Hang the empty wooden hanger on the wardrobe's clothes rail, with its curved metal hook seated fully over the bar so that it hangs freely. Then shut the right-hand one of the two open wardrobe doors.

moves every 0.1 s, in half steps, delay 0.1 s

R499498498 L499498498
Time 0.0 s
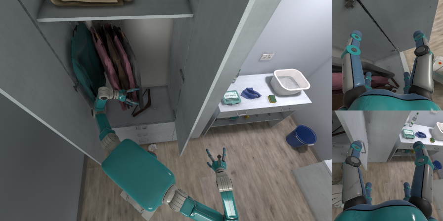C559 R592751318512557581582540460126t500427623i572500623m500572623r428500623e601771225 L454737420584547525538481409126t500573623i573500623m500427623r427500623e380778409

hold
L504498499497502497500
L511498496494502494500
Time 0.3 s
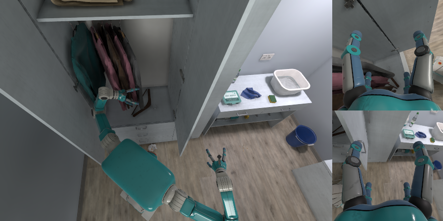C559 R592751317512557581582540460126t500427623i572500623m500572623r428500623e601771225 L454737419585547524537480409126t500573623i573500623m500427623r427500623e380778409

L517498495489504491500e502508499
L525498492484506488500e502510499
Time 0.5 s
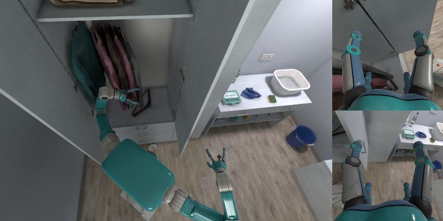C559 R592751318512557581582540460126t500427623i572500623m500572623r428500623e601771225 L456737419587545521535475410126t500573623i573500623m500427623r427500623e380779409

L530498490480506483500e504514499
L537498490474508479500e506520498
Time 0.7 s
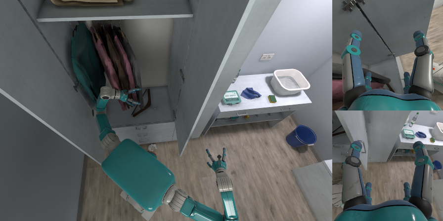C559 R592751317512557581582540460126t500427623i572500623m500572623r428500623e601771225 L460737418590541516531466411126t500573623i573500623m500427623r427500623e381780409

L541496489467510477500e510524499
L544494486462510472500e510526497
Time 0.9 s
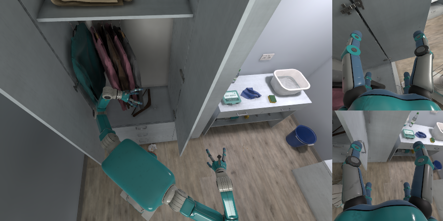C559 R592751317512557581582540460126t500427623i572500623m500572623r428500623e601771225 L464737417593535508525453415126t500573623i573500623m500427623r427500623e382783409

L546492485457512470500e509530495
L546490487452512467500e513534496
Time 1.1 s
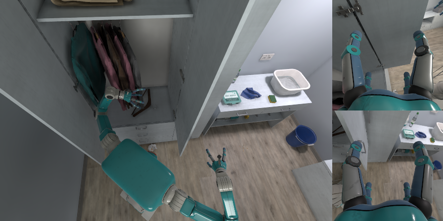C559 R592751317512557581582540460126t500427623i572500623m500572623r428500623e601771225 L470736415597525499515438423126t500573623i573500623m500427623r427500623e383786409

L545486490445512467500e515536495
L542486495438512465500e514536491
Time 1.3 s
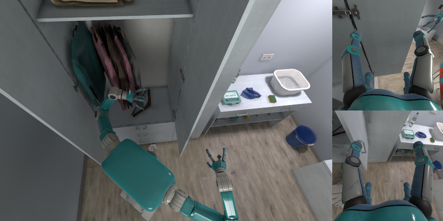C559 R592751317512557581582540460126t500427623i572500623m500572623r428500623e601771225 L475734414599512491503422437126t500573623i573500623m500427623r427500623e384789408

L540484502431512463500e513540489
L537484509425512463500e515542489
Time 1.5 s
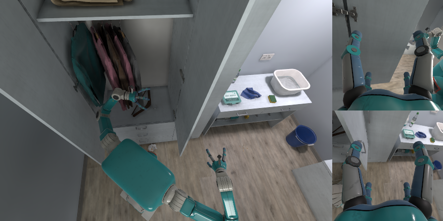C559 R592751317512557581582540460126t500427623i572500623m500572623r428500623e601771225 L479733414599495485489409459126t500573623i573500623m500427623r427500623e386793407

L531488519421512464500e517542486
L528492529417512464500e518544484
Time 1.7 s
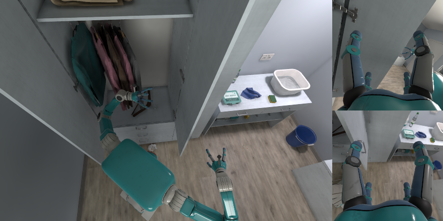C559 R592751317512557581582540460126t500427623i572500623m500572623r428500623e601771225 L483731416596477484475404488126t500573623i573500623m500427623r427500623e388797406

L524500541414510462500e517546482
L521512552410508462500e519546479
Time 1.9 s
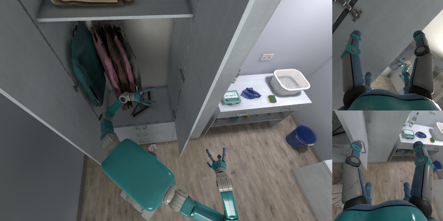C559 R592751317512557581582540460126t500427623i572500623m500572623r428500623e601771225 L486731420591460490463410521126t500573623i573500623m500427623r427500623e390802404

L518524562406508463500e518544477
L516542568406506463500e517544474
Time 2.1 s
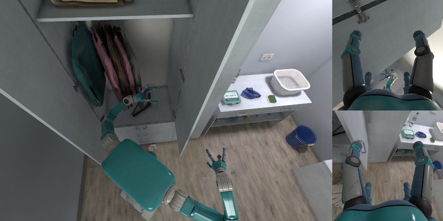C559 R592751318512557581582540460126t500427623i572500623m500572623r428500623e601771225 L488733427585447504453428551126t500573623i573500623m500427623r427500623e392807402

L513560574406504463500
L511580574404502463500
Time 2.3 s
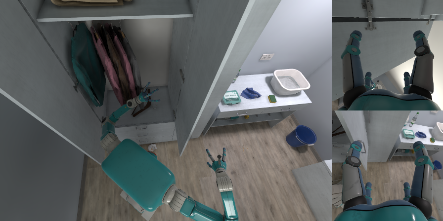C559 R592751317512557581582540460126t500427623i572500623m500572623r428500623e601771225 L489740436577440523446458573126t500573623i573500623m500427623r427500623e394812399

L509598568405498465500e516538470
L509616560407494467500e514536470
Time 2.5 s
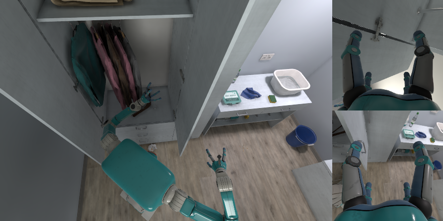C559 R593751318512557581582540460126t500427623i572500623m500572623r428500623e601771225 L490751445569443544443494582126t500573623i573500623m500427623r427500623e396816395

L507630548410490468500e516534470
L505642536413488471500e515534468
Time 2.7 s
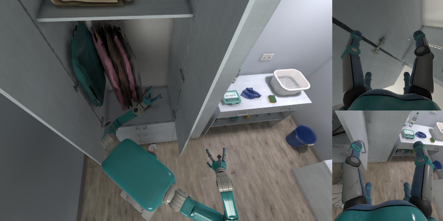C559 R592751317512557581582540460126t500427623i572500623m500572623r428500623e601771225 L491765451561454564442529576126t500573623i573500623m500427623r427500623e398820392

L502648518416486474500e515532468
L499654503419482478500e515530468
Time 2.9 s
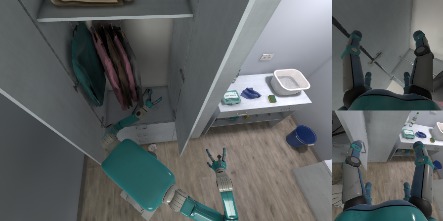C559 R592751318512557581582540460126t500427623i572500623m500572623r428500623e601771225 L491787454552476582444562554126t500573623i573500623m500427623r427500623e399824388

L496650487427478481500e515526468
L493646473432476486500e515524468
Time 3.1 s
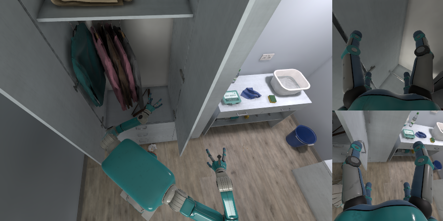C559 R592751317512557581582540460126t500427623i572500623m500572623r428500623e601771225 L491800453546491588445575537126t500573623i573500623m500427623r427500623e401827384

L490638461438476489500e515522468
L489626451443476491500e514520470
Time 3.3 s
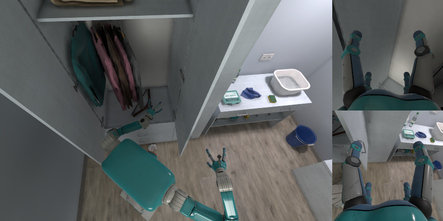C559 R592751317512557581582540460126t500427623i572500623m500572623r428500623e601771225 L490816449538511592446583513126t500573623i573500623m500427623r427500623e402829381

L486614444448476494500e512518473
L484598442455478498500e511516475
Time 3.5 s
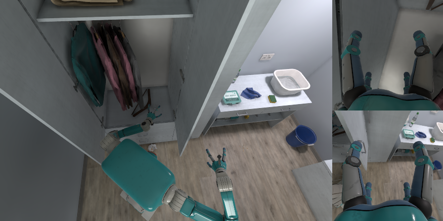C559 R592751317512557581582540460126t500427623i572500623m500572623r428500623e601771225 L488829443531528591448585491126t500573623i573500623m500427623r427500623e404831378

L484584442462478500500e510514478
L484572444466480500500e510512480
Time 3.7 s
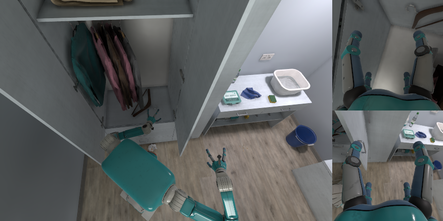C559 R592751317512557581582540460126t500427623i572500623m500572623r428500623e601771225 L486840437523541588450583475126t500573623i573500623m500427623r427500623e404833375

L485560448472484503500e509510482
L486546456476486504500e508508485
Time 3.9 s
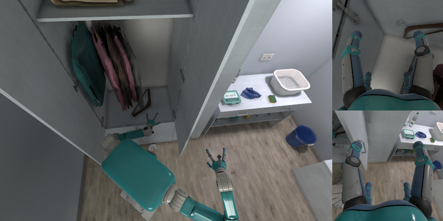C559 R592751317512557581582540460126t500427623i572500623m500572623r428500623e601771225 L485847431518551584451579463126t500573623i573500623m500427623r427500623e405834373

L488534464482488502500e506506487
L491524473488492502500e503504491
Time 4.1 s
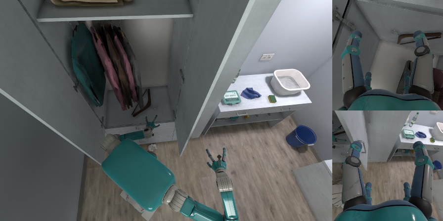C559 R592751317512557581582540460126t500427623i572500623m500572623r428500623e601771225 L483851427513557581453576455126t500573623i573500623m500427623r427500623e406835372

L495514483492496502500e503502495
L498504492e501502497
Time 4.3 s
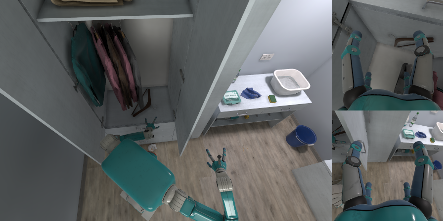C559 R592751317512557581582540460126t500427623i572500623m500572623r428500623e601771225 L482853425511560580453574452126t500573623i573500623m500427623r427500623e406835371

Le502502499
hold
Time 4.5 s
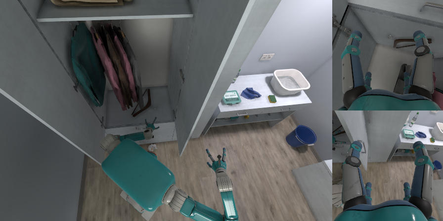C559 R592751317512557581582540460126t500427623i572500623m500572623r428500623e601771225 L482854424511560579453573451126t500573623i573500623m500427623r427500623e406835371

hold
hold
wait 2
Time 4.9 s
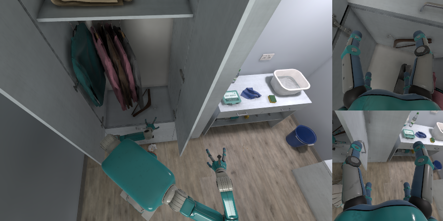C559 R592751317512557581582540460126t500427623i572500623m500572623r428500623e601771225 L482853424511560579453573451126t500573623i573500623m500427623r427500623e406835371

L499496498
hold
hold
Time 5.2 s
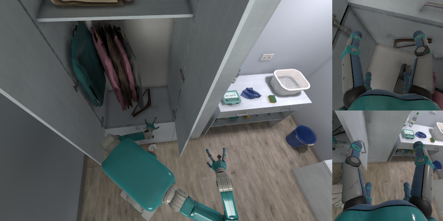C559 R592751317512557581582540460126t500427623i572500623m500572623r428500623e601771225 L482853424511560579453573451126t500573623i573500623m500427623r427500623e406835371

L498498501500498500500
L489502506501498502500
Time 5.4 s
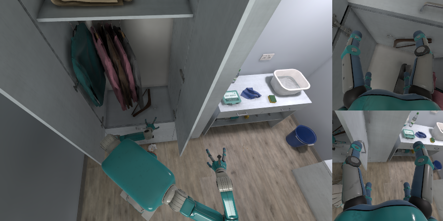C559 R592751317512557581582540460126t500427623i572500623m500572623r428500623e601771225 L482853424511560579453573451126t500573623i573500623m500427623r427500623e406835371

L477510514502496508500
L456524527503492516500
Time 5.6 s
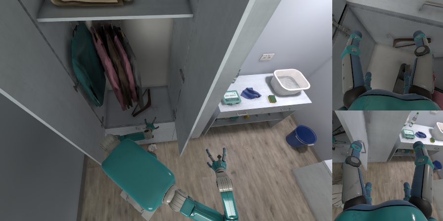C559 R592751317512557581582540460126t500427623i572500623m500572623r428500623e601771225 L480855426508559580452573451126t500573623i573500623m500427623r427500623e405835371

L438534541503490522500
L422542550505488528500e469484516
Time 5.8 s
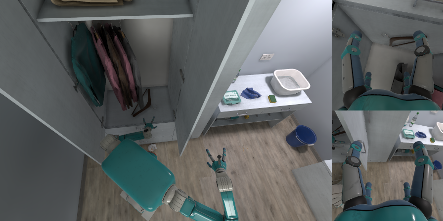C559 R592751317512557581582540460126t500427623i572500623m500572623r428500623e601771225 L473858430500559581448569450126t500573623i573500623m500427623r427500623e403834372

L415546555506486532500e470484518
L410550558507486534500e476486516
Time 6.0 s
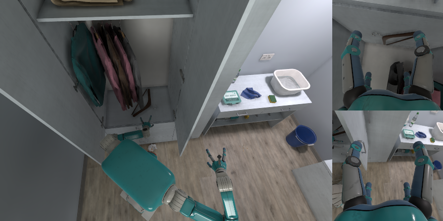C559 R592751317512557581582540460126t500427623i572500623m500572623r428500623e601771225 L464864436489556582443564449126t500573623i573500623m500427623r427500623e399832374

L406552562507486534500e481488514
L407550563507486534500e488488516
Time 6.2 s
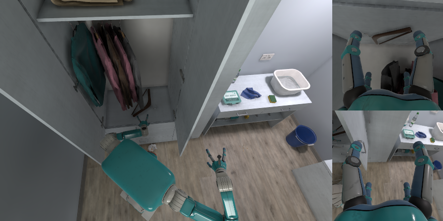C559 R592751317512557581582540460126t500427623i572500623m500572623r428500623e601771225 L453869443478552582438557447126t500573623i573500623m500427623r427500623e397831376

L409548565508486531500e498490520
L416542573507488527500e506488525
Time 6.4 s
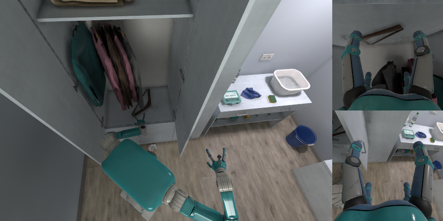C559 R592751317512557581582540460126t500427623i572500623m500572623r428500623e601771225 L443875450468546582434551445126t500573623i573500623m500427623r427500623e397830378

L426532583505490522500e515486533
L440518595502494512500
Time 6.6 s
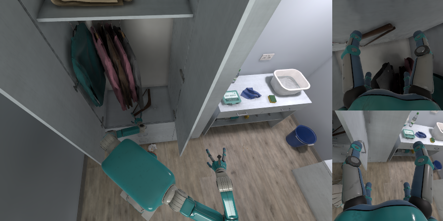C559 R592751317512557581582540460126t500427623i572500623m500572623r428500623e601771225 L435879459460542582432546443126t500573623i573500623m500427623r427500623e398828381

L455508601500496506500
L463502596
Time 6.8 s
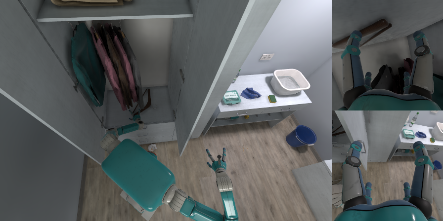C559 R592751317512557581582540460126t500427623i572500623m500572623r428500623e601771225 L429880471458540581432545442126t500573623i573500623m500427623r427500623e401826386

L472498583
L482496561
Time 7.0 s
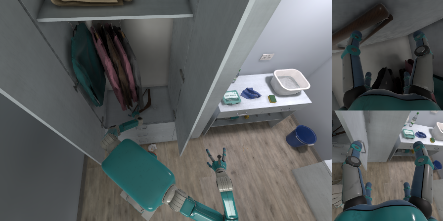C559 R592751318512557581582540460126t500427623i572500623m500572623r428500623e601771225 L426880482458540581432545442126t500573623i573500623m500427623r427500623e405824390

L490496535
L496498514
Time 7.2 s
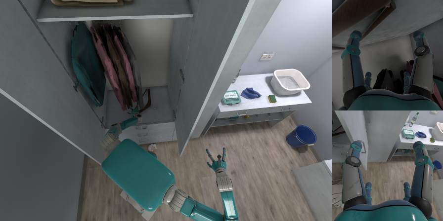C559 R592751318512557581582540460126t500427623i572500623m500572623r428500623e601771225 L425880484458541581432545442126t500573623i573500623m500427623r427500623e407823392

hold
hold
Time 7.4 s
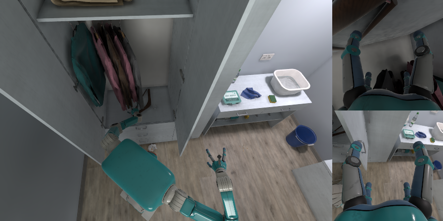C559 R592751317512557581582540460126t500427623i572500623m500572623r428500623e601771225 L425880485458541581432545442126t500573623i573500623m500427623r427500623e407822393

hold
L496502508
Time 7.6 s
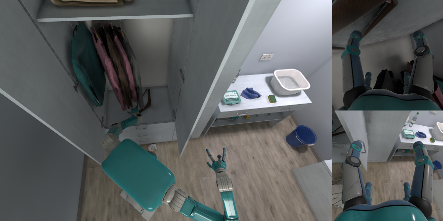C559 R592751318512557581582540460126t500427623i572500623m500572623r428500623e601771225 L425880485458541581432545442126t500573623i573500623m500427623r427500623e407822393

L490508516497500499500
L492516520495500497500
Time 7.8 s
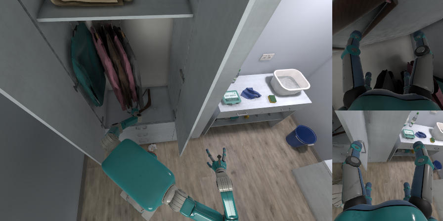C559 R592751317512557581582540460126t500427623i572500623m500572623r428500623e601771225 L424881487458542581432544442126t500573623i573500623m500427623r427500623e409822393

L493524517
L494524506497500499500
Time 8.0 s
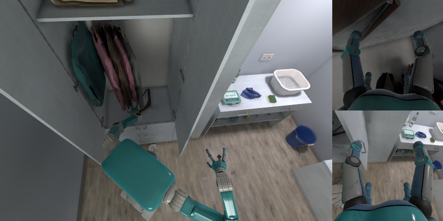C559 R592751317512557581582540460126t500427623i572500623m500572623r428500623e601771225 L423884489458543580432544441126t500573623i573500623m500427623r427500623e413821395

L489520493
L479512473497500499500
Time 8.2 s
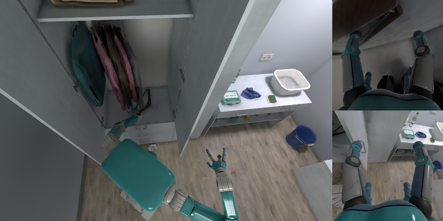C559 R593751317512557581582540460126t500427623i572500623m500572623r428500623e601771225 L423887488459544580433544441126t500573623i570500624m500427623r427500623e414822394

L466508454496500499500
L468506441495498497500i505500498
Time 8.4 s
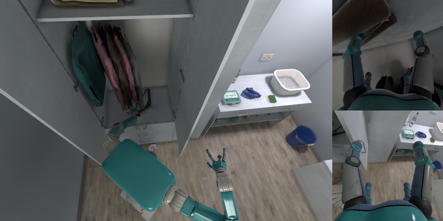C559 R593751317512557581582540460126t500427623i572500623m500572623r428500623e601771225 L420887484459545579433544441126t500573623i567500625m500427623r427500623e407823392

L479504435494498500500i507500497
L494504430494498500500i509500497e450508468
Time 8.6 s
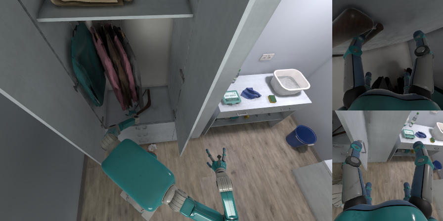C559 R592751317512557581582540460126t500427623i572500623m500572623r428500623e601771225 L418887478459547578434544439126t500573623i567500625m500427623r427500623e400824388

L507504429496500499500i510500496
L515504428496500499500i511500496
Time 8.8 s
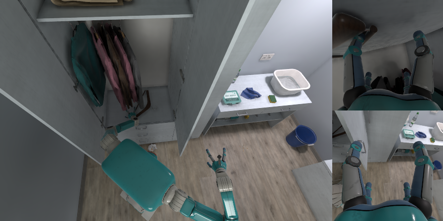C559 R593751317512557581582540460126t500427623i572500623m500572623r428500623e601771225 L418887471459548578434544439126t500573623i567500625m500427623r427500623e396825385

L517504427494498500500i512500495
L521504428493498498500i513500494
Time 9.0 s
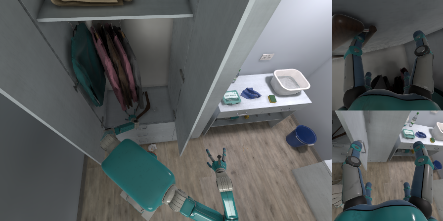C559 R592751317512557581582540460126t500427623i572500623m500572623r428500623e601771225 L420887463459549577435543438126t500573623i567500625m500427623r427500623e393827381

L524504429493500498500i514500494
L524504431494500500500i515500493
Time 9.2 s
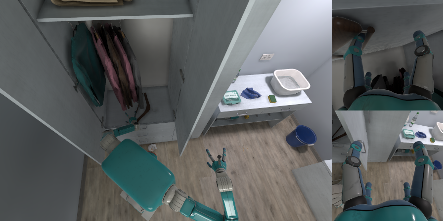C559 R592751317512557581582540460126t500427623i572500623m500572623r428500623e601771225 L423887456460551576436543437126t500573623i568500625m500427623r427500623e391828378

L526504431494500500500i515500493
L528506430494500500500i516500493
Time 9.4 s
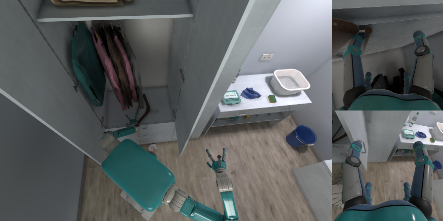C559 R592751317512557581582540460126t500427623i572500623m500572623r428500623e601771225 L426887450460553575436543436126t500573623i569500625m500427623r427500623e391829375

L529506432494500500500i516500492
L530502436494498500500i511500494e505512477
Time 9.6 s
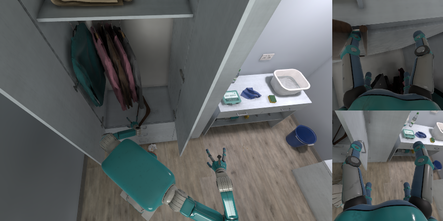C559 R592751317512557581582540460126t500427623i572500623m500572623r428500623e601771225 L429888442460555574436541435126t500573623i580500620m500427623r427500623e391831371

L533498439496498499500i504500498e508512480
L534498441495500497500i501500500
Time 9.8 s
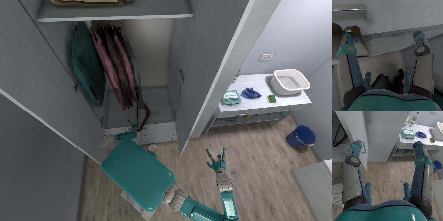C559 R592751317512557581582540460126t500427623i572500623m500572623r428500623e601771225 L432889436460556572437540434126t500573623i584500618m500427623r427500623e392832369

L530496448i497500502
L522486470497498499500i494500503
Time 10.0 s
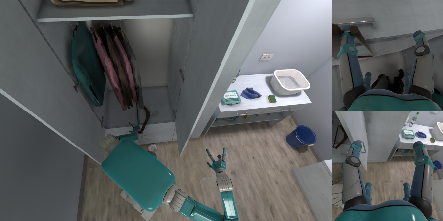C559 R592751317512557581582540460126t500427623i572500623m500572623r428500623e601771225 L436888430460558572437540433126t500573623i583500618m500427623r427500623e393834367

L514476491i493500503
L511462501501502497500i493500503
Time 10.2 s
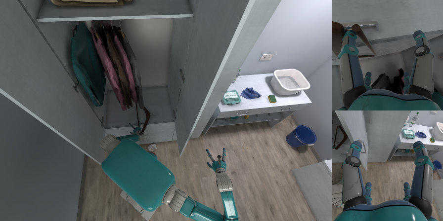C559 R592751317512557581582540460126t500427623i572500623m500572623r428500623e601771225 L437886429460558571438540432126t500573623i579500620m500427623r427500623e394834366

L511456496505504496500i494500503
L525468467512510492500
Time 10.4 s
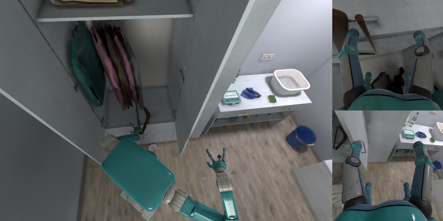C559 R592751318512557581582540460126t500427623i572500623m500572623r428500623e601771225 L439882429462558572438542434126t500573623i576500622m500427623r427500623e392834367

L542488434517516486500
L552498414522520483500i498500501e493510458
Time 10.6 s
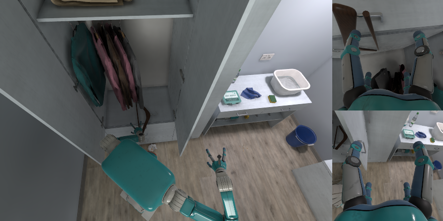C559 R592751318512557581582540460126t500427623i572500623m500572623r428500623e601771225 L443880422469555578436548440126t500573623i574500623m500427623r427500623e391835363

L554500413522522483500
L543502432519518486500
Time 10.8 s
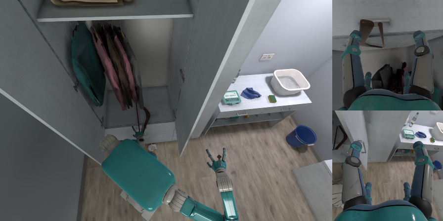C559 R592751317512557581582540460126t500427623i572500623m500572623r428500623e601771225 L449880413479550584435557450126t500573623i573500623m500427623r427500623e391836358

L528502451513512489500
L515500474
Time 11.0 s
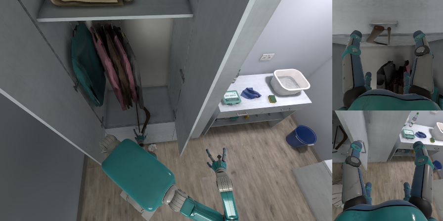C559 R592751317512557581582540460126t500427623i572500623m500572623r428500623e601771225 L453881407485546588435563457126t500573623i573500623m500427623r427500623e391836355

hold
hold
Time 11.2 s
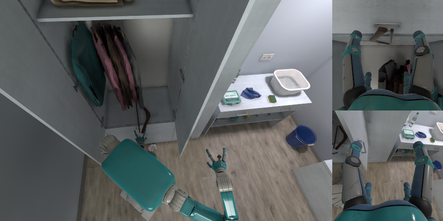C559 R592751317512557581582540460126t500427623i572500623m500572623r428500623e601771225 L453881406486545588435563457126t500573623i573500623m500427623r427500623e391837355

hold
hold
L500508500508504499500t500496500i496500500m500504500r504500500
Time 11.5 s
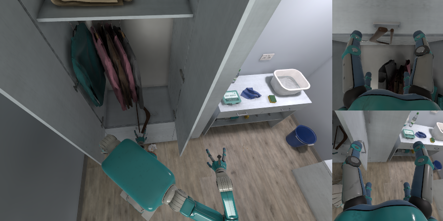C559 R592751317512557581582540460126t500427623i572500623m500572623r428500623e601771225 L453881406486545588435563457126t500573623i573500623m500427623r427500623e391837355

L501522502516510499500t500488500i488500500m500512500r512500500
L501540502527518500500t500488500m500512500r512500500
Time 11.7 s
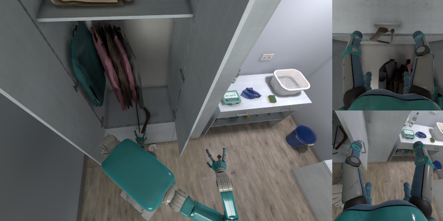C559 R592751317512557581582540460126t500427623i572500623m500572623r428500623e601771225 L454883406489540591434566463123t500568624i568500624m500432624r432500624e392837355

L501554504535524499500t500490499i490500499m500511499r511500499
L501562504539528498500t500493499i490500499m500511499r511500499
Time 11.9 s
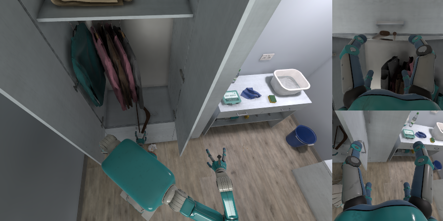C559 R592751317512557581582540460126t500427623i572500623m500572623r428500623e601771225 L454889407497527596431569478107t500560623i561500624m500440623r440500623e393837355

L502562508540528500500t500495500i489500500m500511500r511500500
L504554518534524500500t500495500i488500500m500512500r512500500
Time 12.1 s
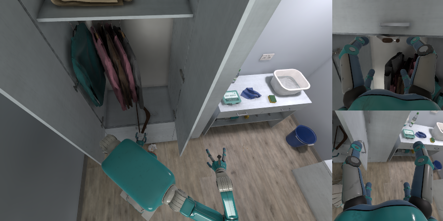C559 R592751317512557581582540460126t500427623i572500623m500572623r428500623e601771225 L454896408508512599430572497097t500557623i555500623m500446623r446500623e398838355

L506540532525520500500t500495500i488500500m500513500r513500500
L507524548515512500500t500493500i488500500m500512500r512500500
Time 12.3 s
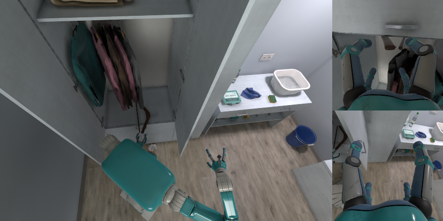C559 R592751317512557581582540460126t500427623i572500623m500572623r428500623e601771225 L455900411515502599431571509088t500554623i548500623m500453623r453500623e405840357

L509510560t500492500i488500500m500512500r512500500
L510504564t500491500i490500500m500505500r505500500
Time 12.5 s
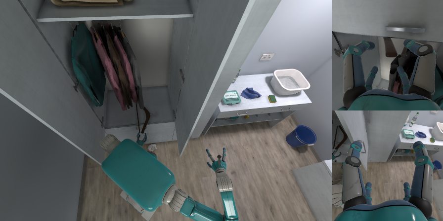C559 R592751317512557581582540460126t500427623i572500623m500572623r428500623e601771225 L457902417517500598431571512076t500549623i541500623m500460623r460500623e410840359

L509502562t500491500i495500500m500505500r505500500
L509500554t500490500i496500500m500504500r504500500
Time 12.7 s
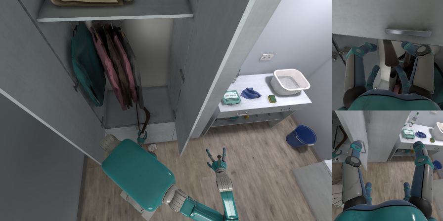C559 R592751317512557581582540460126t500427623i572500623m500572623r428500623e601771225 L458902424517500599431571512068t500544623i537500623m500462623r462500623e414839362

L506498544t500497500i494500499m500507499r507500499
L504498532501500502500t500486497i477500493m500523493r523500493
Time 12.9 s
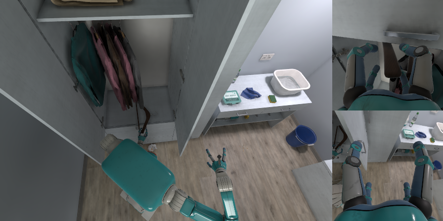C559 R592751317512557581582540460126t500427623i572500623m500572623r428500623e601771225 L459902429517500599431571512061t500539623i535500623m500465623r465500623e416839364

L502498520t500495500i499500500m500501500r501500500
Lt500487497i486500496m500514496r514500496
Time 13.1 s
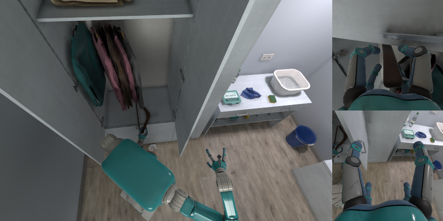C559 R592751317512557581582540460126t500427623i572500623m500572623r428500623e601771225 L459902432517500599431571512042t500532622i523500620m500477620r477500620e418838365

Lt500502501i511500503m500489503r489500503
L500498500t500503501
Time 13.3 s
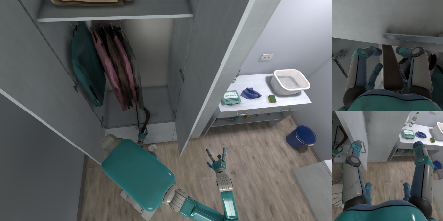C559 R592751317512557581582540460126t500427623i572500623m500572623r428500623e601771225 L459902432517500599431571512039t500529621i523500621m500476620r476500620e418838365

hold
hold
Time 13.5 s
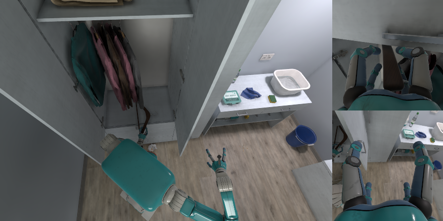C559 R592751317512557581582540460126t500427623i572500623m500572623r428500623e601771225 L459902432517500599430571512054t500534623i533500623m500467623r467500623e419838365

L497496499t500497500i496500500m500504500r504500500
L494496500t500489500i488500500m500511500r511500500
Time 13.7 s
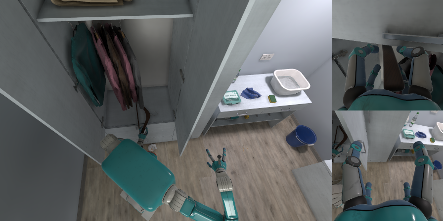C559 R592751317512557581582540460126t500427623i572500623m500572623r428500623e601771225 L459902432517500599431571512054t500534623i533500623m500467623r467500623e418838365

L492498502t500489500m500512500r512500500
L496498501t500489500i488500500m500512500r512500500
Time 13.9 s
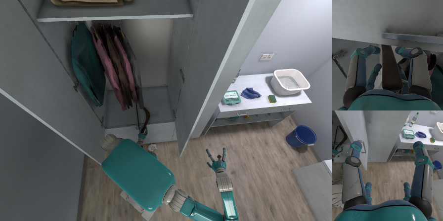C559 R592751317512557581582540460126t500427623i572500623m500572623r428500623e601771225 L458902432517500599430571512039t500526623i525500623m500474623r474500623e418838365

Lt500488500i488500500m500512500r512500500
Lt500494499i495500498m500505498r505500498
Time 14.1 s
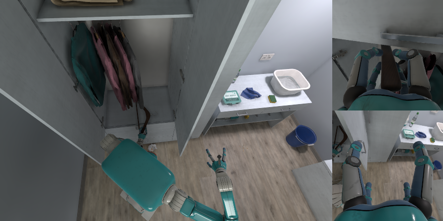C559 R592751317512557581582540460126t500427623i572500623m500572623r428500623e601771225 L458902432517500599430571512027t500520623i520500623m500480623r480500623e418838365

L498498501t500487494i480500490m500519490r519500490
Lt500479486i469500477m500531477r531500477
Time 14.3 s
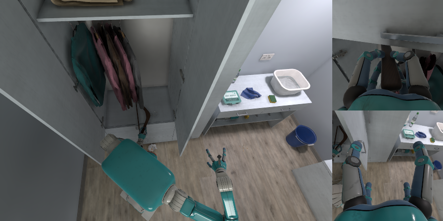C559 R592751317512557581582540460126t500427623i572500623m500572623r428500623e601771225 L458902433517500599430571512019t500516622i515500622m500483622r483500622e418838366

Lt500479485i469500476m500532476r532500476
Lt500482488i472500479m500530479r530500479
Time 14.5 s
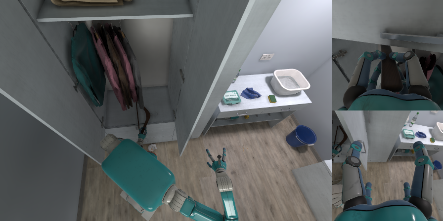C559 R592751317512557581582540460126t500427623i572500623m500572623r428500623e601771225 L458902433517500599431571512016t500514620i513500621m500485621r485500621e418838366

L499496498t500478485i467500473m500534473r534500473
L499486496502500499500t500476482i465500468m500537468r536500468
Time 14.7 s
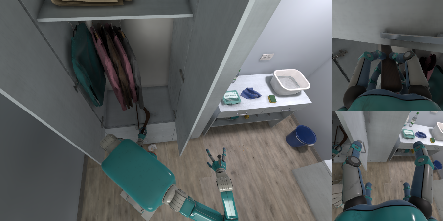C559 R592751317512557581582540460126t500427623i572500623m500572623r428500623e601771225 L458902433517500599430571512016t500514620i513500621m500485621r485500621e417838366

L499472498506500498500t500478484i466500471m500535471r534500472
L503456501508498493500i466500470m500536470r535500470
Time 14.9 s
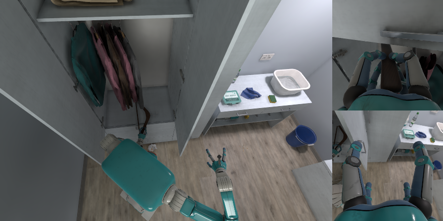C559 R592751317512557581582540460126t500427623i572500623m500572623r428500623e601771225 L458898432517497598431571514015t500513620i513500621m500485621r485500621e414838366

L508448506510498484500t500483489i471500478m500531478r530500479
L522458516507500468500t500482488i470500477m500531476r531500477
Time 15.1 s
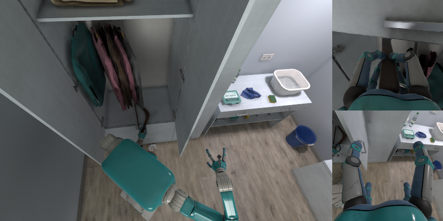C559 R592751317512557581582540460126t500427623i572500623m500572623r428500623e601771225 L459894433516494599435574515015t500513620i513500621m500485621r485500621e411837367

L538472526502500453500t500480486i467500472m500535471r534500473
R500498500 L550476526498502442500t500477483i464500468m500537466r536500468
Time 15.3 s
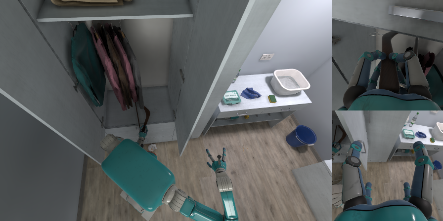C559 R592751317512557581582540460126t500427623i572500623m500572623r428500623e601771225 L463891436515491598448584515015t500513620i513500621m500485621r485500621e415837369

L555470522498504434500
L556450511498510434500
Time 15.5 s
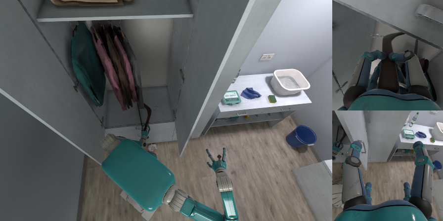C559 R592751318512557581582540460126t500427623i572500623m500572623r428500623e601771225 L469888438514489598471594515015t500513620i513500621m500485621r485500621e420837369

L556428499498514435500m500537467e488490521
L556410492500516435500e478490524
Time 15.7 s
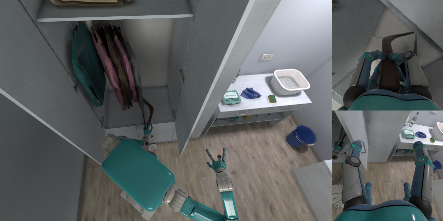C559 R592751318512557581582540460126t500427623i572500623m500572623r428500623e601771225 L475881438515485598495599516015t500513620i513500621m500485621r485500621e419836372

L560400489501516432500
L559398487502516434500t500479486i466500471m500535470r534500472
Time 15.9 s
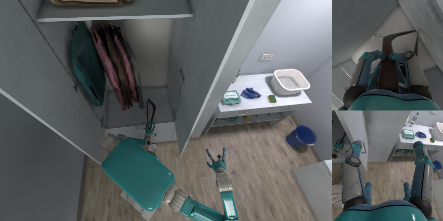C559 R592751318512557581582540460126t500427623i572500623m500572623r428500623e601771225 L482870437517481597521597515015t500513620i513500621m500485621r485500621e417835374

L560396489504516434500t500484490i471499478m500530477r529499479
L558400490505516436500t500482488i468499474m500533473r532499475
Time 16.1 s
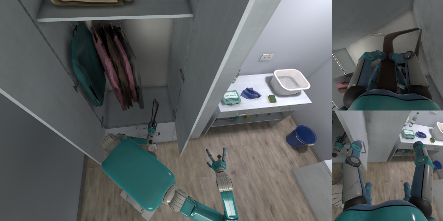C559 R592751318512557581582540460126t500427623i572500623m500572623r428500623e601771225 L488859436517476596545588514015t500513620i513500621m500485621r485500621e418834375

L553410489504516442500t500479485i466499469m500536468r535499471
L539432492503512457500t500478484i464499467m500537466r536499469
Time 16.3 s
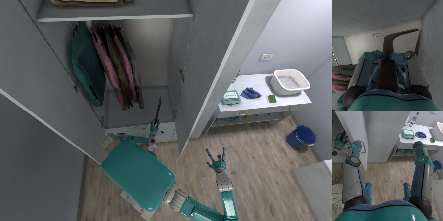C559 R592751318512557581582540460126t500427623i572500623m500572623r428500623e601771225 L494849435517472594564576511015t500513620i513500621m500485621r485500621e420834376

L525454494503506472500
L512476498504502486500
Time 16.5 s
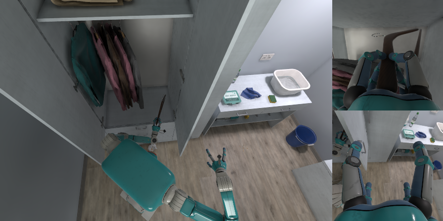C559 R592751318512557581582540460126t500427623i572500623m500572623r428500623e601771225 L497844434516469594573568510015t500513620i513500621m500485621r485500621e422834376

hold
hold
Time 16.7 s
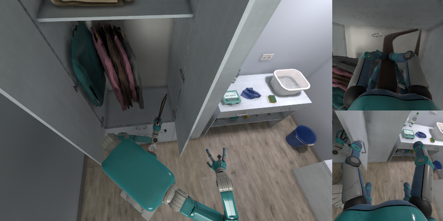C559 R592751318512557581582540460126t500427623i572500623m500572623r428500623e601771225 L498844434516469594574566510015t500513620i513500621m500485621r485500621e423833377

hold
L501484502
L500468506504498501500
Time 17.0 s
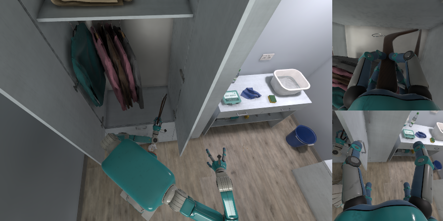C559 R592751318512557581582540460126t500427623i572500623m500572623r428500623e601771225 L498843434516469594574567510015t500513620i513500621m500485621r485500621e422833377

L500444513506496500500
L502420518506494500500e494486527
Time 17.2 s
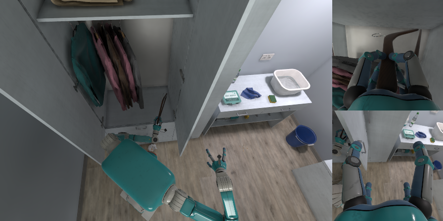C559 R592751318512557581582540460126t500427623i572500623m500572623r428500623e601771225 L498839435515468593574567511015t500513620i513500621m500485621r485500621e422833378

L504396524506494498500e497480537
L505382528508494499500t500478485i464499466m500537465r536499468e501478537
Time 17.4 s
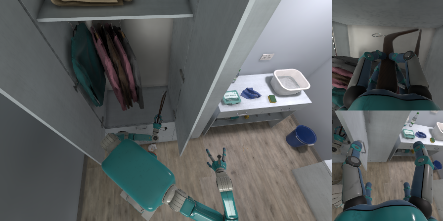C559 R592751318512557581582540460126t500427623i572500623m500572623r428500623e601771225 L498830438513466593573566514015t500513620i513500621m500485621r485500621e421831382

L505376530508492499500e508476537
L503376530508492499500e512472538
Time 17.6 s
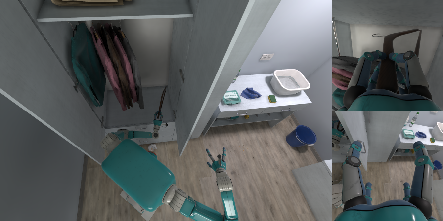C559 R592751318512557581582540460126t500427623i572500623m500572623r428500623e601771225 L499817441510464593573566518015t500513620i513500621m500485621r485500621e422828386

L505378528508492499500e517470539
L505378528510492499500e521468539
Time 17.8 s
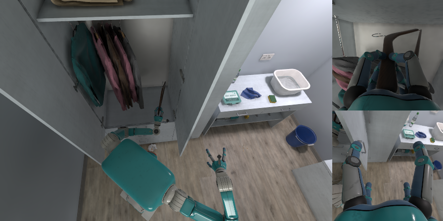C559 R592751318512557581582540460126t500427623i572500623m500572623r428500623e601771225 L500800445507461592573565522015t500513620i513500621m500485621r485500621e424825390

L503378530510492499500e525464540
L503376530508492499500e528460541
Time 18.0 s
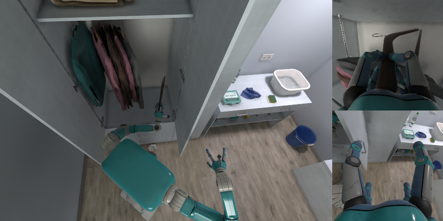C559 R592751318512557581582540460126t500427623i572500623m500572623r428500623e601771225 L500790447505459591572564525015t500513620i513500621m500485621r485500621e427821395

L505374528508494499500e532454540
L505374528508494499500t500479486i464499466r536499469e534450540
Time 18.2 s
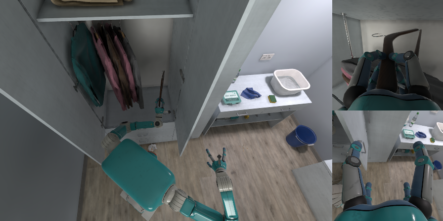C559 R592751318512557581582540460126t500427623i572500623m500572623r428500623e601771225 L500777451502457590572564529015t500513620i513500621m500485621r485500621e430816399

L503374530508492499500e536444539
L503376530508492499500e536442539
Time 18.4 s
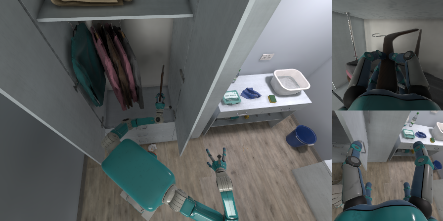C559 R592751318512557581582540460126t500427623i572500623m500572623r428500623e601771225 L501763454500455589571563532015t500513620i513500621m500485621r485500621e434810403

L502376525508494499500i464499466r536499469e534438535
L500378521506496500500i464499466r536499469e531438532
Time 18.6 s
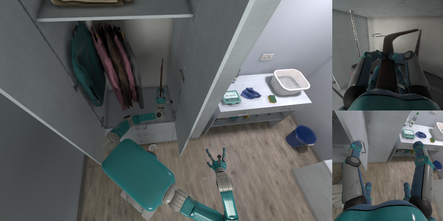C559 R592751318512557581582540460126t500427623i572500623m500572623r428500623e601771225 L501750457497452588570562536015t500513620i513500621m500485621r485500621e438803407

L495374518504496501500i464499466r536499469e528434529
L492374515i464499466r536499469e526430527
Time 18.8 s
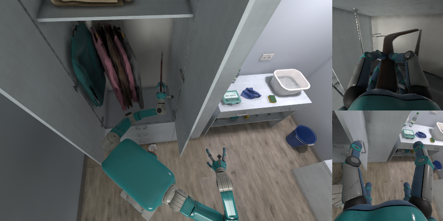C559 R592751318512557581582540460126t500427623i572500623m500572623r428500623e601771225 L501737460495451587570561538015t500513620i513500621m500485621r485500621e442796410

L490372514i464499465r536499469e523426526
L491376511i464499465r536499469e521428520
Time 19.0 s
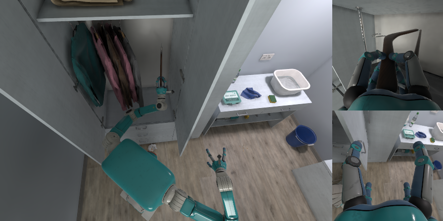C559 R592751318512557581582540460126t500427623i572500623m500572623r428500623e601771225 L500723462495451587569561538015t500513620i513500621m500485621r485500621e444788413

L490390509i464499465m500537464r536499469e519432515
L492410507i464499465r536499469e514444510
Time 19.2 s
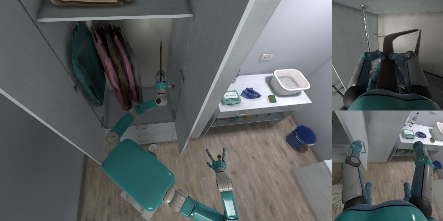C559 R593751318512557581582540460126t500427623i572500623m500572623r428500623e601771225 L500710463495451587569561538015t500513620i513500621m500485621r485500621e447780415

L493438504i464499465r536499469e509458508
L496460501i464499465r536499469
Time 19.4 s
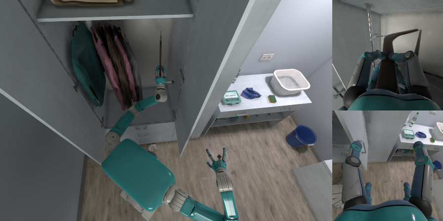C559 R592751318512557581582540460126t500427623i572500623m500572623r428500623e601771225 L499702464495451587570561538015t500513620i513500621m500485621r485500621e448775416

L498480501i464499465r536498469
Li464499465r536498469
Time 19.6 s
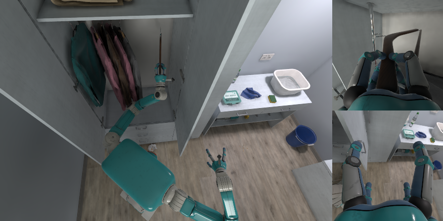C559 R592751318512557581582540460126t500427623i572500623m500572623r428500623e601771225 L499699464495451587569561538015t500513620i513500621m500485621r485500621e448774416

Li464499465r536498469
Li464499465r536498469
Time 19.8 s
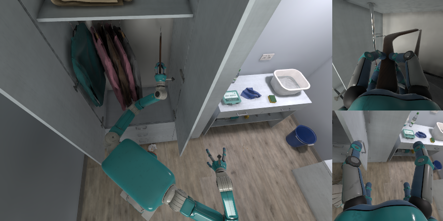C559 R592751318512557581582540460126t500427623i572500623m500572623r428500623e601771225 L499699464495451587570561538015t500513620i513500621m500485621r485500621e448774416

Li464499465r536498469
Li464498465r536498469
L499496496t500480487i464498465r536498469
Li464498465r536498469
Li464498465r536498469
L497496497i464498465r536498469
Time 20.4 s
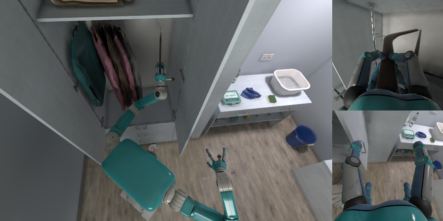C559 R592751318512557581582540460126t500427623i572500623m500572623r428500623e601771225 L499699464495451587569561538015t500513620i513500621m500485621r485500621e448774416

Li464498465r536498469
Li464498465r536498469
L499492498i464498464r536498469
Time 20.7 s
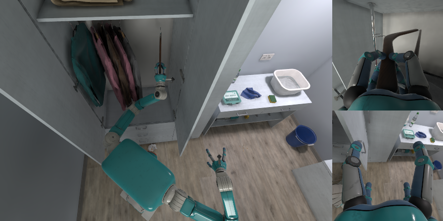C559 R592751318512557581582540460126t500427623i572500623m500572623r428500623e601771225 L498699464495451587570561538015t500513620i513500621m500485621r485500621e448774416

L498482501i464498464r536498469
L499468503i464498464r536498469
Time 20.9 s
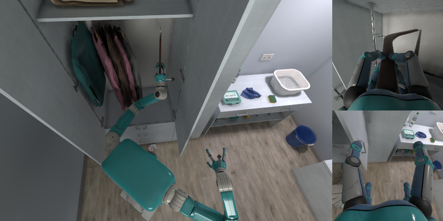C559 R592751318512557581582540460126t500427623i572500623m500572623r428500623e601771225 L499698464495451587569561538015t500513620i513500621m500485621r485500621e449773416

L497454505503500501500i464498464m500538463r536498469
L498446507i464498464r536498469
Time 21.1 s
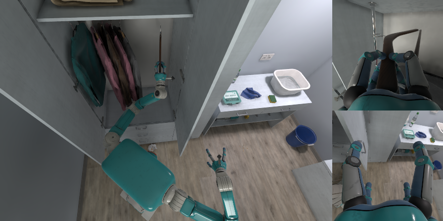C559 R592751318512557581582540460126t500427623i572500623m500572623r428500623e601771225 L499694465495451587570561538015t500513620i513500621m500485621r485500621e450770416

L497444505501500502500i464498464r536498469
L499444503i464498464r536498469
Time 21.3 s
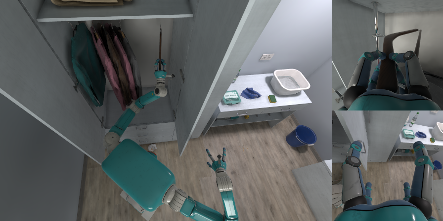C559 R592751318512557581582540460126t500427623i572500623m500572623r428500623e601771225 L498689466496451587569561538015t500513620i513500621m500485621r485500621e451766416

L498446501i464498464r536498469e506456500
L498448501503500501500i464498464r536498469
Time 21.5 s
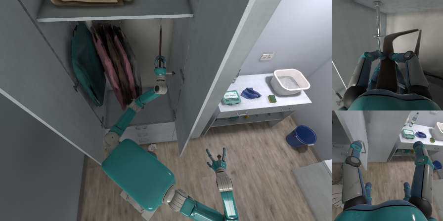C559 R592751318512557581582540460126t500427623i572500623m500572623r428500623e601771225 L498683466496451587569562538015t500513620i513500621m500485621r485500621e452761416

L498450501i464498464r536498469
L498458507i464498464r536498469
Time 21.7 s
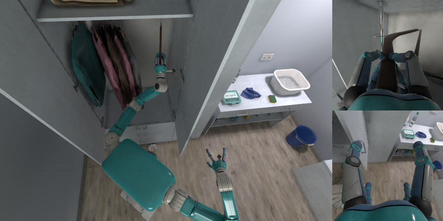C559 R592751318512557581582540460126t500427623i572500623m500572623r428500623e601771225 L498678467496451587569562538015t500513620i513500621m500485621r485500621e453757415

L499470515i464498464r536498469
L498484521500500500500t500480488i464498464r536498469
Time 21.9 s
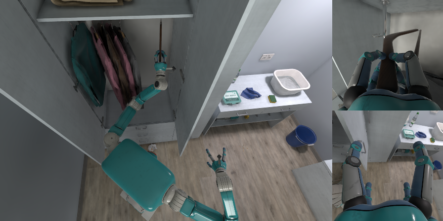C559 R593751318512557581582540460126t500427623i572500623m500572623r428500623e601771225 L498674468496451587569562538015t500513620i513500621m500485621r485500621e453754415

L498498526i464498464r536498469
L498506526i464498464r536498469
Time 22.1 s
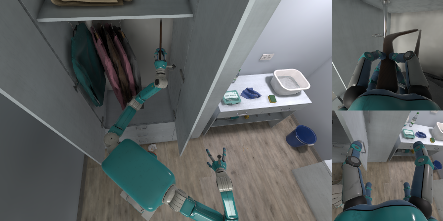C559 R592751318512557581582540460126t500427623i572500623m500572623r428500623e601771225 L498673471496452587569562538015t500513620i513500621m500485621r485500621e454753415

L498510526500500500500t500480487i464498464r536498469
L498512521i464498464r536498469
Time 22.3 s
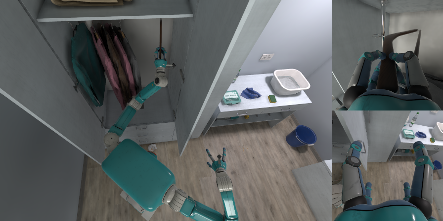C559 R593751318512557581582540460126t500427623i572500623m500572623r428500623e601771225 L498674474496452587569562537015t500513620i513500621m500485621r485500621e453754415

L499516517500500500500i464498463r536498469
L497518511500500500500i464498463r536498469
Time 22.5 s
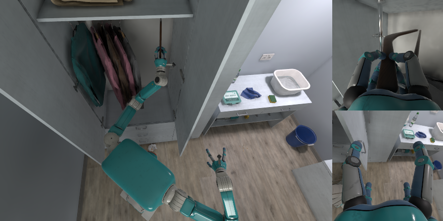C559 R592751318512557581582540460126t500427623i572500623m500572623r428500623e601771225 L499677477496452588569563537015t500513620i513500621m500485621r485500621e453755415

L498520507498500501500i464498463r536498469
L499516503i464498463r536498469
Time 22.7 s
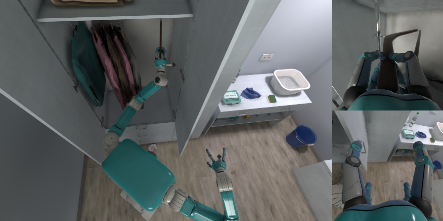C559 R593751318512557581582540460126t500427623i572500623m500572623r428500623e601771225 L498679478496453588568563537015t500513620i513500621m500485621r485500621e452756416

L500510500i464498463r536498469
L497504499i464498463m500538462r536498469
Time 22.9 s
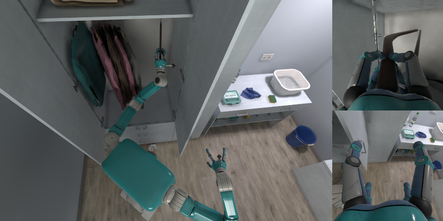C559 R592751318512557581582540460126t500427623i572500623m500572623r428500623e601771225 L498681478496454589568563536015t500513620i513500621m500485621r485500621e452757416

Li464498463r536498469
Li464498463r536498469
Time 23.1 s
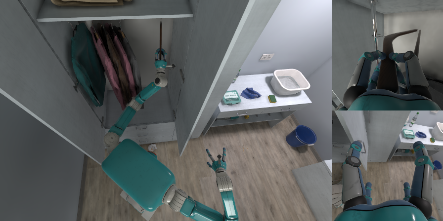C559 R593751318512557581582540460126t500427623i572500623m500572623r428500623e601771225 L498681478496454588568563536015t500513620i513500621m500485621r485500621e452758416

L499498496i464498463r536498469
Lt500480488i464498463r536498469
R497498505501498502500t500508500i492500500m500492500r508500500 L499498496499500498500t500490494i478498484m500524484r521498487
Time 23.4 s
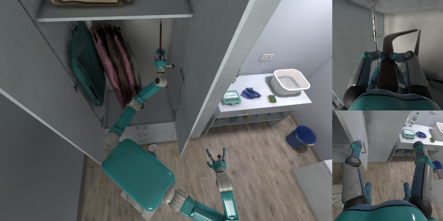C559 R593751318512557581582540460126t500427623i572500623m500572623r428500623e601771225 L498681478496453588568563536015t500513620i513500621m500485621r485500621e452758416

R494500514499496504500t500512500i488500500m500488500r512500500 Lt500500499i499500500m500501500r501500500
R490504535495490510500t500511500i489500500m500489500r511500500 Lt500501500i501500500m500499500r499500500
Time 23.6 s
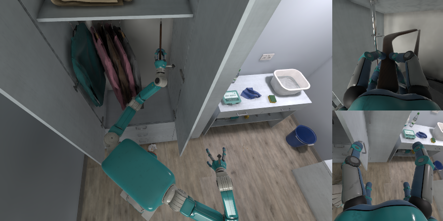C559 R592751319510557581582541461118t500434624i566500624m500566624r434500624e602770225 L498681478496454589569563536016t500514621i514500621m500485622r485500621e452758416

R483508560493484517500t500509499i490500499m500490499r510500499 Lt500502500i503500500m500497500r498500500
R481510578492480521500t500506500i490500500m500490500r510500500e522466556 Lt500503500i503500499m500497499r497500499
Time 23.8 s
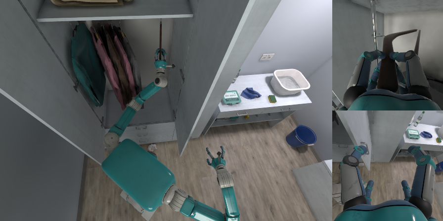C559 R590753328499561579582546466104t500441623i558500623m500558623r442500623e603765228 L498681478496454589569563536021t500516621i516500622m500482622r482500622e452758416

R481512590491478524500t500505500i489500500m500489500r511500500e529484583 Lt500509501i510500500m500492500r492500500
R477516600490474528500t500505500i488500500m500488500r512500500e530510612 L501500496t500521502i520500501m500482501r480500501
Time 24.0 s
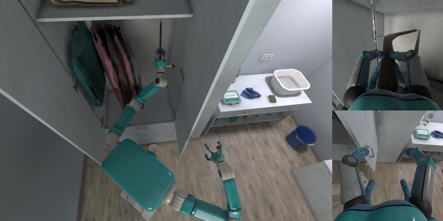C559 R588754335489563577580551469097t500444623i554500623m500554623r446500623e607763237 L498681478496454589569563536025t500518621i518500621m500480622r481500621e452758416

R473518607489472531500t500506500i489500500m500489500r511500500e523528631 L500504485t500524502i525500502m500477501r476500502
R471518614489470531500t500508500i489500500m500489500r511500500e510532644 L499512471m500481501
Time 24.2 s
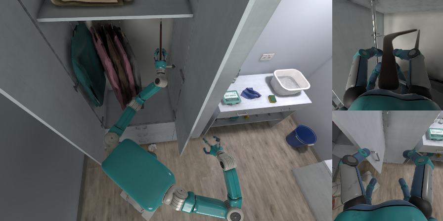C559 R585756347474564572577559475087t500447623i547500623m500547623r453500623e609766251 L499682477496454589569563536051t500533623i531500622m500469623r468500622e452759416

R470518615489470531500t500508500i488500500m500488500r512500500 L501522451
R471518614489470531500t500509500i488500500m500488500r512500500 L500530435e496532501
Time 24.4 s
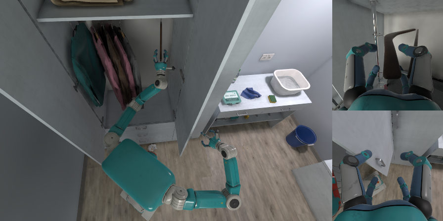C559 R582759360458563565572567481076t500452623i541500623m500541623r459500623e609769267 L499685472496454589569563536069t500541623i541500623m500459623r459500623e452762416

R473518612488472529500t500508500i488500500m500488500r512500500 L501534426
R474516603490474528500t500511500i487500500m500487500r513500500 L501534424t500501500
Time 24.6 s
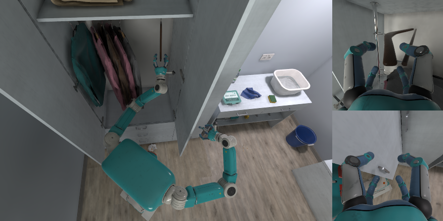C559 R578761372444561557566574485064t500457623i534500624m500534624r466500624e606770282 L499689464496454589569563536071t500542623i542500623m500458623r457500623e451766416

R477514591491478524500t500512500i487500500m500487500r513500500 L500534429
R483512571493484519500t500512500i487500500m500487500r513500500 L501528439
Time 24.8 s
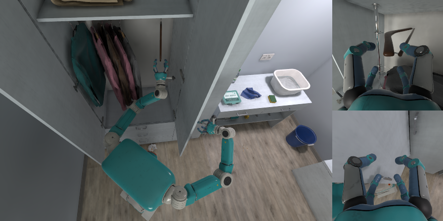C559 R576763382434557549560579488050t500463623i527500624m500527624r473500624e602770294 L499693457496454589569563536072t500543623i542500623m500457623r457500623e452770415

R487506546496490514500t500513500i487500500m500487500r513500500 L501518456
R493502525498494507500t500513499i493500499m500493499r507500499 L500508473
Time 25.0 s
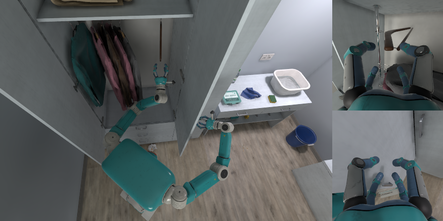C559 R574764388428554544556582489036t500471623i520500624m500520624r480500624e598769301 L500696452496454589569563536072t500543623i542500623m500457623r457500623e453772414

R497500509t500513499i493500499m500493499r507500499
Rt500510500i498500499m500498499r502500499 L499498496
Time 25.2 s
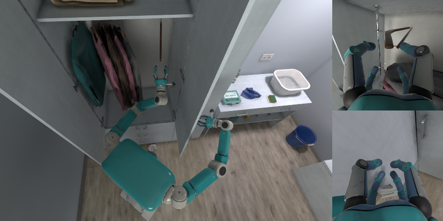C559 R574764389427554543555583490024t500479623i516500623m500516623r484500623e597768303 L500696450496454589569563536072t500543623i542500623m500457623r457500623e453773414

Rt500505498i488500495m500488495r512500495
Rt500500501i499500500m500499500r501500500
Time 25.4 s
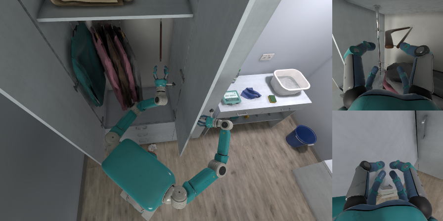C559 R574764389428554543555583490016t500484623i514500622m500514622r486500622e597768303 L500696450496454589569563536072t500543623i542500623m500457623r457500623e453773414

Rt500504498i494500497m500494497r506500497
R499496498t500515493i483500489m500483489r517500489
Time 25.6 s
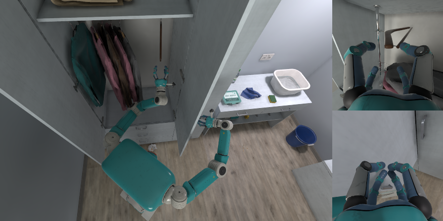C559 R574764389428554543555583490014t500484623i511500621m500511621r489500621e597768303 L500696451496454589569563536072t500543623i542500623m500457623r457500623e453773414

R499494496t500503501i503500502m500503502r497500502
Rt500506497i491500495m500491495r509500495
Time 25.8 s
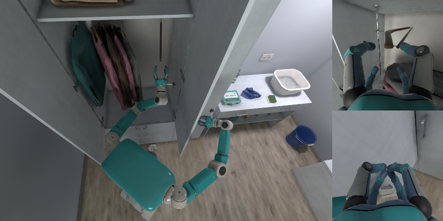C559 R574764389428554543555583490003t500491620i506500619m500507620r494500619e597768302 L500696451496454589569563536072t500543623i542500623m500457623r457500623e453773414

Rt500495503i507500504m500506503r493500504
Rt500497502
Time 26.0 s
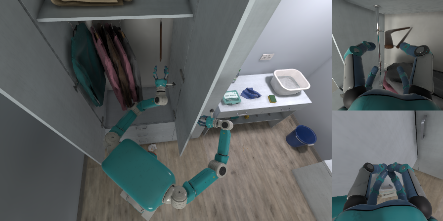C559 R574764389428554544555583490004t500490621i507500620m500508620r493500620e597768302 L500696450496454589569563536072t500543623i542500623m500457623r457500623e453773414

hold
Rm500503502 L497496497
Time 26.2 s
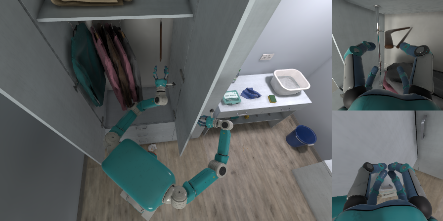C559 R574764389428554543555583490012t500487623i512500622m500512622r488500622e597768302 L500696451496454589569563536072t500543623i542500623m500457623r457500623e453773414

L488492489
R497496499 L476484483497498499500
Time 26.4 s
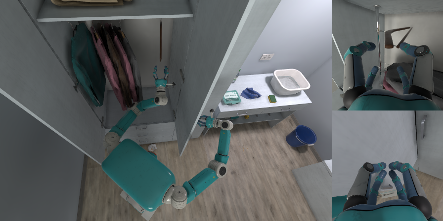C559 R574764389428554543555583490014t500486623i513500623m500513623r487500623e597768302 L499696450496454589569563536072t500543623i542500623m500457623r457500623e453773414

R488496502 L454472468493494498500e494480506
R478496509 L432460452491492499500e490468509
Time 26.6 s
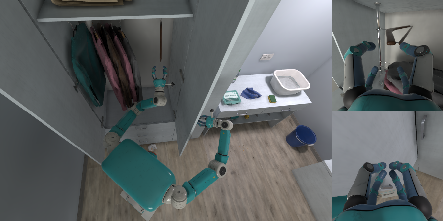C559 R573764390428554544555583490014t500486624i513500623m500514623r487500623e597768303 L494693447494456589568564536072t500543623i542500623m500457623r457500623e452771415

R464496518 L419454444491492499500
R450496527 L414452441493494498500
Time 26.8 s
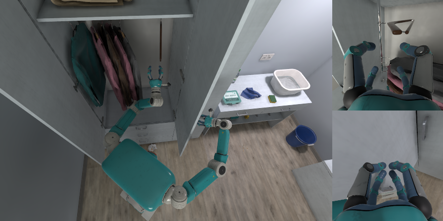C559 R569764392428554543555583490014t500486624i513500623m500514623r487500623e596768304 L486689441491459591568564536072t500543623i542500623m500457623r457500623e452767416

R443498531 L415446443501500496500
R438498530 L416440447511510494500e471468514
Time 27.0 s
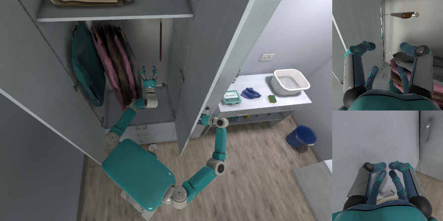C559 R563764395428554543555583490014t500486624i513500623m500514623r487500623e594768307 L477683435491459591568564536072t500543623i542500623m500457623r457500623e451763416

R431496522505502503500 L419436450522518495500e459474515
R424496512509504503500 L422434454530524495500e450484516
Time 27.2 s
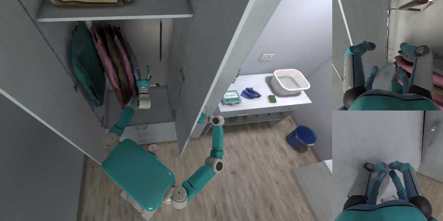C559 R555764398428552546554583491010t500490622i513500623m500514623r490500622e592769309 L466675429498450587573558536072t500543623i542500623m500457623r457500623e446760418

R415498502513504502500 L425432455534528495500e450492514
R406498503517504501500t500495502r496500502 L418430455534530495500e452494513
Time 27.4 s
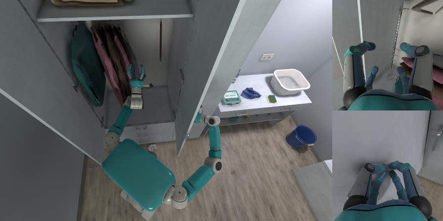C559 R549764399428550548554584493010t500491621i513500623m500514623r489500622e592772309 L461669425504442581577554535072t500543623i542500623m500457623r457500623e441759420

R405498505520504502500 L416428454536530495500e452486509
R408498508521506502500t500494503 L422430454536530495500e451488510
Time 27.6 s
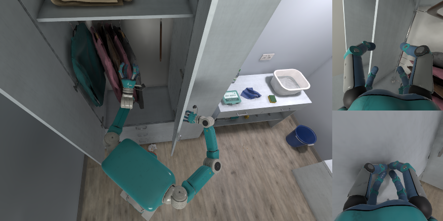C559 R539764400429546553554584499010t500490622i513500623m500514623r487500623e591775310 L451661420511432572582548533072t500543623i542500623m500457623r457500623e436757421

R413498515521508502500t500494503r499500500 L427432454534530495500
R413496524521508502500t500495502 L428434458532528496500
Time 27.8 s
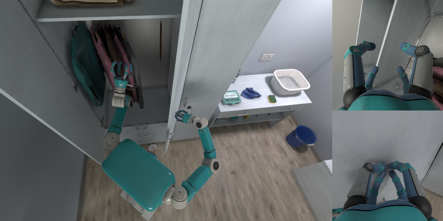C559 R530764402430541559553584504012t500488622i513500623m500514623r486500623e589778311 L444654415517423561586542529072t500543623i542500623m500457623r457500623e431755422

R416498531521506500500t500494502 L443450468526522496500
R418498539521506500500e457516535 L462468479516514497500
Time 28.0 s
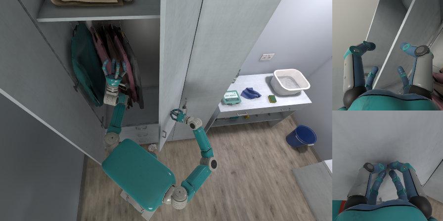C559 R521764405432536563554584509013t500488623i513500623m500514623r486500623e585779314 L437648411521416551589538526072t500543623i542500623m500457623r457500623e428754422

R424498545521508500500 L482482489508506499500
R429498548520510498500t500495502
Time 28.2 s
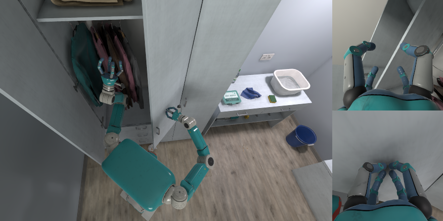C559 R512764410433531568554583515014t500486623i513500623m500514623r486500623e580781318 L435646409522415547590537524072t500543623i542500623m500457623r457500623e426753422

R434498555520510496500t500496502
R438500562520510496500
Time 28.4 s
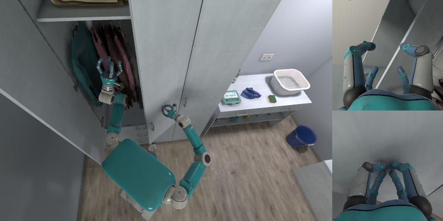C559 R506763416436527572556581519015t500486623i513500623m500514623r486500623e575780323 L435646409522415547590537524072t500543623i542500623m500457623r457500623e426753422

R442500567520510496500t500497502r501500500
R447500570520510496500
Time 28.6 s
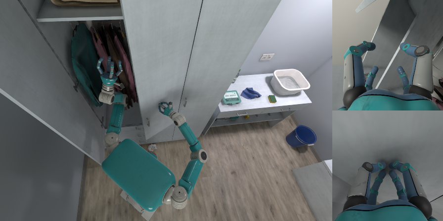C559 R499763424439522576558579523015t500485624i513500623m500514623r486500623e568780327 L435646409522415547590537525072t500543623i542500623m500457623r457500623e426753422

R457500568519512494500t500498501
R466500565517512495500
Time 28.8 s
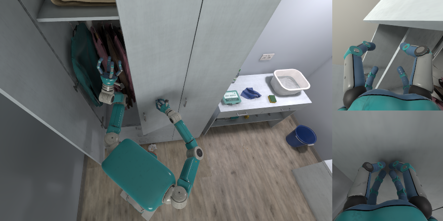C559 R495764431443518580560576526017t500483625i512500623m500514623r487500623e561779331 L435646409522415547590537525072t500543623i542500623m500457623r457500623e426753422

R475498552513508496500t500503499
R484498537510506497500i502500501
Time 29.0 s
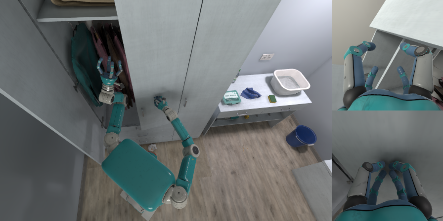C559 R492764438445515582562573528017t500483625i513500623m500514623r487500623e555777333 L435646409522415547590537525072t500543623i542500623m500457623r457500623e426753422

R493498519506504498500i501500500
Rt500502499
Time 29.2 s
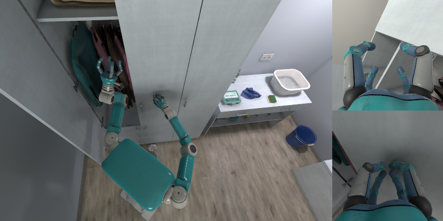C559 R491764440447513584563572529015t500486624i513500623m500514623r487500623e553776334 L435646410522415547590537525072t500543623i542500623m500457623r457500623e426753422

hold
hold
R506500486t500498500i502500500m500502500r497500500
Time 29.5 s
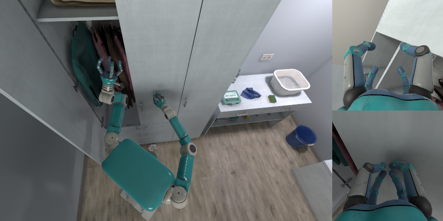C559 R491764440447513584563572529014t500487623i513500623m500514623r487500623e553776334 L435646409522415547590537525072t500543623i542500623m500457623r457500623e426753422

R514504470497498497500t500489500i511500500m500510500r489500500
R527512447492494494500t500481500i519500500m500519500r481500500
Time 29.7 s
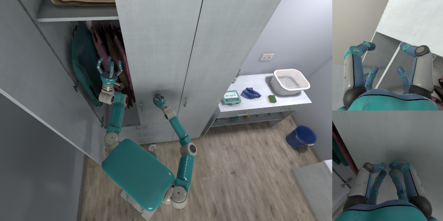C559 R492764438447513583563572529015t500486623i514500623m500514623r486500623e556778333 L435646410522415547590537525072t500543623i542500623m500457623r457500623e426753422

R538518427489492493500t500483500m500518500r482500501
R545522416489492493500r487500500
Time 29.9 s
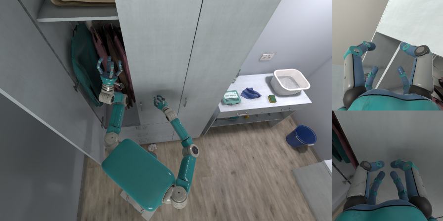C559 R495766432445518582564571528037t500474624i524500623m500524623r476500623e563781329 L435646410522415547590537524072t500543623i542500623m500457623r457500623e426753422

R543522413489492493500i506500500r494500500
R542522415489490491500
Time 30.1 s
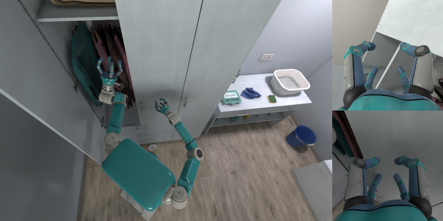C559 R500769423444522580566571527051t500468623i531500623m500532623r468500623e571784324 L435646409522415547590537525072t500543623i542500623m500457623r457500623e426753422

R540522420489492491500
R529516440492494494500
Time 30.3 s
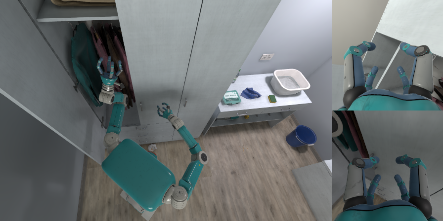C559 R505771414442527577567569526053t500467623i533500623m500533623r467500623e578785318 L435646409522415547590537525072t500543623i542500623m500457623r457500623e426753422

R516508463495496497500
R505502484
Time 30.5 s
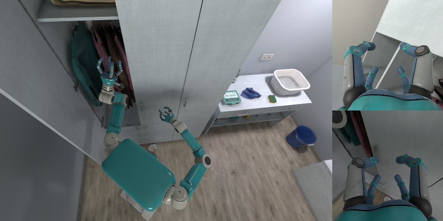C559 R508773408441530575568569525053t500467623i533500623m500533623r467500623e581786315 L435646409522415547590537525072t500543623i542500623m500457623r457500623e426753422

R501498496499498498500
hold
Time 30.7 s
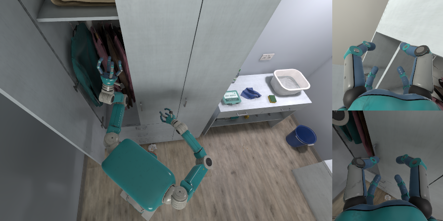C559 R508774407441531575568569525053t500467623i533500623m500533623r467500623e582786315 L435646409522415547590537525072t500543623i542500623m500457623r457500623e426753422

hold
hold
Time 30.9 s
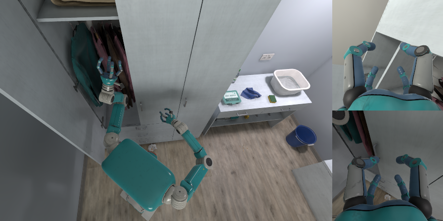C559 R508774407441531574568569526053t500467623i533500623m500533623r467500623e582785315 L435646409522415547590537525072t500543623i542500623m500457623r457500623e426753422

hold
hold
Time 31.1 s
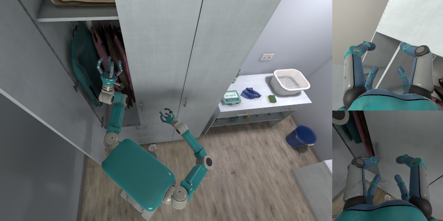C559 R508774407441531574568569526053t500467623i533500623m500533623r467500623e582785315 L435646409522415547590537525072t500543623i542500623m500457623r457500623e426753422

hold
hold
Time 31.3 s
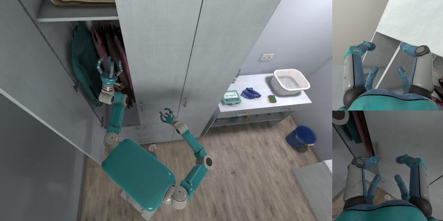C559 R508774408441531574568569526053t500467623i533500623m500533623r467500623e582785315 L435646409522415547590537525072t500543623i542500623m500457623r457500623e426753422

hold
hold
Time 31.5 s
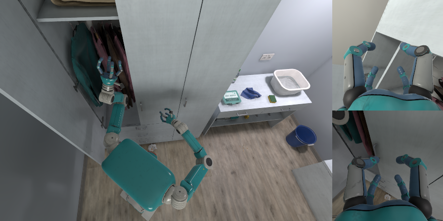C559 R508774408441531574568569526053t500467623i533500623m500533623r467500623e582785315 L435646409522415547590537525072t500543623i542500623m500457623r457500623e426753422

hold
hold
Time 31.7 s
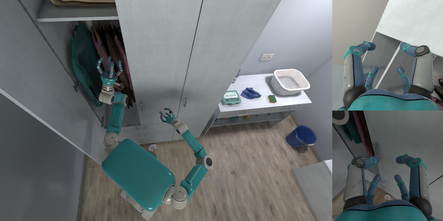C559 R508774408441531574568569526053t500467623i533500623m500533623r467500623e582785315 L435646409522415547590537525072t500543623i542500623m500457623r457500623e426753422

done
